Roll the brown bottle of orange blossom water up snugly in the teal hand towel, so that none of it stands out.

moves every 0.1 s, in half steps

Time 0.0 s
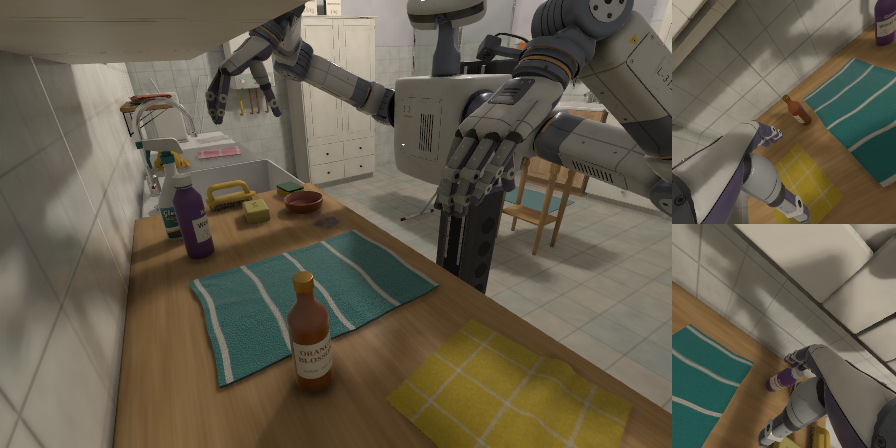C526 R455519417500600500411500454096t515488623i521606624m504606625r487607622l472604602e469493509 L544539349499600500589500546096t515512623i521394624m504394625r487393622l472396602e628545357

Rt500501500i500499500m500499500r500499500l500499500
R507514509500498500500t500512501i500488501m500488500r500488500l500491505 L491508493505496505500
R521536521498496502500t500512501i500486501l500492504 L477522481514490516500
R529554532498494502500t500514500i500487500m500488500r500489500 L466534472523486523500
R533558534498494502500t500513500i500488500m500488500r500488500l501489503 L461538469526486525500
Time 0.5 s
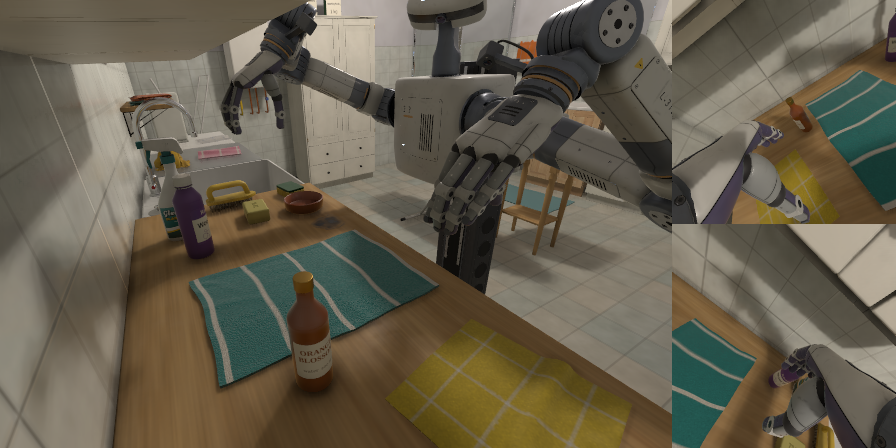C526 R458524421499600499413498452076t515501624i521591625m504594625r488594622l472594607e467495514 L540543347490599509586504551096t515512623i521394624m504394625r487393622l472396602e627550358

R533558534500494500500t500513500i500488500m500488500r500488500l500487502 L461536469524484525500
R533558534500492500500t500507500i500489500m500488500r500488500l500488501 L461536469524484525500
R533558536498492502500t500505500i500495500m500495500r500495500 L462538471526484525500
R531558534498494502500t500504500i500497500m500495500r500495500l500499499 L462538473524486525500
R533558534498494502500m500496500l500500499 L464538471524484525500
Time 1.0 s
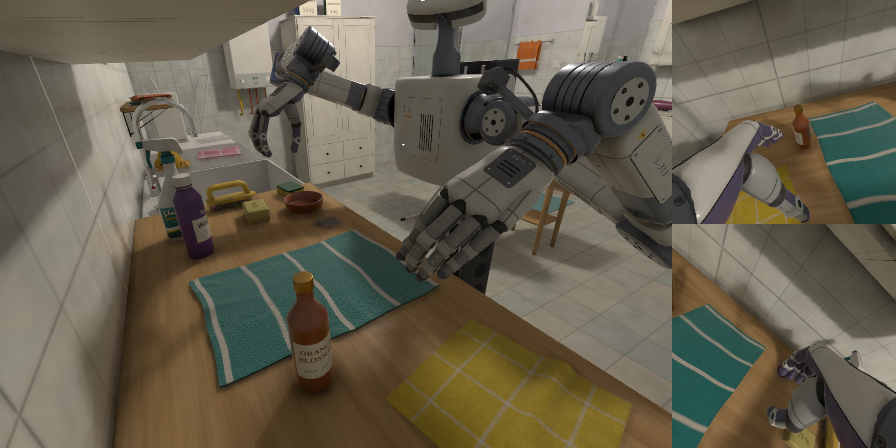C526 R467540430497600498416496446047t515515624i521577625m504578625r488579622l473579609e462501523 L528553339465589528576509564096t515512623i521394624m504394625r487393622l472396602e625563361

R533558534500492500500t500501500m500499500r500497500 L464538471524484525500
R533558534500492500500t500509499i500494499m500497499 L462538471524484525500
R533558534500492502500t500501500i500499500m500499500 L462538473524484525500
R531558534498494502500t500508499i500496499m500497499 L462538473524484525500
R533558536498494502500t500497500i500503500m500501500 L462538473526484525500
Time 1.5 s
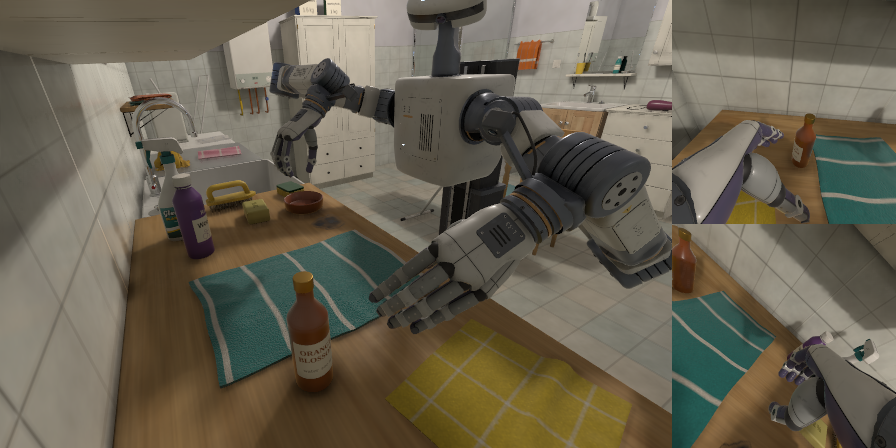C526 R475555439495600496419494441037t515522624i521573625m504575625r488577622l473579609e460508529 L518562332443572540564509576096t515512623i521394624m504394625r487393622l472396602e620576366

R533558536498494500500 L462540473524484525500
R533558536500492500500t500496501i500503501 L460540473524484525500
R533558534500492502500 L460540473524484525500
R533556534498494502500 L460538473524484525500
R533558534498494502500 L462540473526484525500
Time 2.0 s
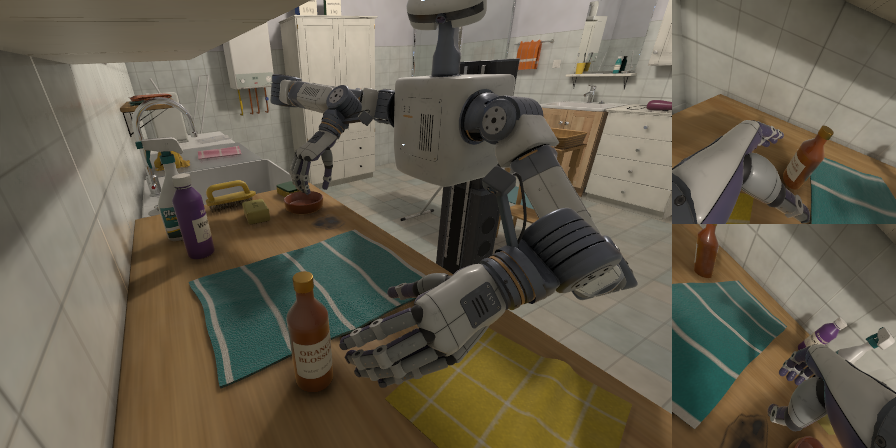C526 R484569447494600495423492437044t515518625i521576626m504576625r488577622l473579609e458515534 L508570326424549544552504585096t515512623i521394624m504394625r487393622l472396602e611588373

R533558534498494502500 L462540475526484525500
R524544525500494500500 L469530480519488518500
R512524514
hold
hold
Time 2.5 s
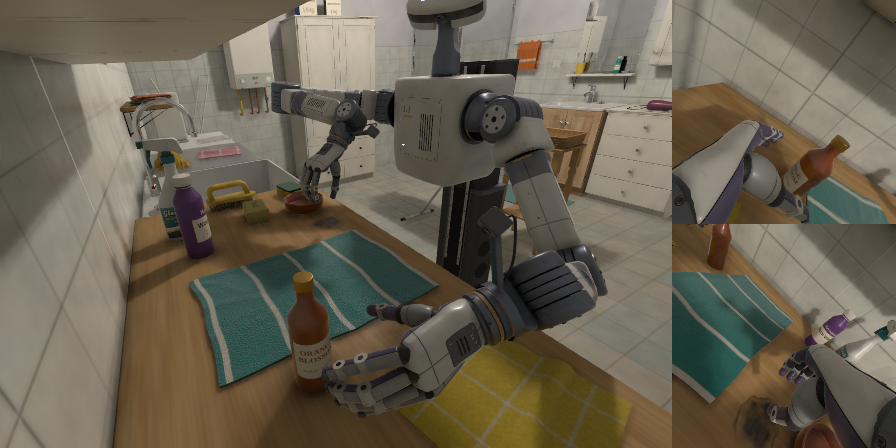C526 R488577452494600494425492434044t515518625i521576626m504576625r488577622l473579609e457520536 L503575322417536543546500589096t515512623i521394624m504394625r487393622l472396602e605594377

hold
hold
L496502503t500499500i500501500m500501500r500501500l500501500
L476512514500500502500t500496501i500505501m500505500r500505500l500503502
L453522525t500495501i500507501r500505500
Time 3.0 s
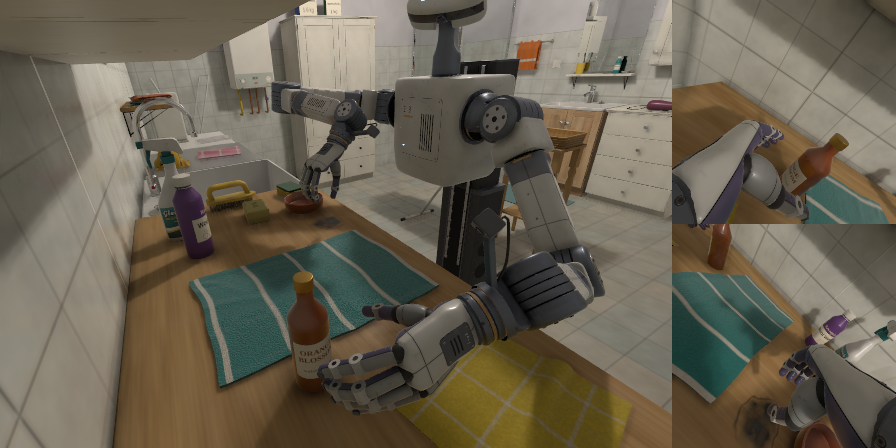C526 R488577452494600494425492434044t515518625i521576626m504576625r488577622l473579609e457520536 L500576324417536543546500589096t515509624i521398625m504397625r488397622l472397603e604595378

L438528531t500492501i500507501m500505500r500505500
L436528531i500505500m500505500r500505500l500503501
L447524526t500495500i500505500m500505500r500505500l500503502
L462518519t500496500i500504500m500505500r500505500l500501501
L479510511t500495500i500505500m500505500r500505500l500499500
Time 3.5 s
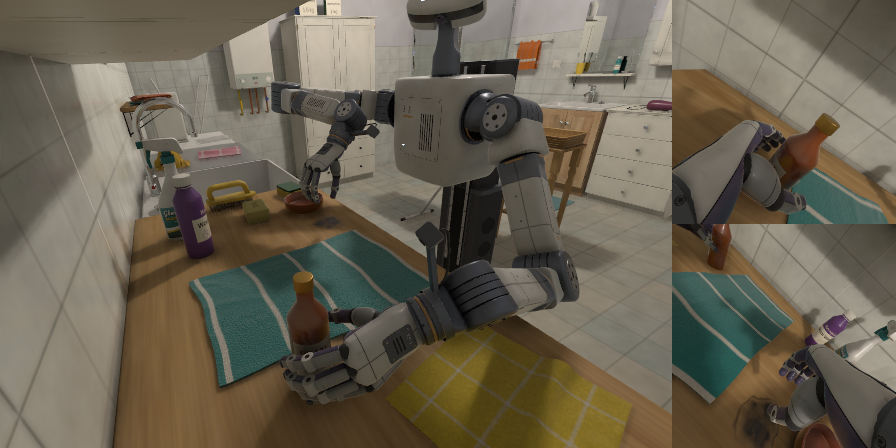C526 R488577452494600494425492434044t515518625i521576626m504576625r488577622l473579609e457520536 L487582330417536543546500589079t515500624i521407626m504405625r488405622l472401605e596598380

Lt500495500i500505500m500505500r500505500l501502501
Lt500495500i500504500m500505500r500505500l501504502
Lt500495500i500504500m500505500r500505500
Lt500496500i500505500m500505500r500505500l500504502
Lt500496500i500505500m500505500r500505500l500504502
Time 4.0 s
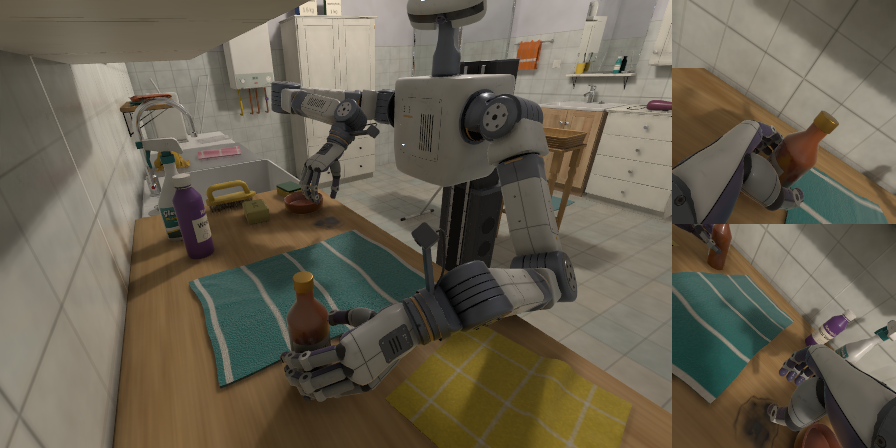C526 R488577452494600494425492434044t515518625i521576626m504576625r488577622l473579609e457520536 L486582331417536543546500589064t515493624i521415625m504413625r488413622l473406607e596598381

Lt500496500i500505500m500505500r500505500l500504502
Lt500496500i500505500m500505500r500505500l500504501
Lt500496500i500505500m500505500r500505500l500504501
Lt500496500i500505500m500505500r500505500l500504500
Lt500496500i500505500m500505500r500505500l499501499
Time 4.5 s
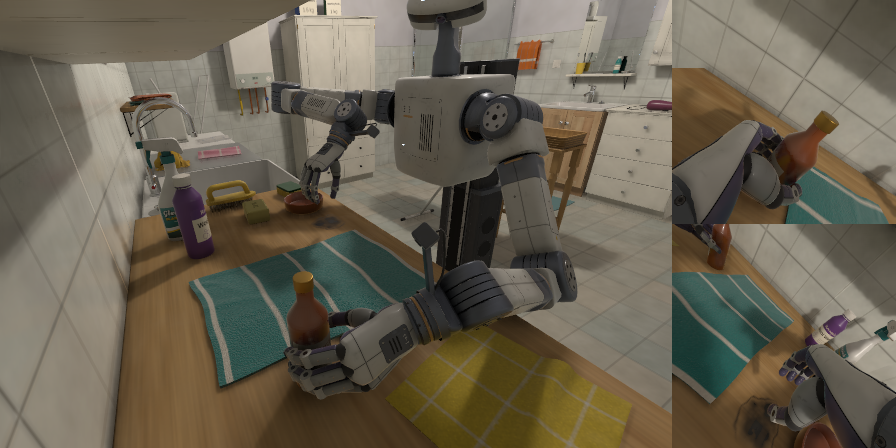C526 R488577452494600494425492434044t515518625i521576626m504576625r488577622l473579609e457520536 L487582331417536543546500589050t515487624i521423626m504421625r488421622l474416611e596598381

Lt500496500i500505500m500505500r500505500l499499499
Lt500501500i500501500m499500500r500506500l499498498
Lt500489499i500505499m500502499r500501500l499508498
Lt501477496i500510498m500505499r500502500
Lt502470493i500514497m500507498r500504499
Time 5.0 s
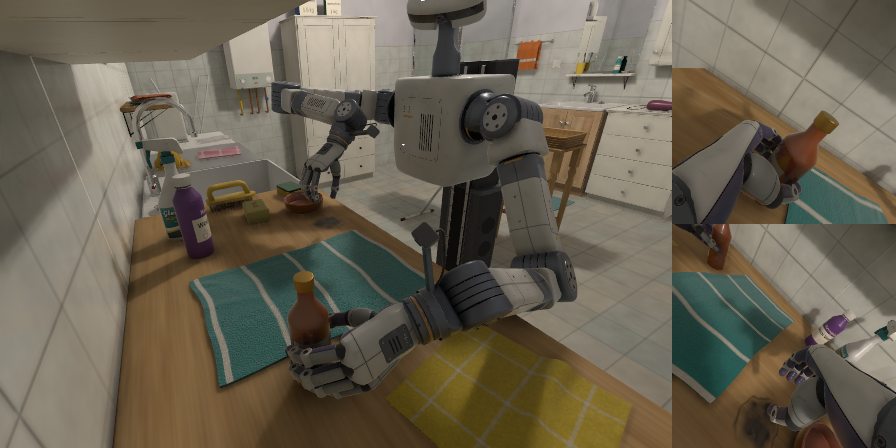C526 R488577452494600494425492434044t515518625i521576626m504576625r488577622l473579609e457520536 L487582331417536543546500589047t515486624i521425625m504423625r488423622l473424609e596598381

Lt502472494r500505499
Lt501471493i499517496m500510498l500503500
hold
R500496500 L500496500e505492495
R500486500e500480498 L500486500m501509498e505482495
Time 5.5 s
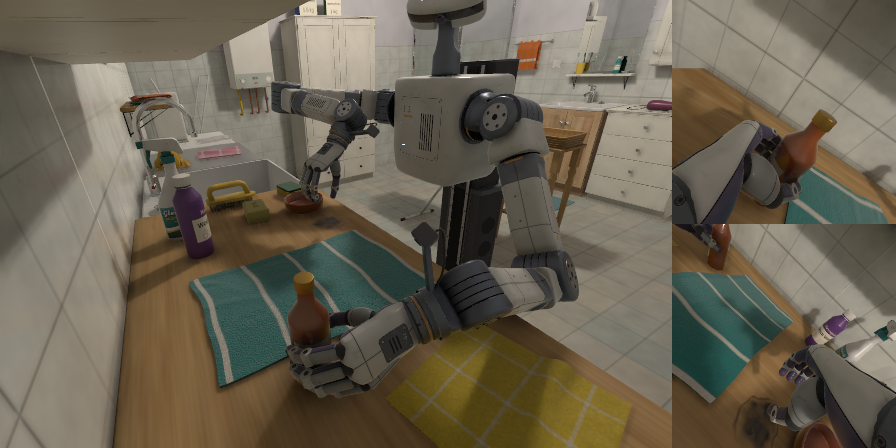C526 R488576452494600494425492434044t515518625i521576626m504576625r488577622l473579609e457520536 L486582331417536543546500589045t516485624i521426625m503424625r487424621l472428609e596598381

R500470500e500466498 L500470500e502468498
R502454500e500454498 L500450500e498456498
R502442502e500448500 L502436500e499448494
R500442502e502446502 L502436500e499448494
R500448500e500450502 L502446500e500452498
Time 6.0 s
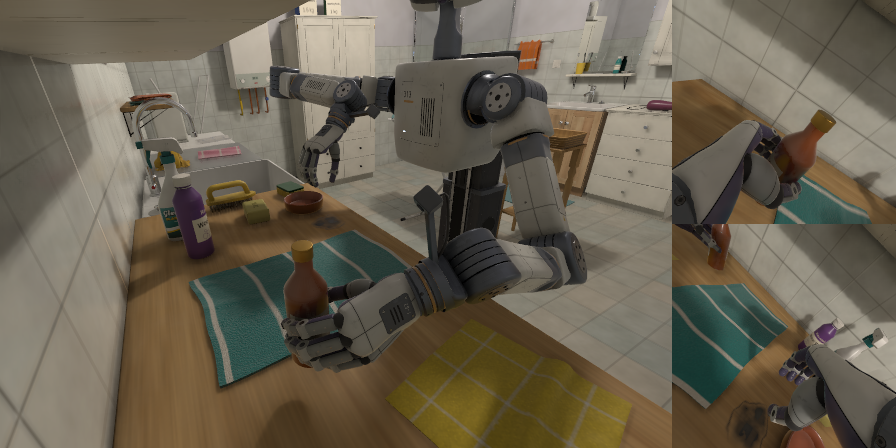C526 R488565452494600494425492434044t515518625i521576626m504576625r488577622l473579609e457508536 L487571330417536543546500589045t515485624i520426625m504424625r487424622l472428609e596587380

R500454500e500454500 L500452500e500454500
R500458500e500456498 L500456502e500456500
R500458502e500458500 L500456502e500456500
R500456502e500456500 L500454502e500456500
R500456502e500456500 L500454500e500454500
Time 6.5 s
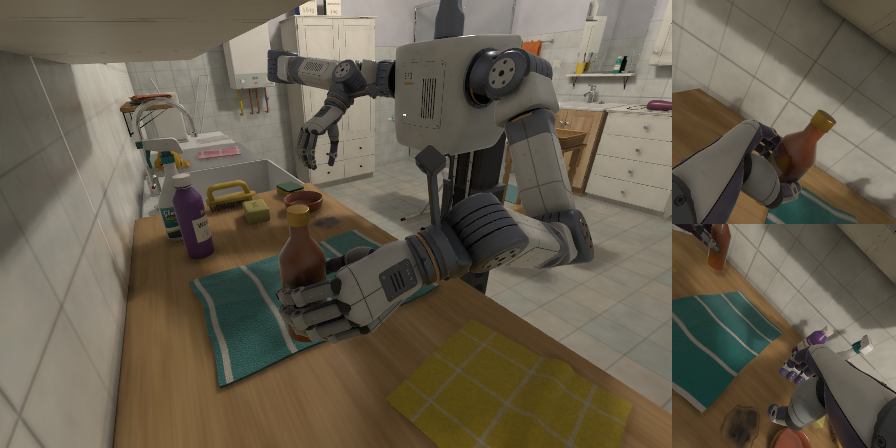C526 R488553452494600494425492434044t515518625i521576626m504576625r488577622l473579609e457497536 L486558331417536543546500589045t515485624i520426625m504424625r487424622l472428609e596576380

R500466500e500462498 L502462500e500456502
R500480500e499476496 L502478500e501470504
hold
hold
hold
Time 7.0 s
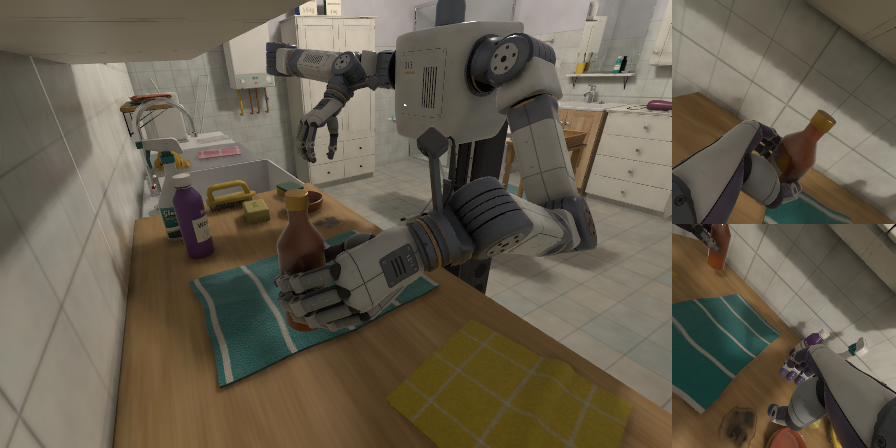C526 R488549452494600495425492434044t515518625i521576626m504576625r488577622l473579609e457492535 L486555330417536543546500589045t515485624i520426625m504424625r487424622l472428609e596570380

hold
hold
L505504522488504490500
L510512543479508479500
L512518557474510471500
L512516557474510471500
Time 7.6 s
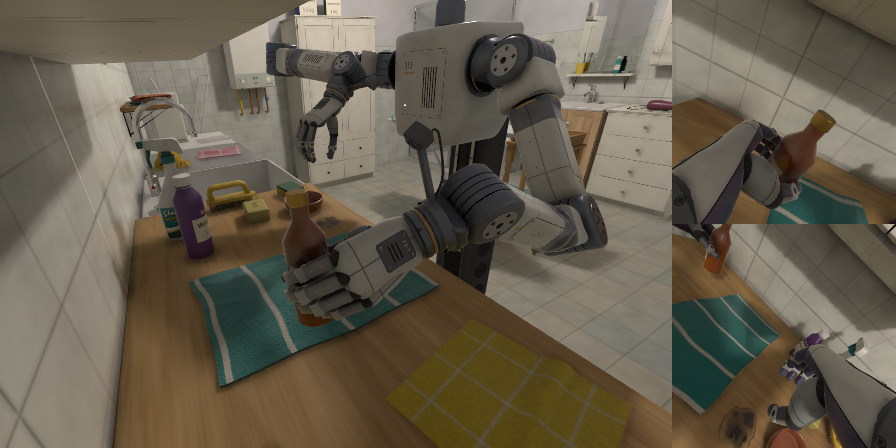C526 R488549451494600494425492434044t515518625i521576626m504576625r488577622l473579609e457492536 L488557336422547542549504587045t515485624i520426625m504424625r487424622l472428609e600569380

L510518555472512472500
L510518555472512472500
L510518555474512471500
L510516557474510471500
L510518557474510473500
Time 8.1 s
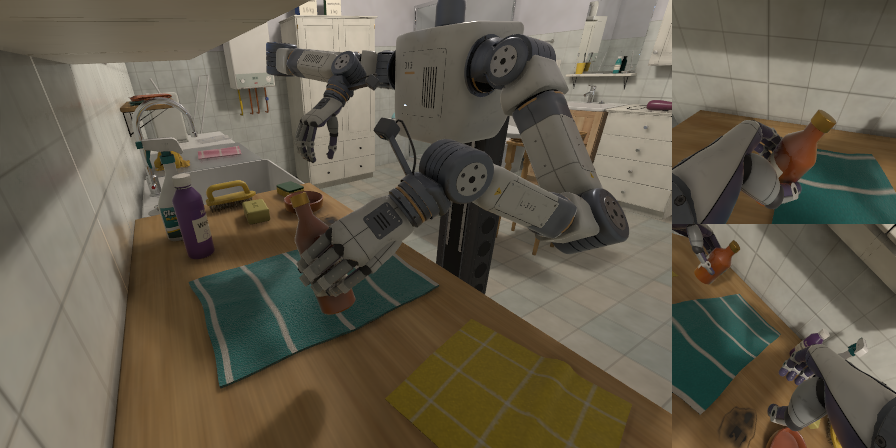C526 R488549452494600494425492434044t515518625i521576626m504576625r488577622l473579609e457492536 L491564351443575533560510580045t515485624i520426625m504424625r487424622l472428609e605567377

L510518557472512474500
L510518557474512471500
L510518555474512471500
L510520557474510471500
L510520557474510473500t500471493i500516497m500509498r501505499
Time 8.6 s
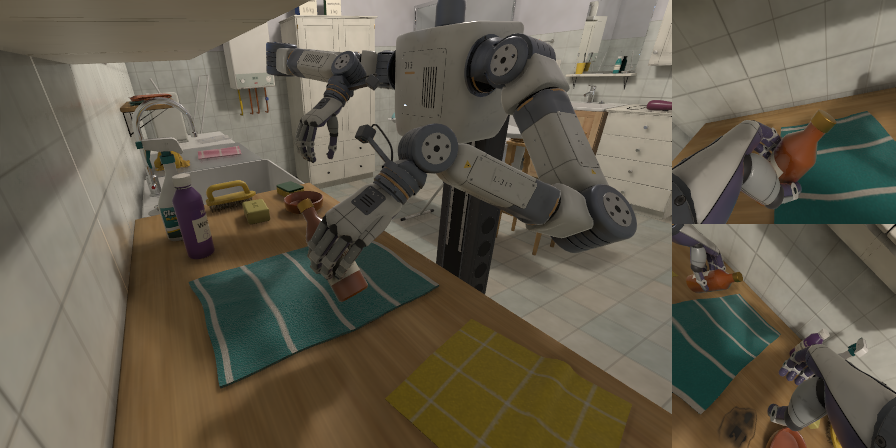C526 R488549452494600494425492434044t515518625i521576626m504576625r488577622l473579609e457492536 L494570364466592518570512571045t516485624i521426625m504424625r487424622l472428609e603564374

L508518557474512473500
L508520559472512472500
L508520559472512472500
L508522559474510471500
L508522559474510471500
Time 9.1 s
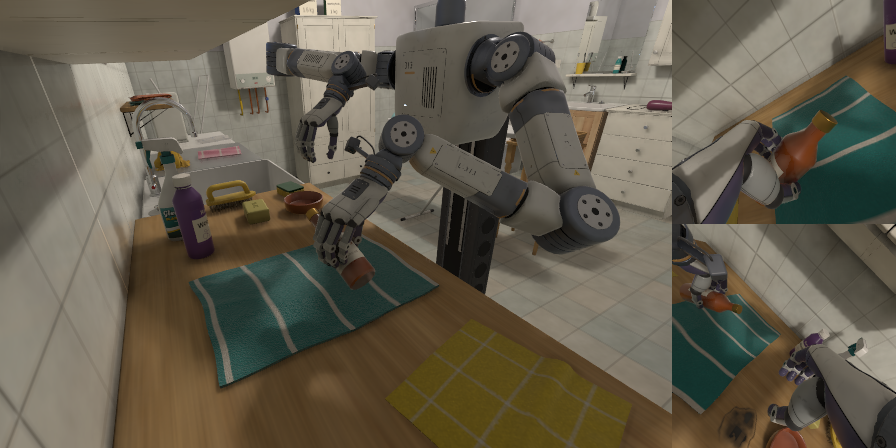C526 R488549452494600494425492434044t515518625i521576626m504576625r488577622l473579609e457492535 L497576378490599497579510561045t515485624i521426625m504424625r488424622l472428609e595565374

L508522557474510471500
L508524557474512473500
L508532555474512471500
L506540540474512471500
L501544522474510473500
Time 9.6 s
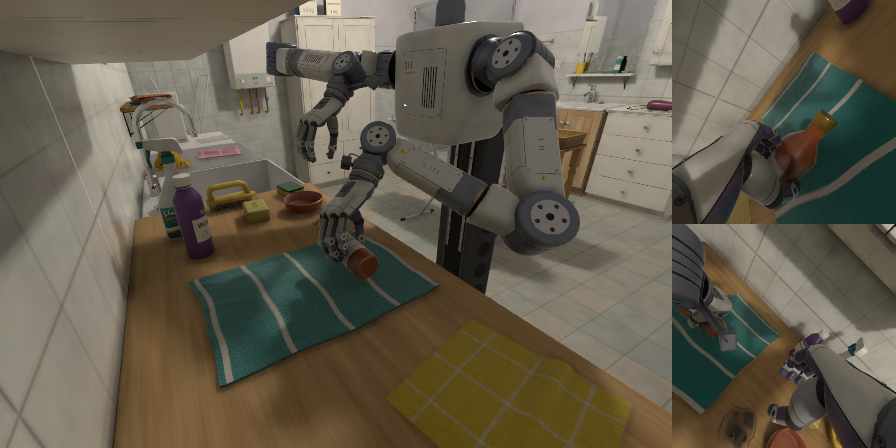C526 R488549452494600494425492434044t515518625i521576626m504576625r488577622l473579609e457492535 L500583390510597476585504553045t515485624i521426625m504424625r488424622l472428609e583567378

L499544508483506482500
L499536504493504491500
L502520502
L502506502500500500500
hold
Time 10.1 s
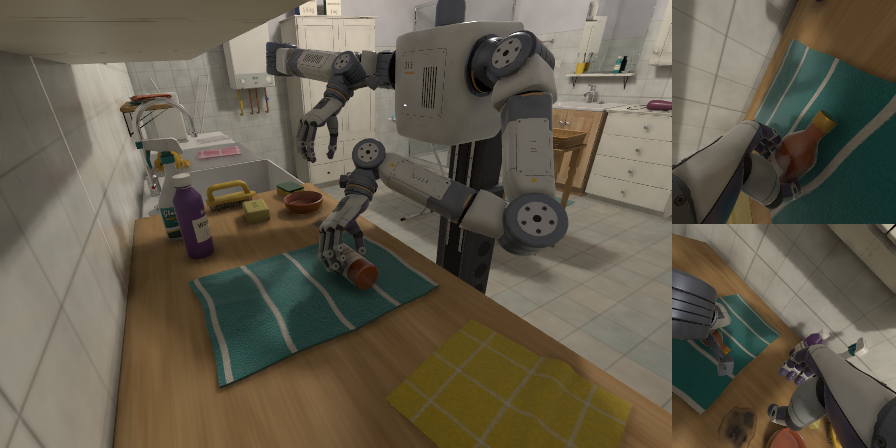C526 R488549452494600494425492434044t515518625i521576626m504576625r488577622l473579609e457492536 L500591391519592466587500549045t516485624i521426625m504424625r488424621l472428609e582568379

hold
hold
L498502500
L500506500
L500508500
L500508500
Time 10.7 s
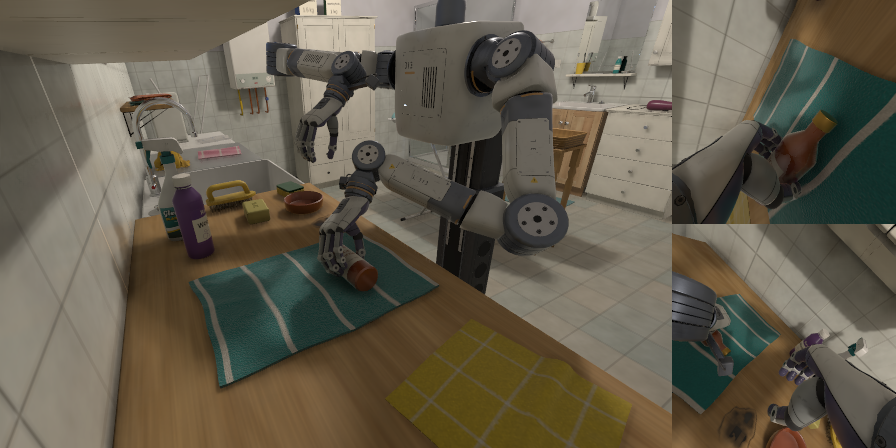C526 R488549452494600494425492434044t515518625i521576626m504576625r488577622l473579609e457492536 L500593391519592466587500549045t516485624i521426625m504424625r488424621l472428609e582569379

L500508500
L500510502
L500510502
L500496500
L500496500
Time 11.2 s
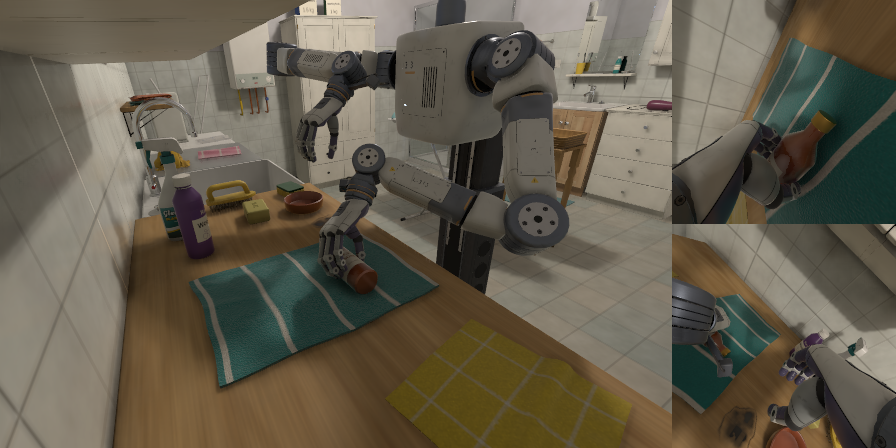C526 R488549452494600494425492434044t515518625i521576626m504576625r488577622l473579609e457492536 L500594391519592466587500549045t515485624i521426625m504423625r488424621l472428609e582569380

L500498500
hold
hold
hold
L500500500t500479496i500511498m500507498r500504500
Lt500494500i500503500m500502500r500501500
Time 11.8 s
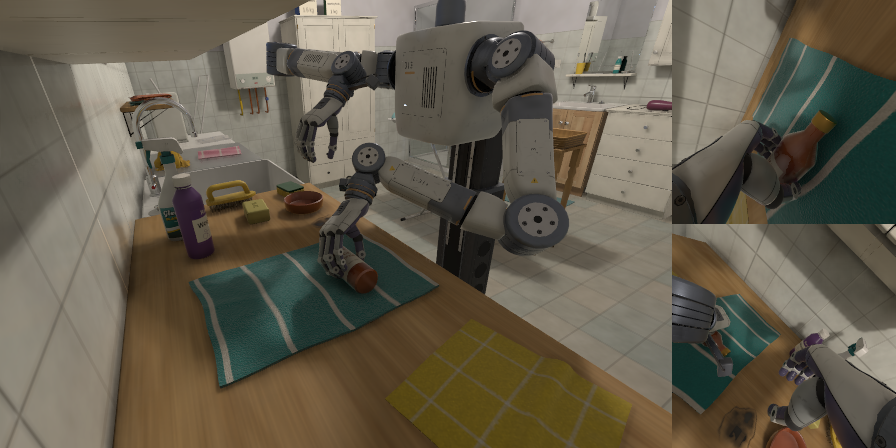C526 R488549452494600494425492434044t515518625i521576626m504576625r488577622l473579609e457492536 L500594391519592466587500549045t515485624i521426625m504423625r488424622l472428609e582569380

Lt500501500i500499500m500499500r500499500l500499500
L500500502t500503500i500497500m500496500r500496500l500496500
Lt500504500i500494500m500494500r500494500l500493500
Lt499510500i500487500m500489500r500490500l501486500
Lt499507500i500490500m500493500
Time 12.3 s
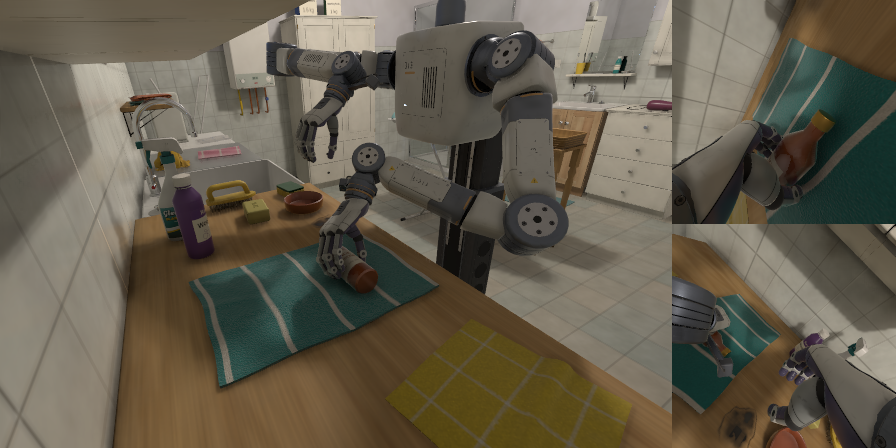C526 R488549452494600494425492434044t515518625i521576626m504576625r488577622l473579609e457492536 L500594391519592466587500549060t515491625i521417626m503416625r487417622l472419609e582569380

Lt500503500i500495500
L500496500t500499500
L500480500i500501500
L502460500
L504448501505502503500m501500500
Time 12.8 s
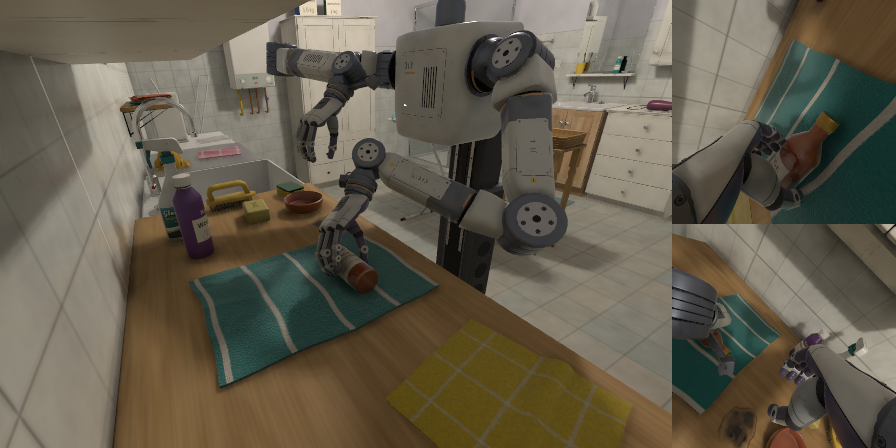C526 R488549452494600494425492434044t515518625i521576626m504576625r488577622l473579609e457492536 L500590391519592466587500549066t515494625i521413626m503413625r487412622l473413609e581568379

L504444501509506507500
L508442503514510510500
L510448503514510510500
L510466501511508507500
hold
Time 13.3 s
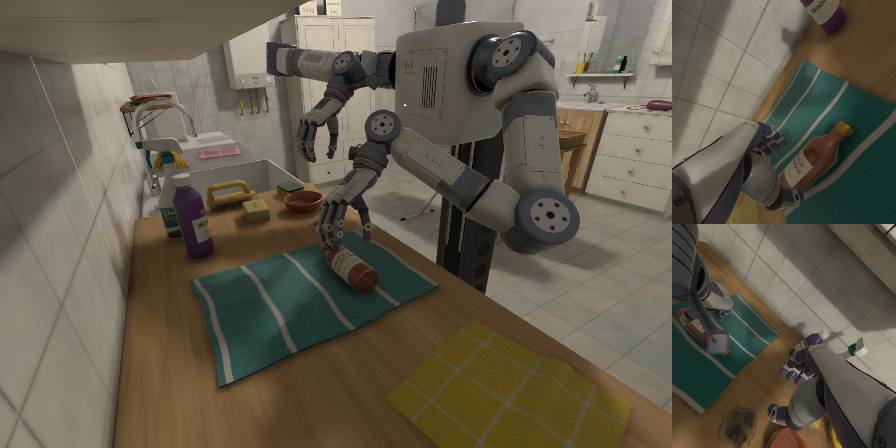C526 R488549452494600494425492434044t515518625i521576626m504576625r488577622l473579609e457492536 L502577392510596474590502543066t515494625i521413626m504413625r487412622l473413609e583566376

hold
L498500500
hold
hold
R517536475 L532508485508504503500t500494500i500505500m500507500r500507500l499505500
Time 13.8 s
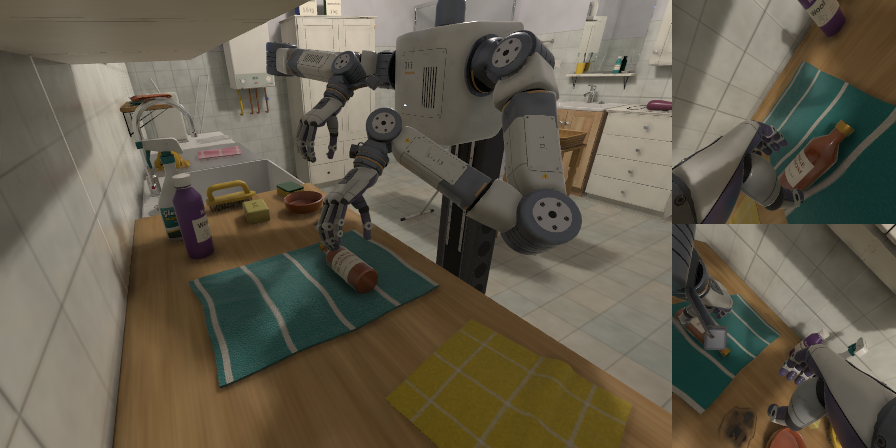C526 R488549452494600494425492434044t515518625i521576626m504576625r488577622l473579609e457492536 L502577392510596474590502543066t515494625i521413626m504413625r487412622l473413609e583566376

R532572453 L567514470517510504500t500489500i500510500m500511500r500511500
R546596437 L589516457523514505500t500499500i500501500m500503500r500505500l499502500
R545592435 L589516457523514505500t500493499i500503499m500502499r500505500l500504500e654426460
R544594437 L587516461523512505500t500497500i500504500m500503500e655400464
R539590444 L584516468521512505500t500496500i500505500e646364463
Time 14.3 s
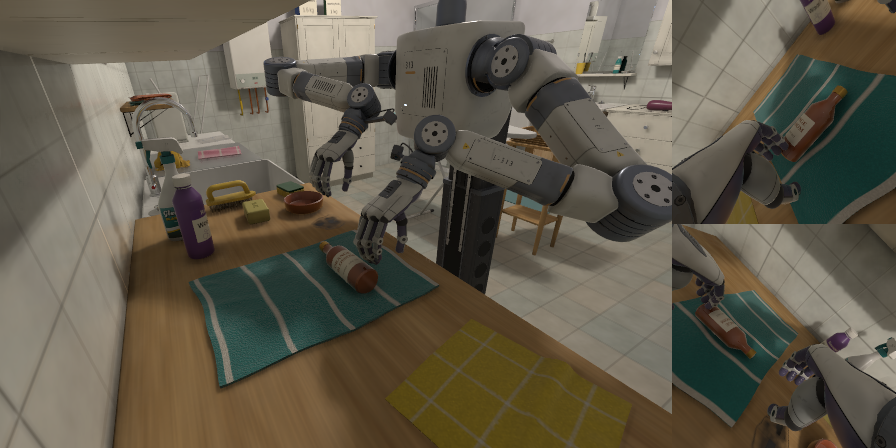C526 R497570438494600495425492434044t515518625i521576626m504576625r488577622l473579609e459506513 L521581384505599490594499533048t515484624i521421625m504421625r487423622l472420609e617552368

R535580461 L570518478517510508500t500494499i500504500m500502500
R533566475 L555524488511508509500t501482497i500509499m500505499
R531560488 L544532498508504511500t500501500i500501500m500501500e572454522
R533560501 L540544509502500514500t500506501i500498500
R530558512 L538554515498496514500
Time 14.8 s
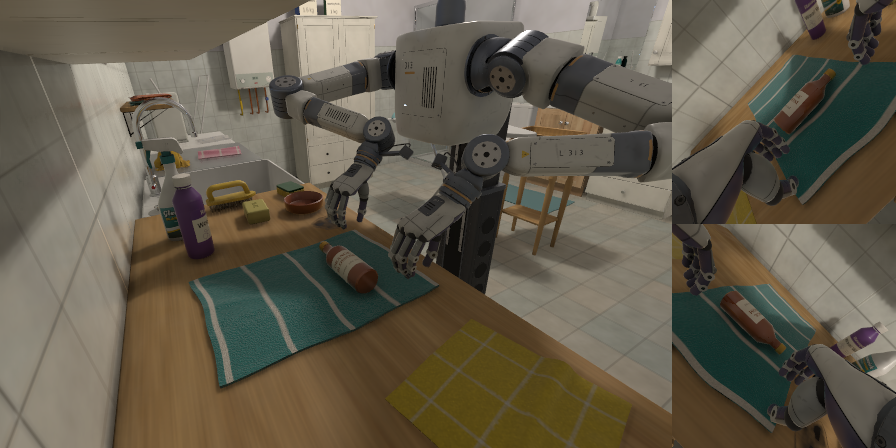C526 R505587432494600495425492434044t515518625i521576626m504576625r488577622l473579609e464519501 L534588382496600499596504528039t515479624i521426625m504425625r487423622l472421609e640533369

R520548511 L526548511497498510500i500498500
R507532505 L511534505
R500516500 L498518500498500500500
R498506498 L498508498
hold
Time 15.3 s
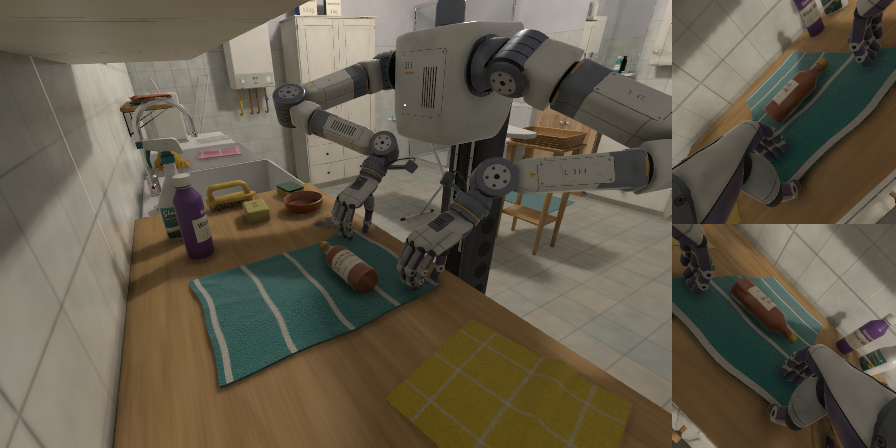C526 R508595433494600494425492434044t515518625i521576626m504576625r488577622l473579609e466524500 L537595383491600497595509529043t515482624i521424625m504424625r487424622l472421609e645539376

hold
hold
hold
hold
hold
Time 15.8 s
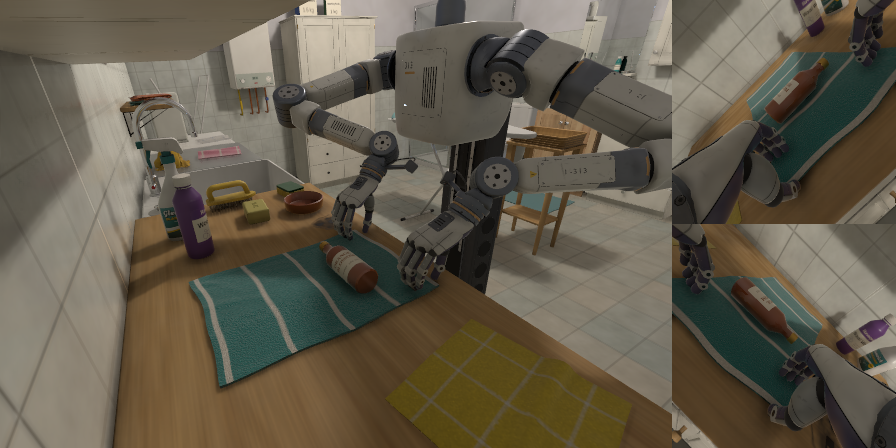C526 R508595433494600494425492434044t515518625i521576626m504576625r488577622l473579609e466524500 L537595383492600497595509529043t515482624i521424625m504424625r487424622l472421609e646538376

R498500500
hold
hold
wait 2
R500502500 L500502500
R500504500 L500504500
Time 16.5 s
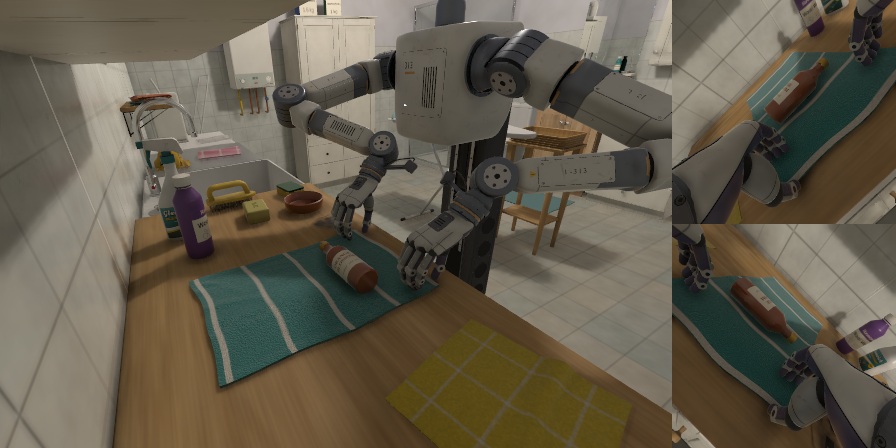C526 R508595433494600494425492434044t515518625i521576626m504576625r488577622l473579609e465523500 L537595383492600497595509529043t515482624i521424625m504424625r487424622l472421609e645538376

R500506498 L500506500
R500506498 L498506500
R500506500 L498506500
R500506500 L500508500
hold
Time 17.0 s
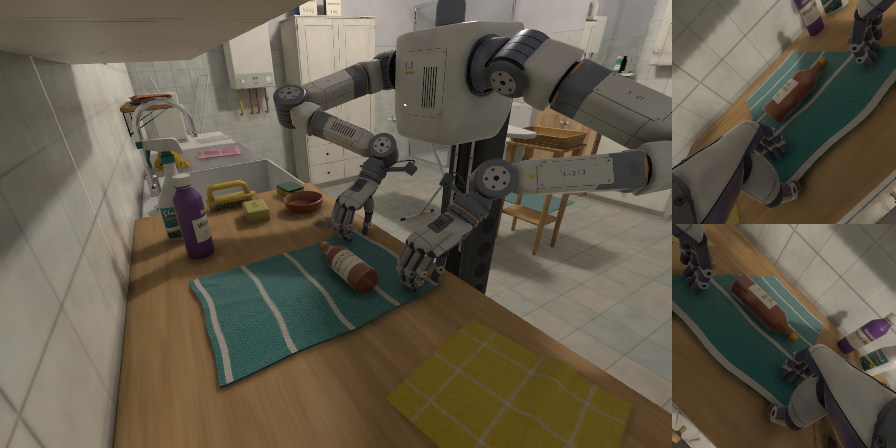C526 R508596433494600494425491434044t515518625i521576626m504576625r488577622l473579609e466524500 L537596383491600497595509529044t515483624i521424625m504424625r487424622l472421609e645539376

hold
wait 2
R500504500500500502500 L500506500502500500500
Rt500499500
hold
R498506498 Lt502500500
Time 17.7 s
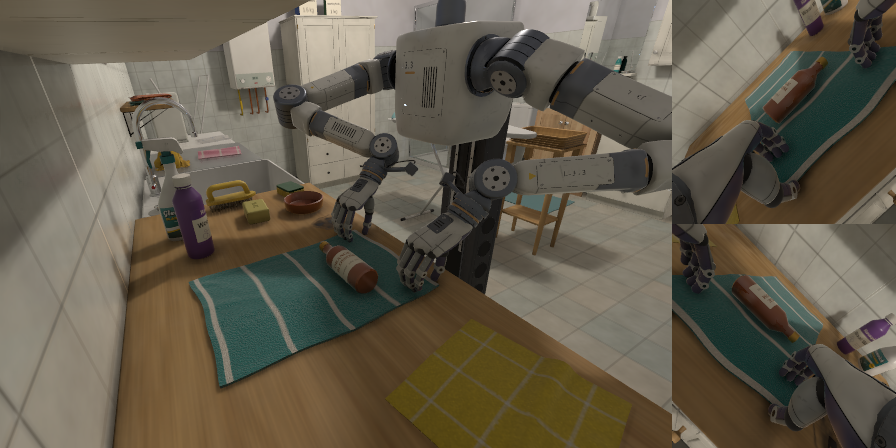C526 R508596433493600494425491434044t515518624i521576626m504576625r488577622l473579609e466524500 L537596383492600498595508529043t514483624i521424625m504424625r487424622l472421609e645539376

hold
hold
Rt501502500i500497500m500498501r500497500l500496500 Lt502498500i500502500m500502500r500503500l500502500
Rt501505500i500494500m500496500r500495500l500494500 L500504498500498502500t501495500i500505500m500505500r500505500l500505500
R496504499m500495500r500495500l500494500 L498506498r500505500l500505500
R494504497498502500500i500494500m500495500r500495500l500495500 L495506497i500505500m500505500r500505500l500505500
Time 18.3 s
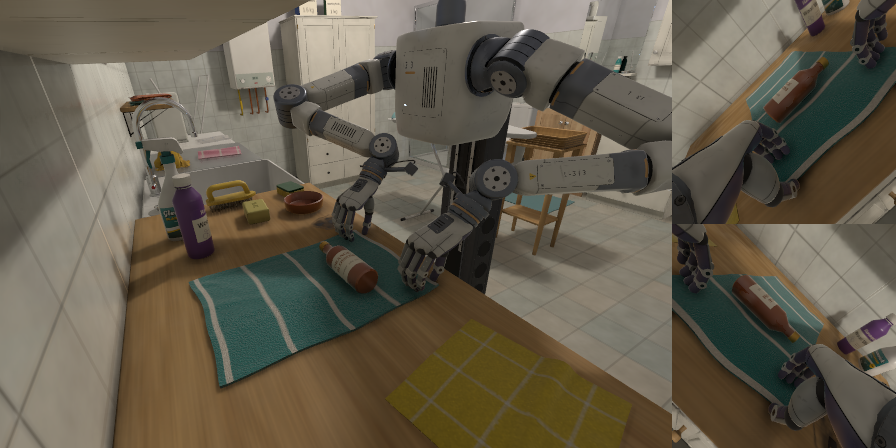C526 R508596433494600495425492434038t515519624i521571626m504573625r488572622l473573609e466524500 L537596383491600498595509530038t515481624i521428625m504428625r487428622l472426609e645539376

R491506495t500505500i500494500m500495500r500495500l500495500 L494506497t500496500i500505500m500505500r500505500l500505500
R493506495t500505500i500494500m500495500r500494500l500495500 L493506495i500505500m500505500r500506500l500505500
R493506495i500494500m500495500r500494500l500495500 L493506495t500495500i500505500m500505500r500506500l500505500
R491504495t500506500i500494500m500495500r500494500l500495500 L493506495t501495500i500505500m500505500r500506500l500505500
R491504495t500507500i500494500m500495500r500494500l500496500 L493504495t501494500i500505500m500505500r500506500l500505500
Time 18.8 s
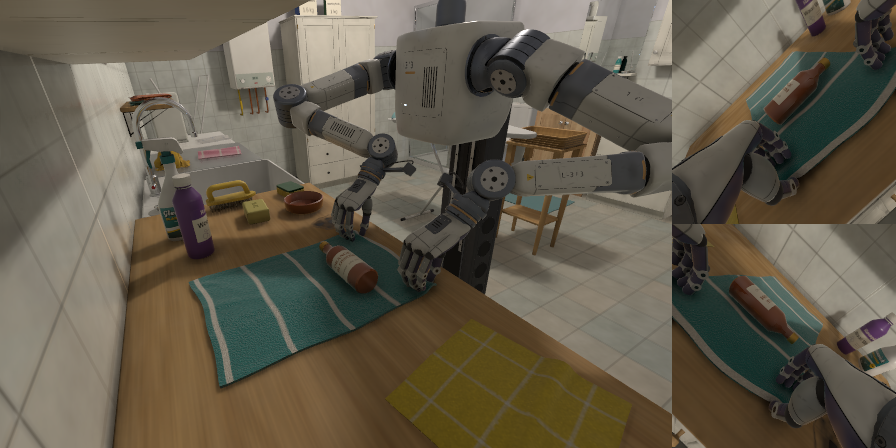C526 R506596432494600494425491435024t515523625i521561626m504564625r488562622l473564609e466524500 L535596382491600498595509530027t515478624i521437625m504437625r487438622l472434609e644540376

R491504495t500507500i500493500m500495500r500494500l500496500 L493506495t500494500i500505500m500505500r500506500l500505500
R493506495t500507500i500493500m500495500r500494500l500496500 Lt500494500i500505500m500505500r500506500l500505500
R494504497t500507500i500493500m500495500r500494500l500496500 L495506497t500494500i500505500m499505500r500506500l500505500
R494504497t500508499i500492499m500495500r500494500l500496500 L494506497t500493500i500506500m499505500r500506500l500505500
R493506495t500508499i500492498m500495500r500494500l500496500 L493506495t500493500i500506500m500506500r500506500l500505500
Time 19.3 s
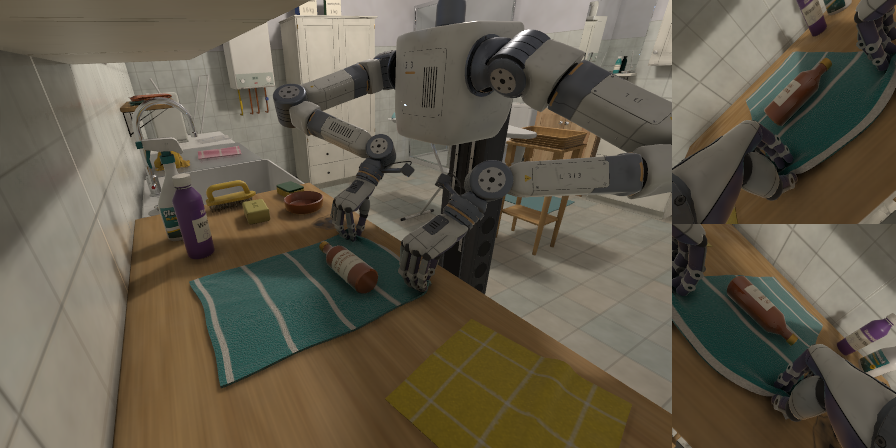C526 R505596431494600494425491435008t515531625i521552626m504557626r488554622l472559609e465524500 L534596382491600498595509530013t515472625i521443626m504444626r487447622l472442609e643541375

R493504495t500507499m500494499r500494500l500496500 L493506495t500493500i500506500m500506500r500506499l501505500
Rt500507500m500494500r500495499l500496500 Lt500492500i500507499m500506500l501506500
R496506499t500503499i500498499l500496500 Lt500492499i500507498m500506499l500506500
Rm500494500l500496500 Lt500491499r500501500
Rt501512497i499495498m500497498l500495500 Lt500492498i499504499m500502499
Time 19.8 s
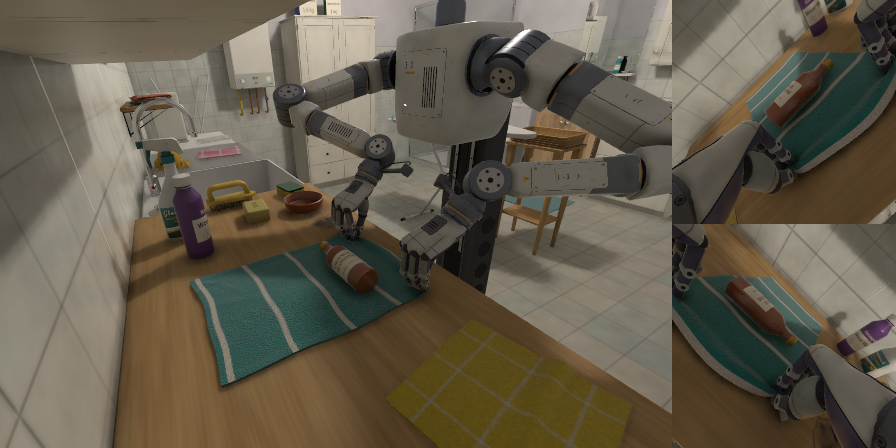C526 R505596431493600493425491435003t515532625i522548625m504550626r487547621l472552609e465523500 L533596382491600498595509530002t515467626i522449626m504450626r487453621l472450609e642541375

R498506500t502523493i498491496m500496497 Lt501482494i498509496m501505497
Rt503532488i498487494m501494496 Lt503473489i498515494m501508496
Rt503532487i498486493 Lt504469487i498517493m501509496
hold
hold
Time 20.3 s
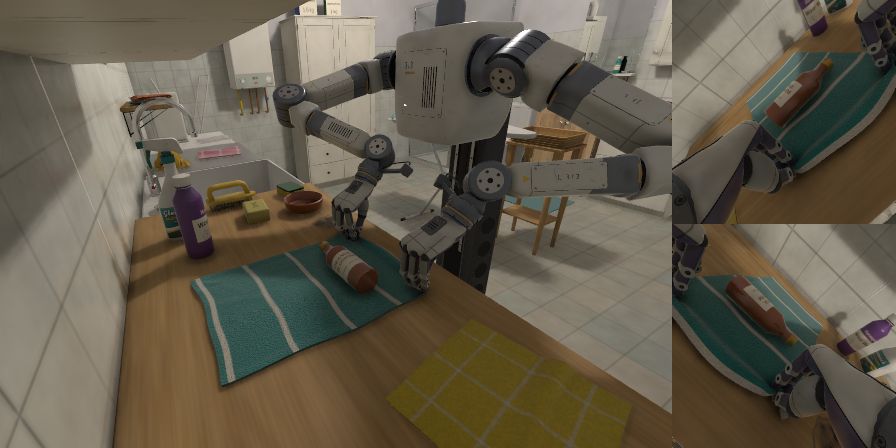C526 R505596431493600494425491435000t515535625i525548625m505551625r487547621l472549609e465524500 L533596382491600497595509530000t515465625i522450626m504451626r487453621l472451609e642541375

Ri495486494
R500502500 L502504500
R509494505502500500500 L511494505503500492500
R522482513502498500500i498485493 L524484511503504481500
R540482523502498500500 L537482521506506473500
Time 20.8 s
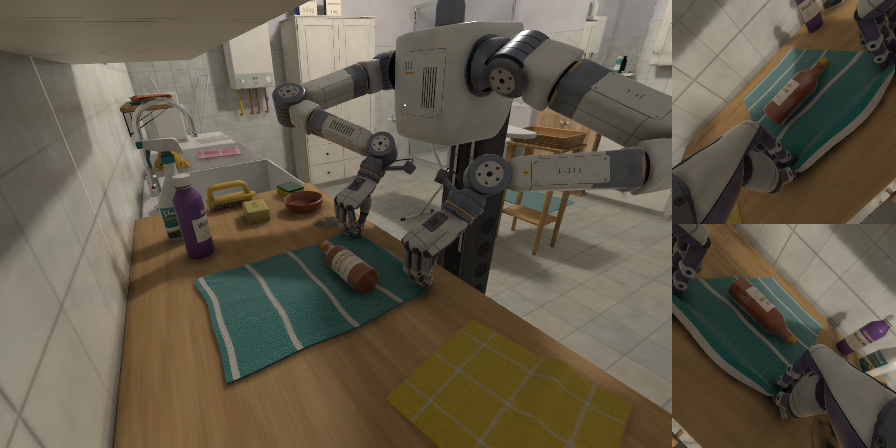C526 R507594432494600494425492434000t514536625i521549625m505551625r487547621l472549609e465523500 L536594383499600499596502528000t515465625i522450626m504451626r487453621l472451609e642538372

R555490531 L550490527508508469500
R564498536502500500500 L557496532509508466500
R564500536 L559500534509508466500t503469487
R553500529502500498500 L548500528508506471500
R538502523 L535500521505504479500
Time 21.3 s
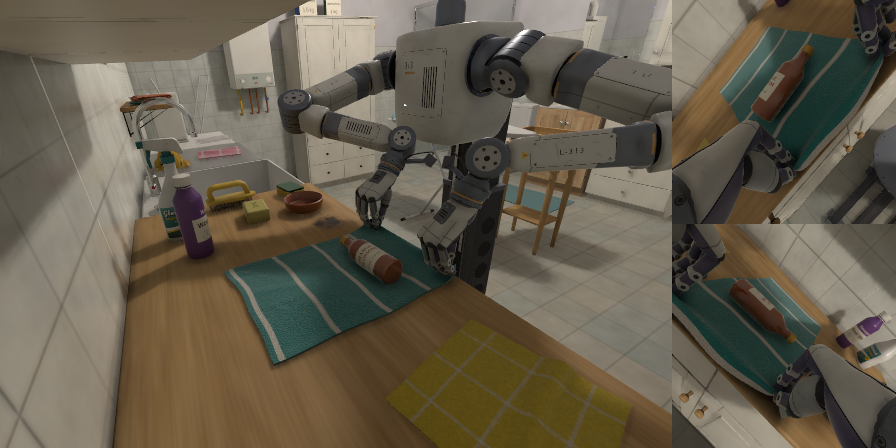C526 R521593440494600495425492434000t514536625i522549625m505551625r487547621l472549609e469527494 L550593391524597506594475522000t515465625i522450626m504451626r487453621l472451609e639526365

R522502513 L520500511
L511502507501502496500
hold
R500500500
L500500498
hold
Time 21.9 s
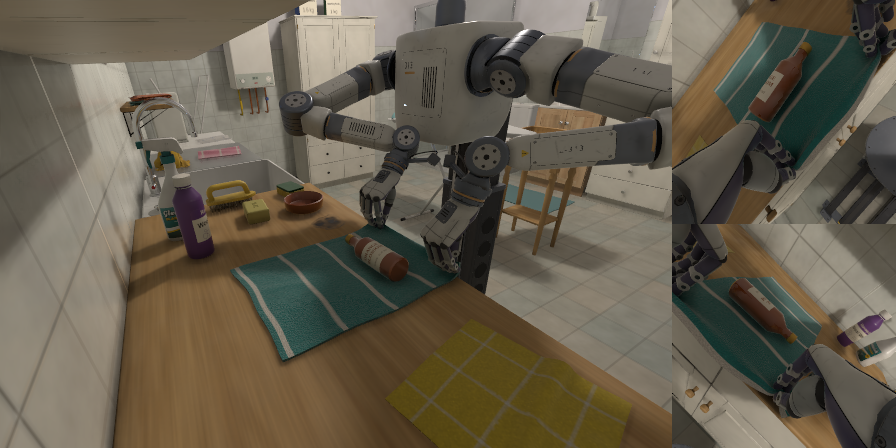C526 R523594441495600495425493434000t514536625i522549625m505551625r487547621l472549609e471528493 L552593392527596506594472521000t515465625i522450626m504451626r487453621l472451609e638524364

hold
R482472490 L482474490500500502500
R465446481 L463450479499498504500
R450430473e473448526 L447436469
R445436471 L445440467499498504500
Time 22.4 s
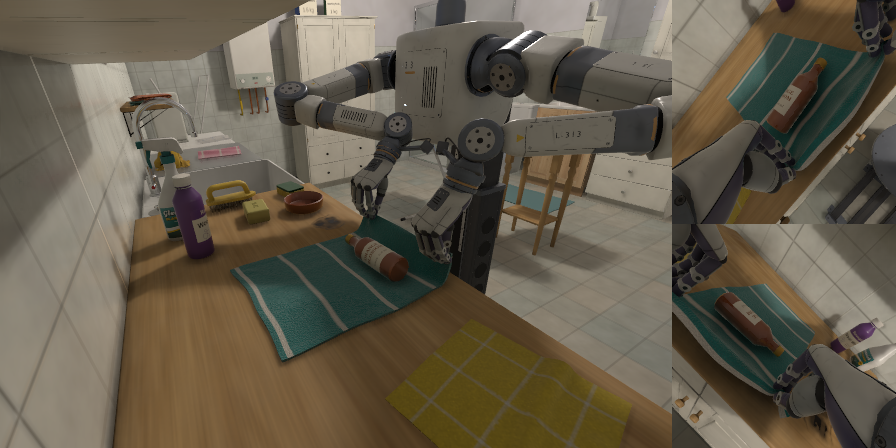C526 R518585438494600496425493434000t514536625i522549625m505551625r487547621l472549609e467522495 L546585389525597506594474522000t515465625i522450626m504451626r487453621l472451609e634521361

R441446466 L440448464497498510500
R436458464500500502500 L438460464496496515500
R434476461 L434476461495496519500
R430490461 L430492459495496521500
R430512463498500500500 L434512461493494523500
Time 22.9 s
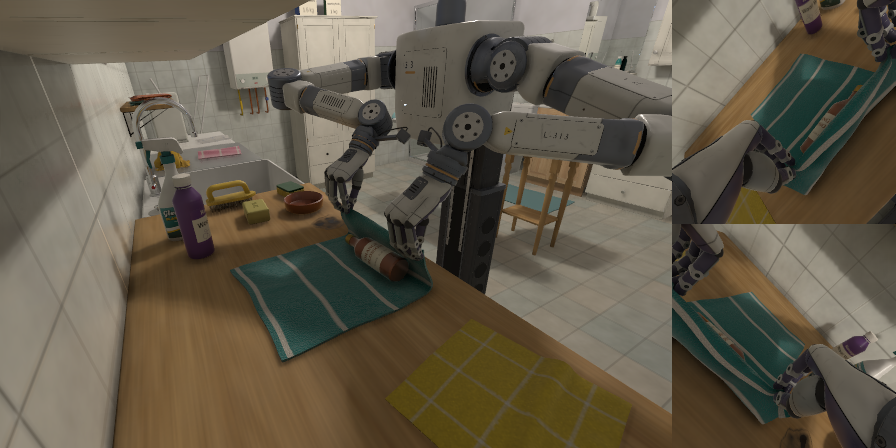C526 R500576428494600496425493434000t514536625i522549625m505551625r487547621l472549609e463512502 L528577378511599503596489525000t515465625i522450626m504451626r487453621l472451609e627531360

R439526466 L443528466493494523500
R452540474 L456540476493494521500
R465548481498500502500 L469548482495496521500m501509495
R482552490 L484552490496496517500
R494552497 L495550495496498513500
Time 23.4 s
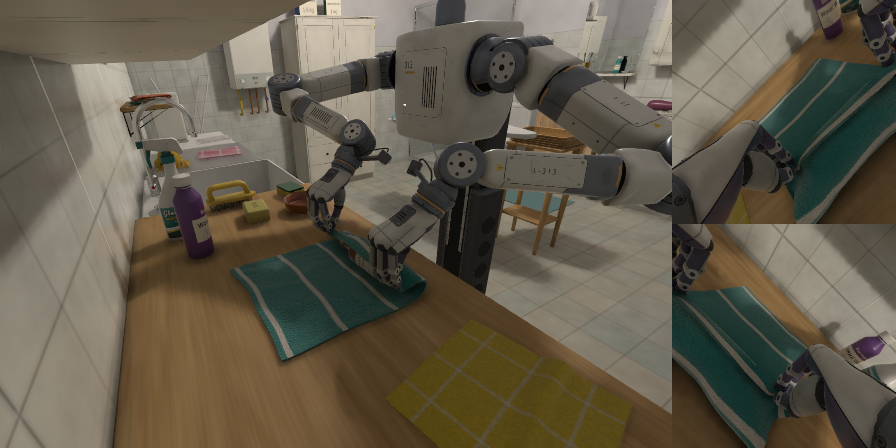C526 R490586423493600495425491434000t514536625i522549625m505551625r487547621l472549609e462516505 L519586373495600499595505530000t515464625i522450626m504451626r487453621l472451609e626543365

R500542500 L500542500
R500534502 L502534500
L502522500
R499512504
L504504499500500500500
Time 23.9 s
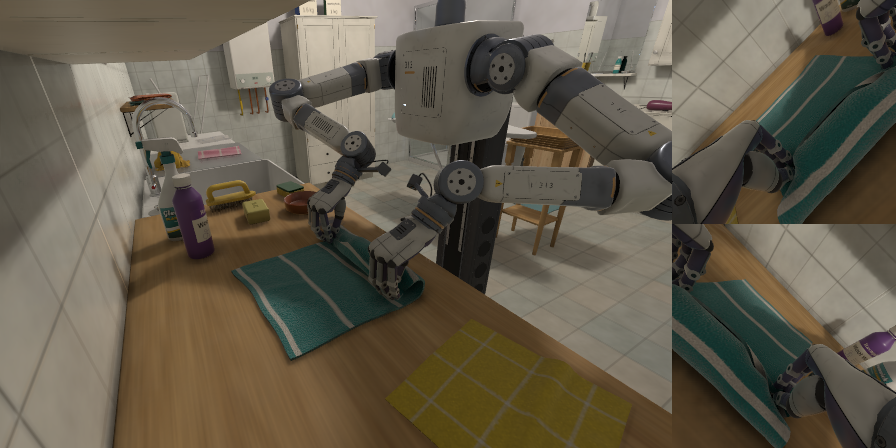C526 R490592422493600494425491434000t514536625i522550625m505551626r487547621l472549609e463520504 L518593373492600498595508530000t515464625i522449626m504451626r487453621l472451609e627546368

L504502499
hold
Rt504529488
R496500501t503520492i499492496m499499498r499506502l498506502 L497502496t502479491i498509496m500502497r499494501l499495501
R492500497t502498498i500512501m499513500r499522503l497518503 L493502495t500502498i499489501m499484501r499479502l497480502
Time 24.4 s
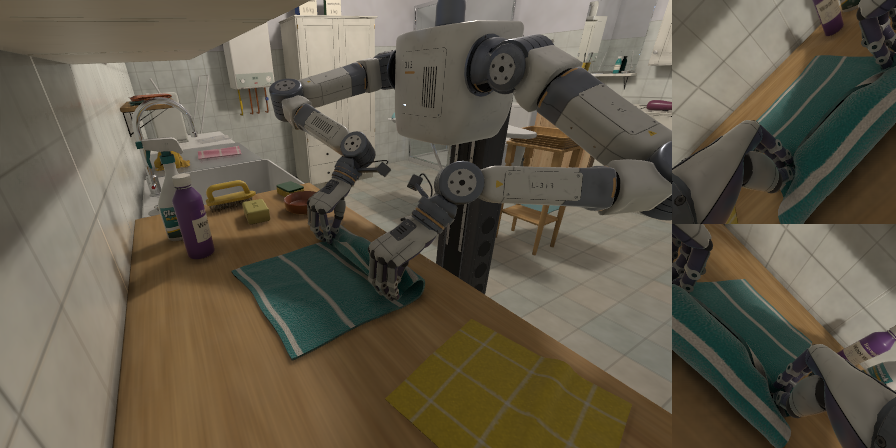C526 R490592422493600494425491434000t514537624i522552626m504553625r487551623l471553610e463520504 L518593373492600498595508530000t516463625i522447626m504448626r487449622l471447610e627546368

R489500495t501478500i500526501m499524500r499531501l499530501 L491502493t499522500i500475501m500473501r500470501l499471501
R491500495t501472501i499527500m500527500r500528499l502528498 L491500493t499528500i499472499m500472500r501473500l502473499
R491498495i499522499r501514498 L493498495i499479498m501483498r501486498
R491492495t500491500i499510499m500509500r501506498l502508498 L494492497t500514499m500492498r501493499l502492498
R492470497m500503500 L493470493t500508499i500497499
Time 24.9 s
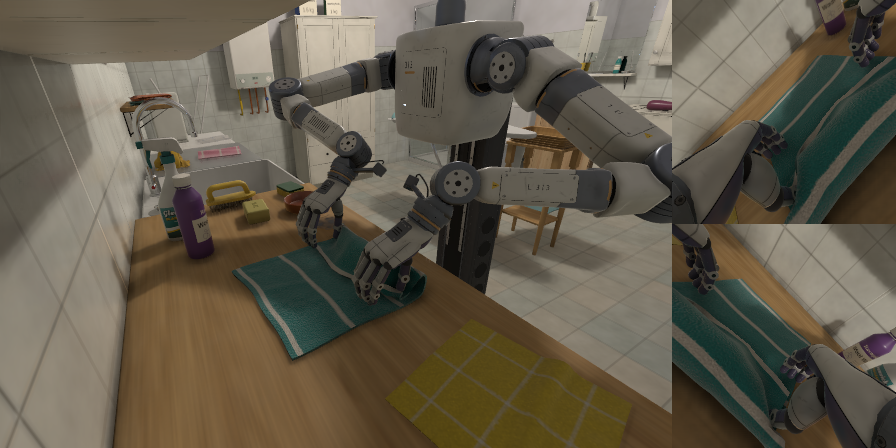C526 R487591421493600495425491434057t515510625i521583626m504582625r487582622l472585609e463519504 L516592371492600498595508530059t515491624i521417625m504418625r488418622l472415609e625547368

R490446499 L493444491r500498500
R486438498500498500500r500501500 L489432495498498502500t500499500
R481446497500494500500 L489438510497496505500t500496501
R473460496498484500500 L486454532494492515500
R467472495498470500500 L483470553489486524500
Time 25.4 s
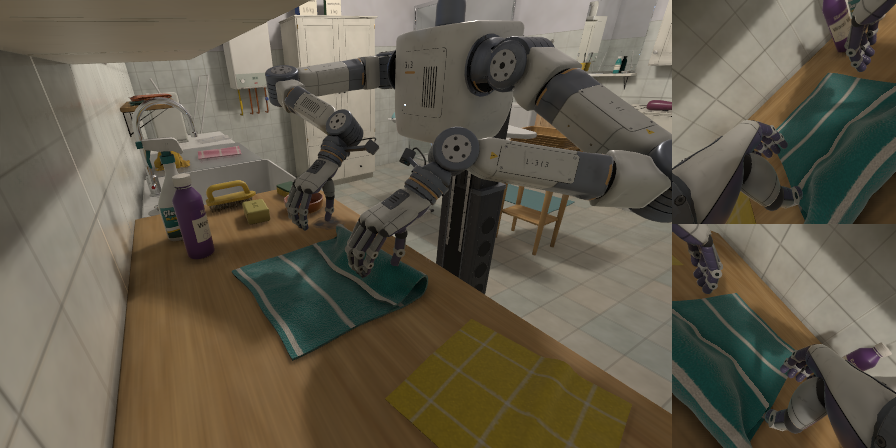C526 R483579420493600493430491429058t515510625i521583626m504583625r487583621l472585609e460510508 L513578374486599495593515533058t515490624i521417625m504417625r487417622l472414609e623545366

R460484491498462502500 L481484569486484530500
R454490490496460503500 L481488577486482532500
R452496491496460503500 L479490580487482534500
R454496490496460501500 L479490578486482532500
R454498488496460501500 L485494555489486524500
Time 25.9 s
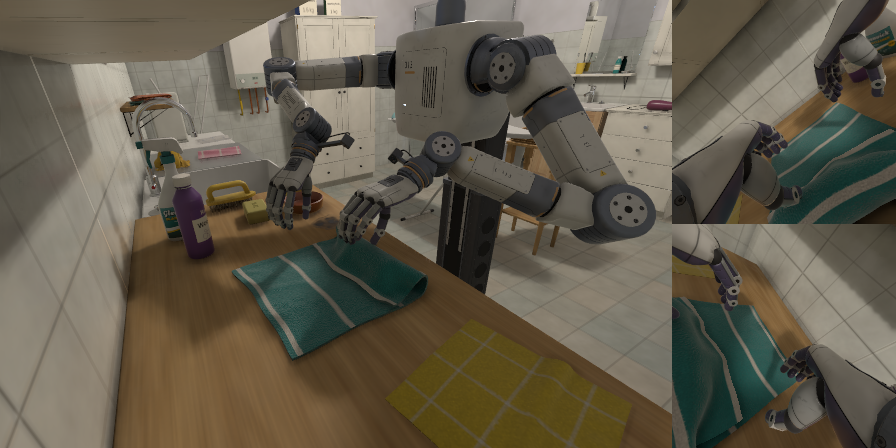C526 R472577418495599489459488410058t515510625i521583626m504583625r487583621l472585609e457505519 L507575392462590480579543543058t515490624i521417625m504417625r487417622l472414609e620568384

R456498490496462501500 L493496523
R469498492498474502500
R487500494498488500500
hold
R500500502500500500500
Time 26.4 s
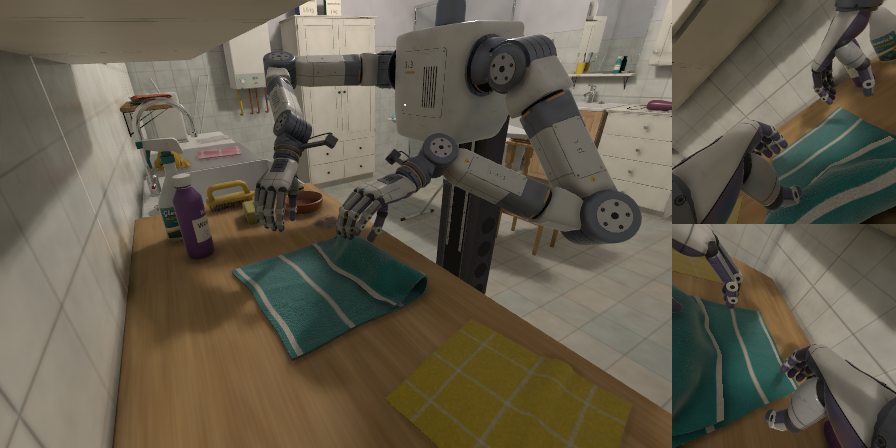C526 R467577416496599487474486405058t515510625i521583626m504583625r487583621l472585609e457501521 L507575393460589478577546544058t515490624i521417625m504417625r487417622l472414609e619571389

hold
hold
hold
hold
R502500500
R502500500
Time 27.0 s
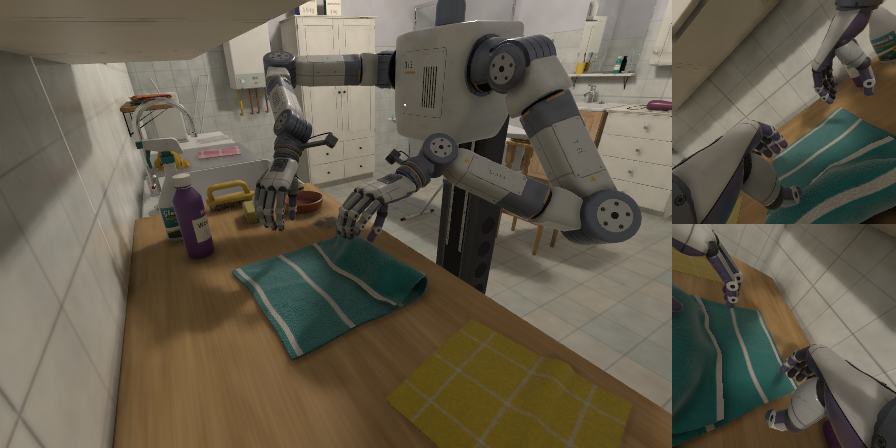C526 R467576417496599487474486405058t515510625i521583626m504583625r487583621l472585609e457501521 L507575393460589478577546544058t515490624i521417625m504417625r487417622l472414609e619571389

hold
hold
Lt502499500i500498500
Lt525486500i500488499m500492502r500497500
Lt548463489i502467492m500473502r499485500l498494499
Lt550441472i504452480m500453493r497465494l494486495
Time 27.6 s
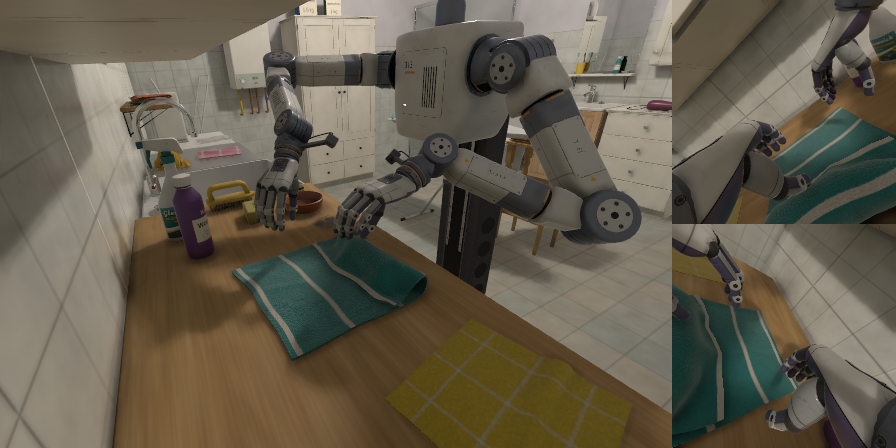C526 R467576416496599487474486405058t515510625i521583626m504583625r487583621l472585609e457501521 L507575393460589478577546544057t543475624i522401623m504405628r487411622l472413609e619571389

Lt524431457i504460478m501448481r496449480l490472484
Lt490441460i503475481l491473481
Lt485467477i502489489m501485489r498478484
Lt492488491m500490491r499491491l498492493
Lt494496499m500493493l499495495
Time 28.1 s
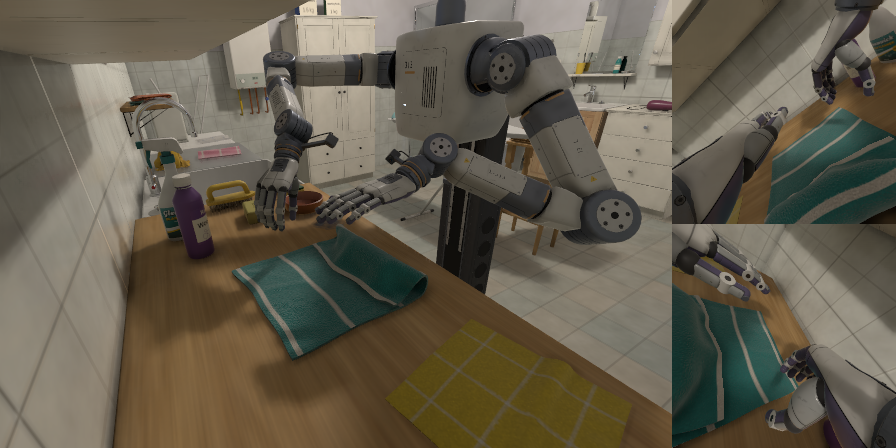C526 R467576416496599487474486405058t515510625i521583626m504583625r487583621l472585609e457501521 L507575393460589478577546544028t560399575i527358598m505353608r483358601l461381589e619571389

L509508505t495498500
L527528516t496498500m500499498l500500499e538494513
L544548526l500501500e562488524
R502500500 L551558531l500501501
L551556531l499497496
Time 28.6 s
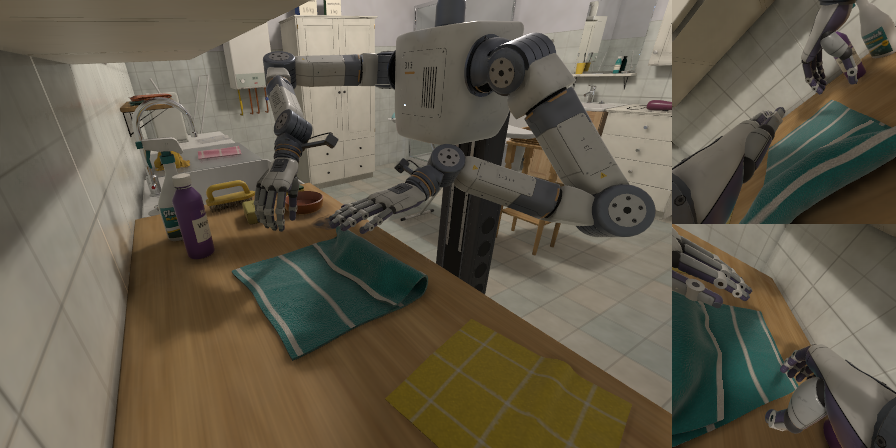C526 R467577416496599487474486405058t515510625i521583626m504583625r487583621l472585609e457501521 L513581396460589478577545544029t556396575i527357597m505347602r482355597l461381590e629569393

L551556531t501500500
L551558529
L546556528t499500500
L537550521t497499500
L520544513
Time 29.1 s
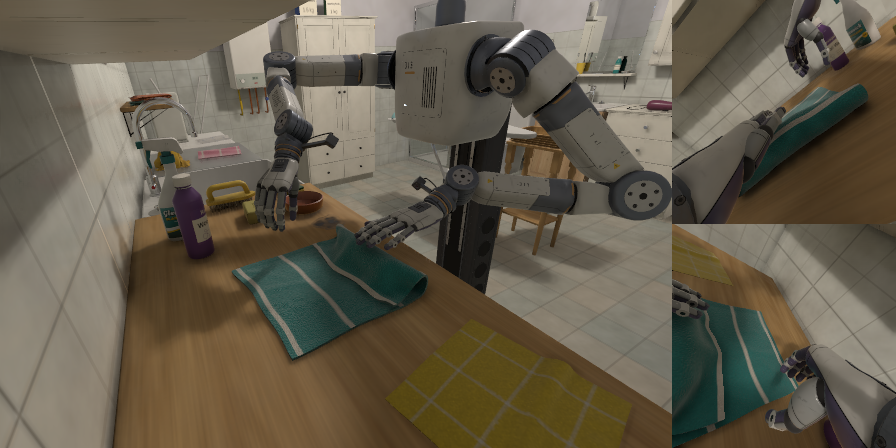C526 R467577416496599487474486405058t515510625i521583626m504583625r487583621l472585609e457501521 L526596404460589477577546544030t556396574i527357597m505347602r482355597l461380588e644565404

L506532503t499499500
L500518500t501500500
hold
Lt501500500l500501500
Lt502501500l500500499
L498502498t499500500i500500501l500500499
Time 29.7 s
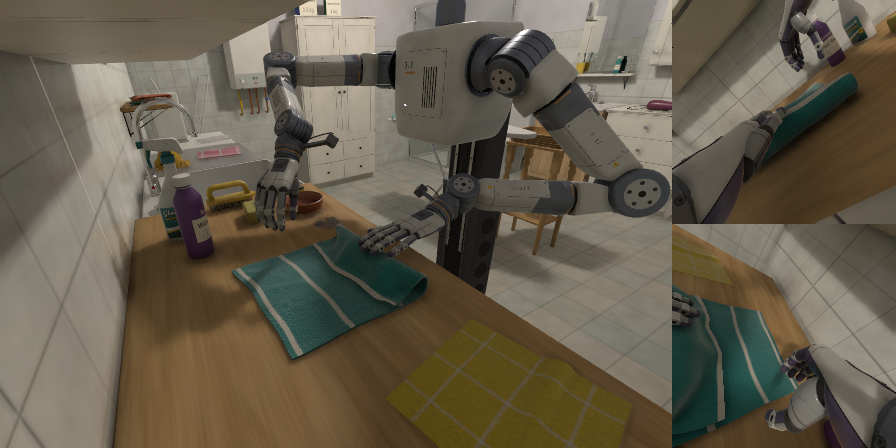C526 R467577416496599487474486405058t515510625i521583626m504583625r487583621l472585609e457501521 L527600405460589477577546544030t557396574i527356596m505347602r482355597l461379588e646565406

L487504492l500500498
L473504484t499500500l499497494
L454506474i500501500l500500497
L439506466l499499496
L430504459l499498494
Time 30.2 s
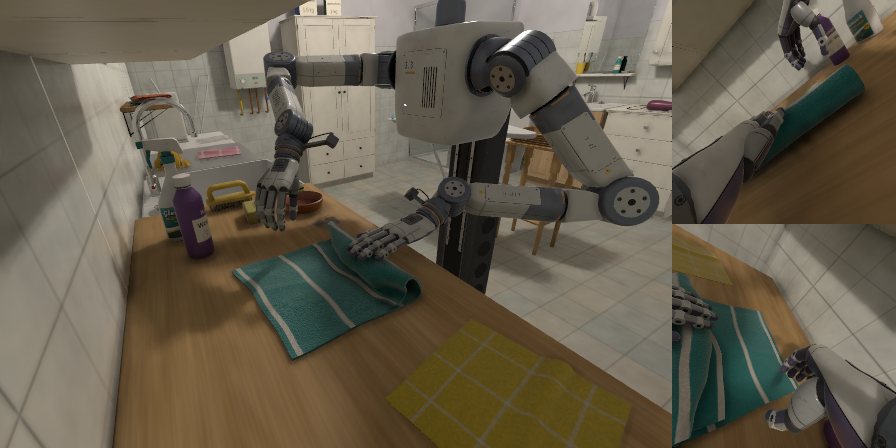C526 R467577416496599487474486405058t515510625i521583626m504583625r487583621l472585609e457501521 L519601400460589477577546544029t555396574i527357597m505347602r482355597l460377584e638570403

L427502458
L429504457t500500501l500497498
L427506458l501502505
L427508458t500501503
L427512458
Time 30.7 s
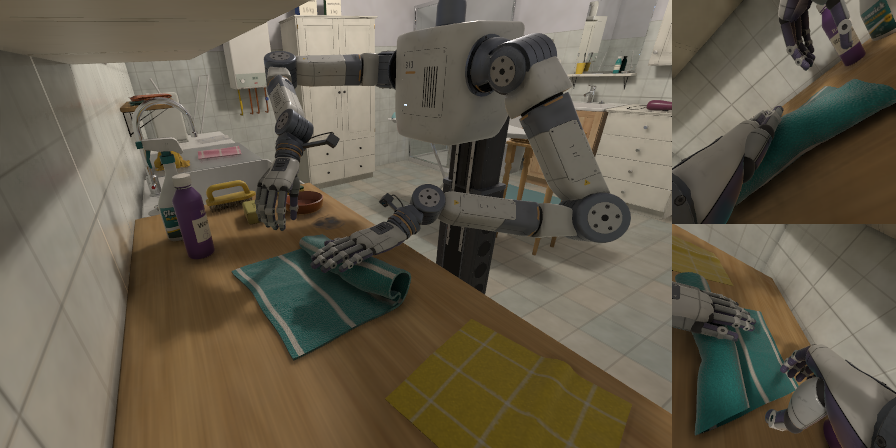C526 R467576417496599487474486405058t515510625i521583626m504583625r487583621l472585609e457501521 L501600390459588478577547544027t555394572i527357596m505347602r482355597l460376583e621576397

L427512458l500501502
L427512458t502503503
L428508460t503503503
L428508460t502502502
L428510460
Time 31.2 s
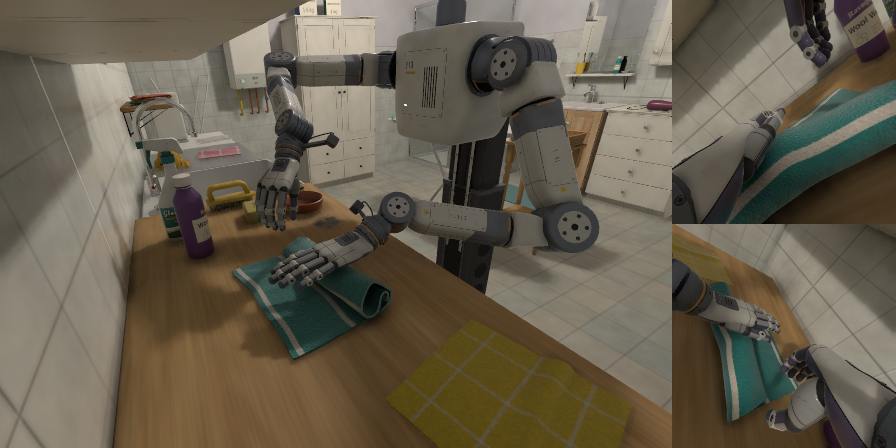C526 R467576416496599487474486405058t515510625i521583626m504583625r487583621l472585609e457501521 L483600380460589479577545545030t556397576i527357596m505347602r482355597l460377585e603577392

L427508458
L428508460t501500499
L428506460496500501500
L437506466
L452506476t500499499
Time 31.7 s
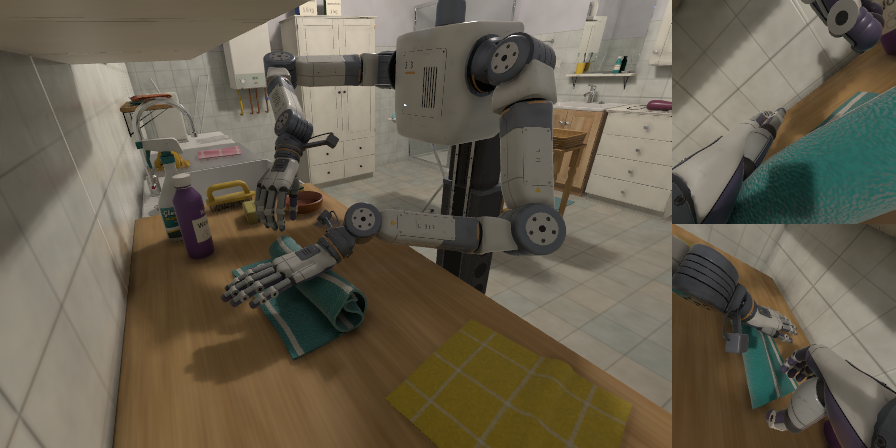C526 R467577416496599487474486405058t515510625i521583626m504583625r487583621l472585609e457501521 L466600370460589478578545544030t556397575i527357596m505347602r482355597l460377585e587576389

L472504486
hold
hold
Lt501500500
hold
Lt499499500
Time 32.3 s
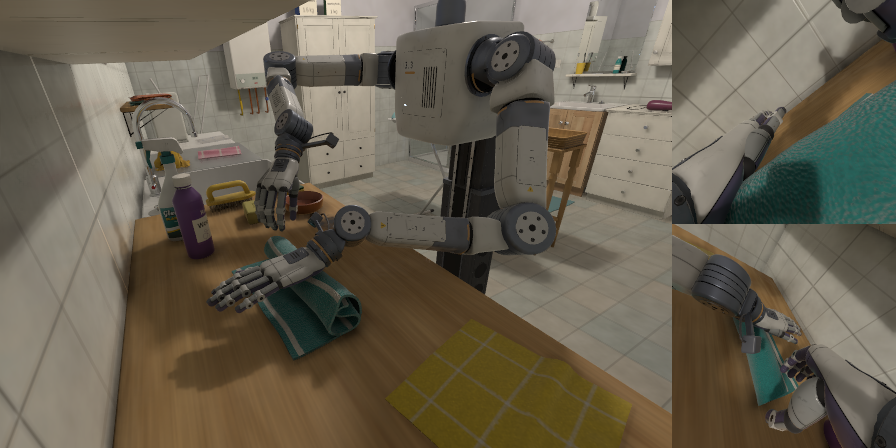C526 R467576416496599487474486405058t515510625i521583626m504583625r487583621l472585609e457501521 L462600368461589478578545544030t557397575i527357596m505347602r482355597l460377585e583575389

R500522500 Lt497499500
R502552502 Lt498499500
R505576503
R502578502 L500504500t501500500
R502558502 L506488503t501500500
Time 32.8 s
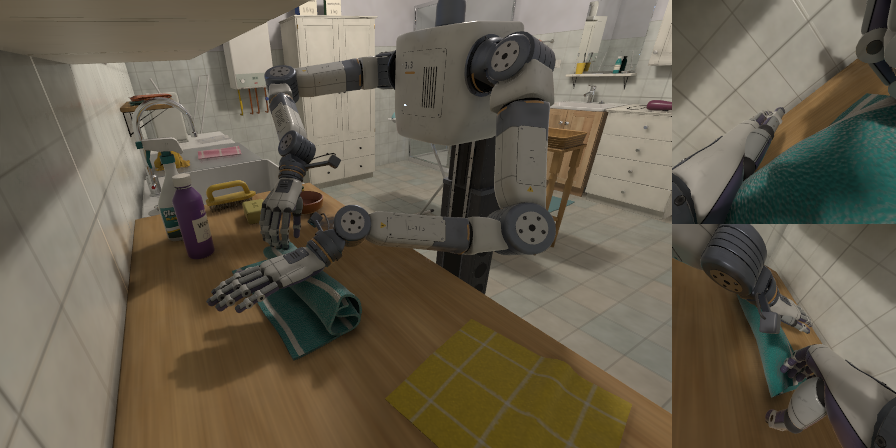C526 R468589417496599487473487405058t515510625i521583626m504583625r487583621l472585609e457511520 L462600368461589478578545544029t556396575i527357596m505347602r482355597l460377585e583576389

L518466510498500502500t499500500
R500504500 L544462524
L577478544498500502500t500500499
L601498559t501500500e597512517
L605502560e601506518
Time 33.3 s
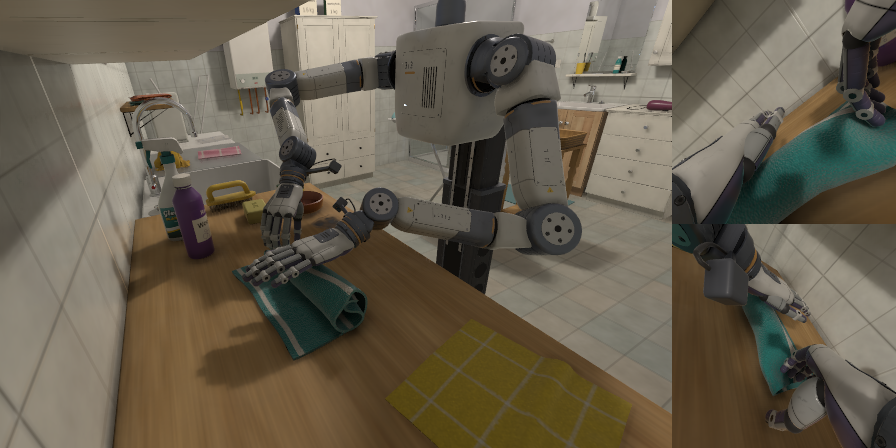C526 R468592417496599487474486405058t515510625i521583626m504583625r487583621l472585609e458513520 L478595377459588477577547543029t556396574i527357596m505347602r482355597l460377585e596577390

L603502560e602500522
L599504557e597496527
L577520544t501500500e579498527
L544540524e548502528
R497470505 L516542510t499500500e521504519
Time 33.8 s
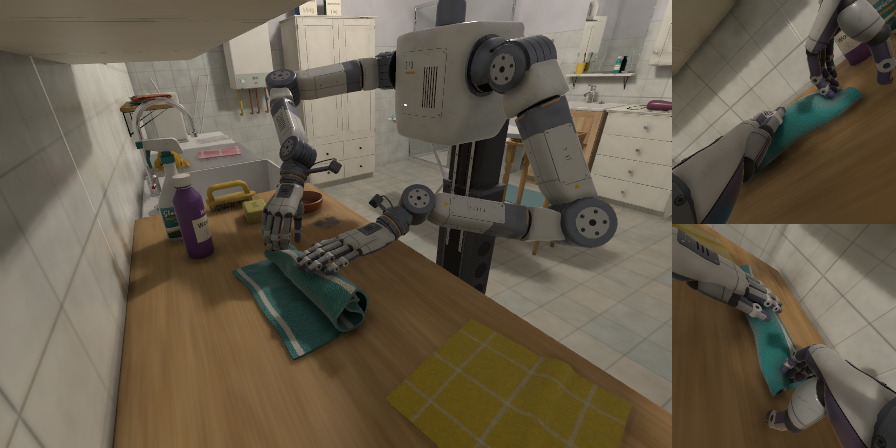C526 R468592417496599487474486405058t515510625i521583626m504583625r487583621l472585609e458513520 L497600388459588477577547543030t557397574i527357596m505347602r482355597l460377585e616577396

R491428511 Lt497499500
R478406533 Lt496499500
R466418561 Lt499500500i500501502
R468450559 Li500502503r500500501
R480478531 Ll500502502
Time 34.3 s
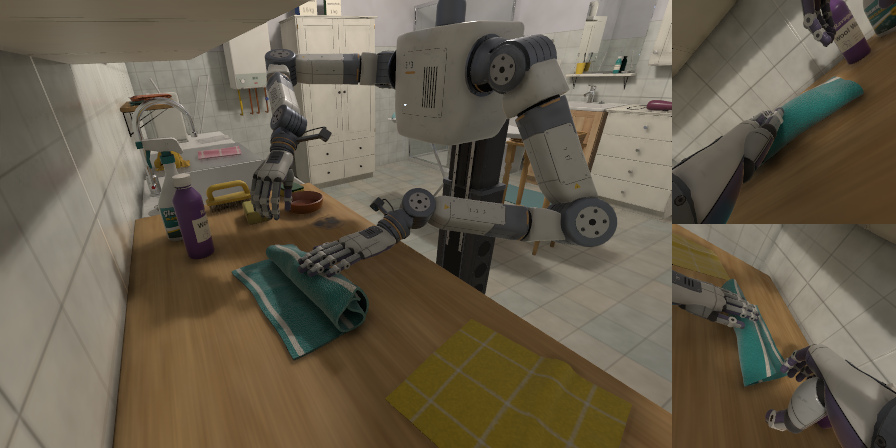C526 R462574428496599487473486405058t515510625i521583626m504583625r487583621l472585609e456499532 L497600388459588476577548543030t555396574i526355595m504347602r482354597l460376584e617577398

Lt501500500
L499508496i501502503l501503502
Lr500501501
Li501503504r500502501
Ll500502503
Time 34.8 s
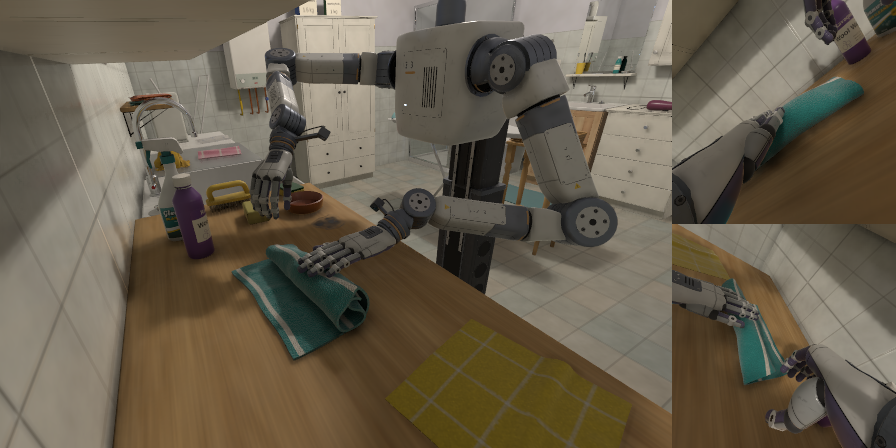C526 R462574428496599487474486405058t515510625i521583626m504583625r487583621l472585609e456498532 L497600388458588476577548543030t556396574i527355596m505347602r482356598l460377584e618577398

R496500501 Lr500501501l500503504
Ll500502503
Li500503503r500500501
hold
Li500504504
hold
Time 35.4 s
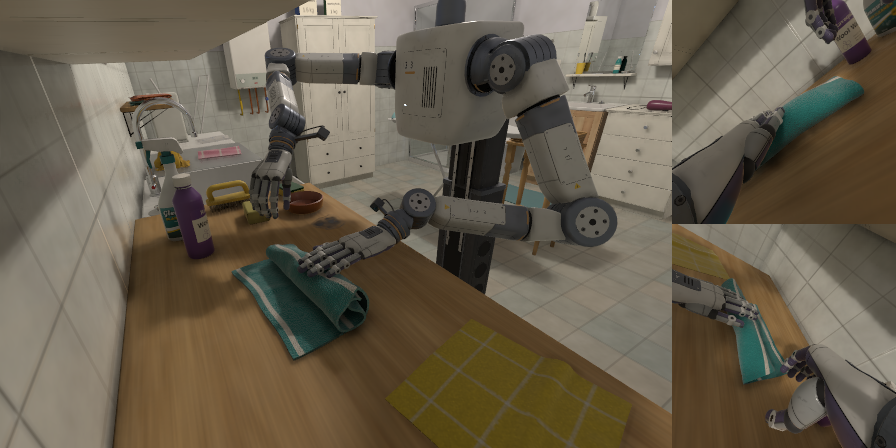C526 R462574428496599487474486405058t515510625i521583626m504583625r487583621l472585609e456498533 L497600388458588476576548543030t556396574i527356596m505347602r482355598l460377585e618577398

L495508497r500501500
L482508490
L467508480
R498502498 L447508471
L432508463r500499500
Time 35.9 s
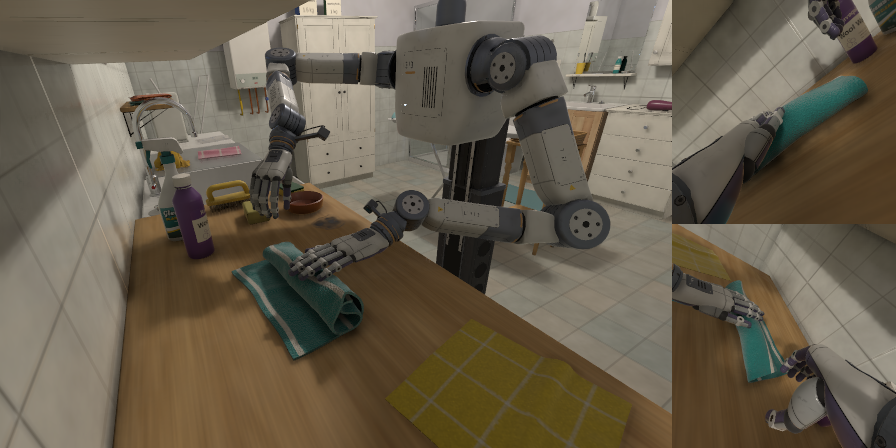C526 R462574428496599487474486405058t515510625i521583626m504583625r487583621l472585609e456498533 L493600385458588476576548543029t556396574i527357597m505347602r482356598l460377585e612578396

L426508460
L425508458
L425508458i501501500
L428506460502500498500i500499499
L428506460t500501502i500497497l501500501
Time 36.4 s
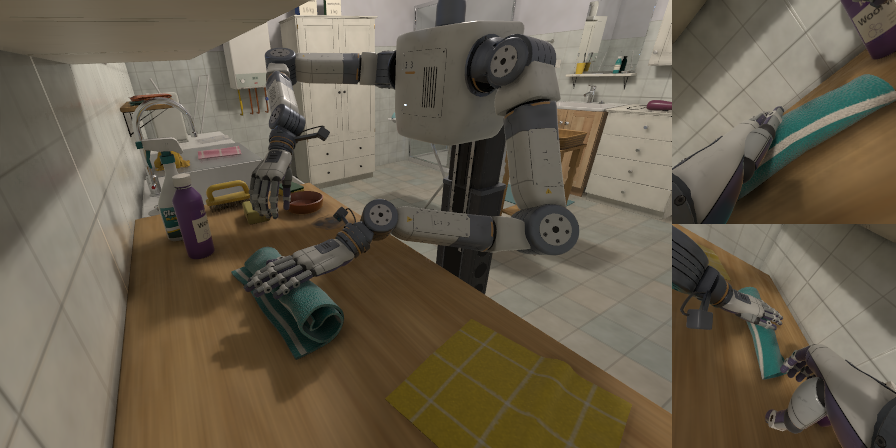C526 R462574428496599487474486405058t515510625i521583626m504583625r487583621l472585609e456498533 L473600375459588477577547543027t555395573i527359599m505347602r482355598l460379587e595578392

L427508458t501502503l500499499
L425508456
L425508456l500499498
L425510456l500498497
L425510458
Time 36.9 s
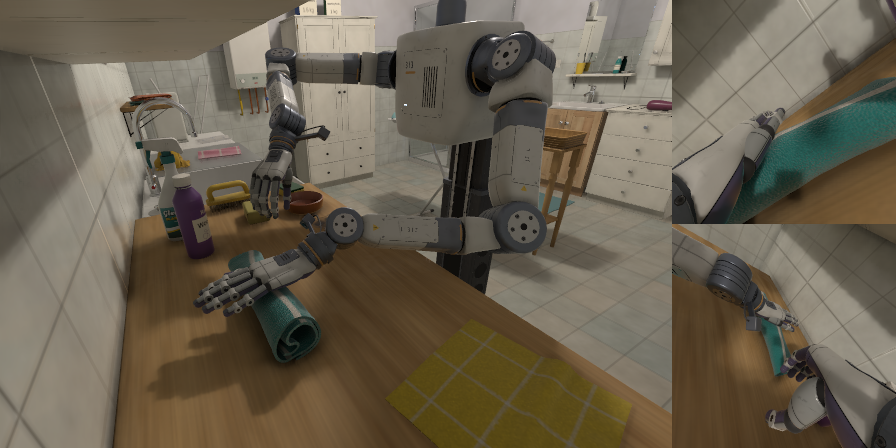C526 R462574428496599487474486405058t515510625i521583626m504583625r487583621l472585609e456498533 L456599365458588478577547544030t555396575i527357597m505347602r482355598l461379588e577574389

L425512458
L425512456
L425512456
L430508459t501500499
L445504467
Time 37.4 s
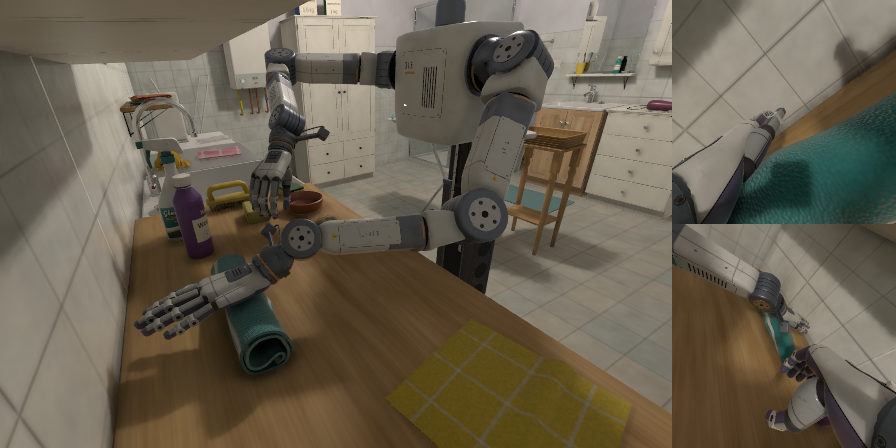C526 R462574428496599487473486405058t515510625i521583626m504583625r487583621l472585609e456498533 L440600356460589478577546544030t556397576i527357597m505347602r482355598l461380588e558567388

L460500475
L480500487
hold
Lt499499500
hold
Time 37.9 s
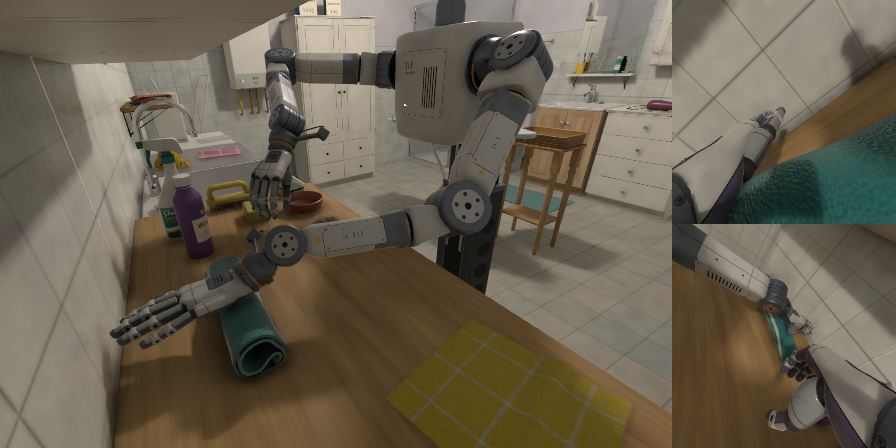C526 R462574428496599487474486405058t515510625i521583626m504583625r487583621l472585609e456498533 L433600352460589477577546544030t556397575i527357597m505347602r482355598l461380588e552563389

hold
R505494505 L500486500t501500500
R512484512 L500468500t500500499
R519476518 L502442502t499500500
R521474519 L508426503
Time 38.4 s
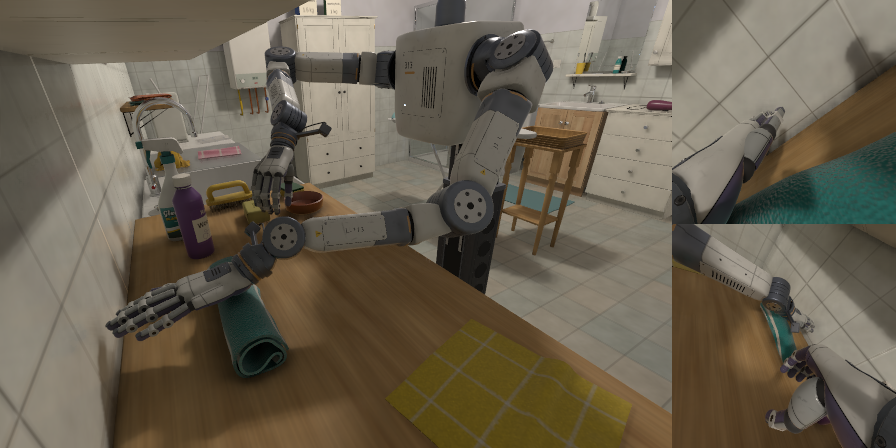C526 R464572429496599487473486405058t515510625i521583626m504583625r487583621l472585609e456496535 L433594352459588477577547544029t556396574i527357597m505347602r482355598l461380588e553563387

R519476520 L531424506
R517476518 L562438511
R519476518 L587452516e584518466
R521474517 L601458518e594516467
R521474517 L606462519e597510468
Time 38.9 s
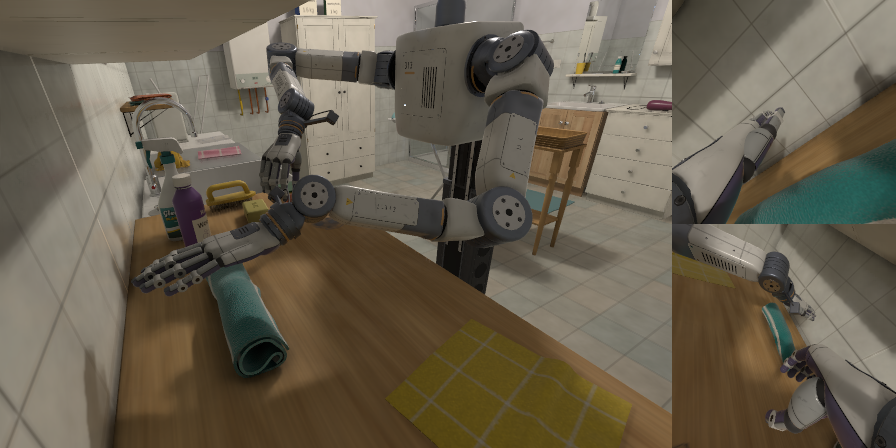C526 R468565434496599487473486405058t515510625i521583626m504583625r487583621l472585609e457493540 L449579354459588477577547543030t555396574i527357597m505347602r482355598l461380588e568565380

R519474518 L606462519e595504473
R517476520 L606462519e595498474
R517476518 L606462519e594492477
R519476518 L608462519e596484476
R519476518 L606462519e594478477
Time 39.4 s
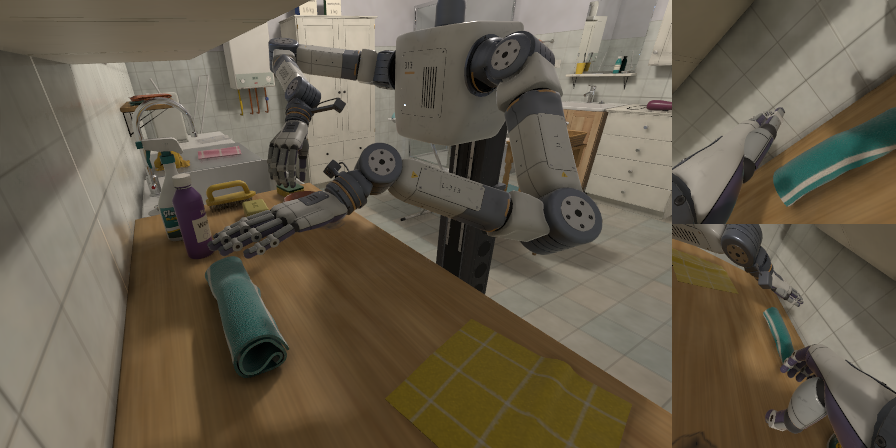C526 R472560438496599487474486405058t515510625i521583626m504583625r487583621l472585609e458489544 L473570359459588477577547543030t555396574i527357597m505347602r482355598l461379588e592564374

R514482514 L577472513e568480484
L535488507l499498497e533488491
hold
L496504499
hold
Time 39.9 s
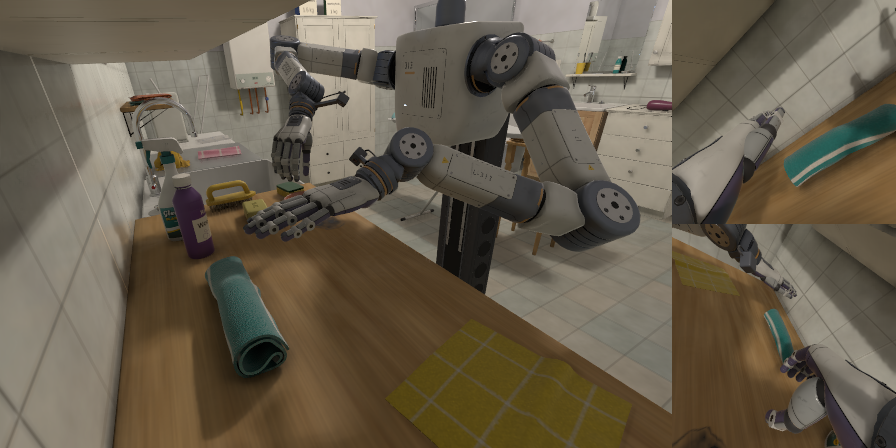C526 R474557441496599487473486405058t515510625i521583626m504583625r487583621l472585609e459488546 L485565361459588477577547543030t555396574i527357597m505347602r482355598l461380588e601562372

L502500500
hold
R502498500 L502500500
R502498500 L502500498
hold
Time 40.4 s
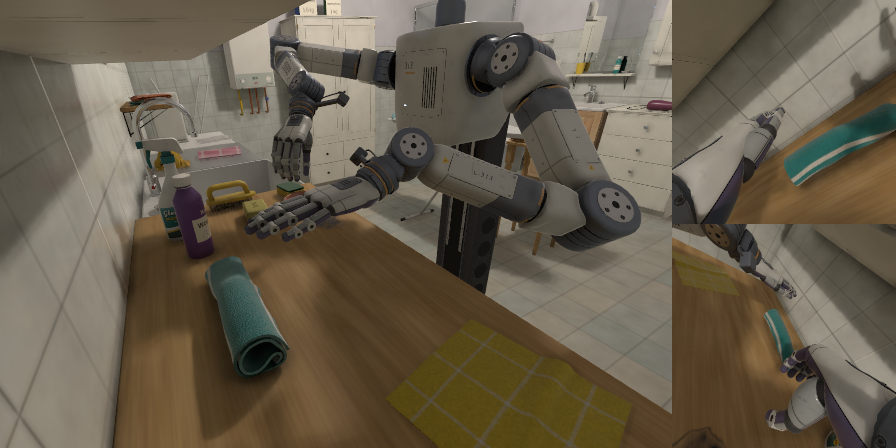C526 R475557440496599487473486405058t515510625i521583626m504583625r487583621l472585609e459488546 L485565361459588477577547543030t555396574i527357597m505347602r482355598l461380588e602562372

R502500500
hold
hold
hold
hold
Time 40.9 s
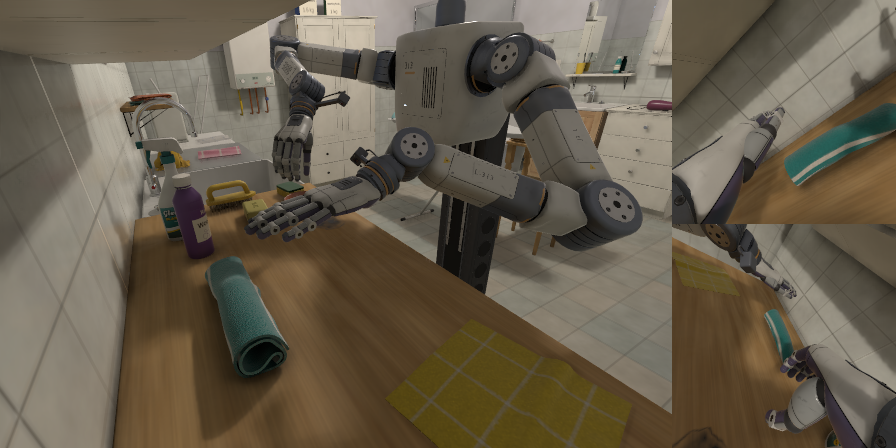C526 R475557440496599487473486405058t515510625i521583626m504583625r487583621l472585609e459488546 L485565361459588477577547543030t555396574i527357597m505347602r482355598l461380588e602561371

hold
hold
hold
hold
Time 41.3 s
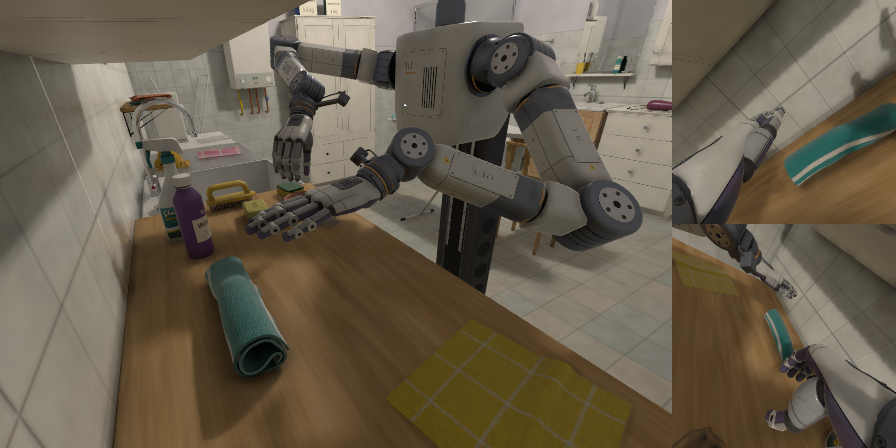C526 R475557440496599487474486405058t515510625i521583626m504583625r487583621l472585609e459488546 L485565361459588477577547543030t555396574i527357597m505347602r482355598l461379588e602561371

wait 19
Ll500498497
done
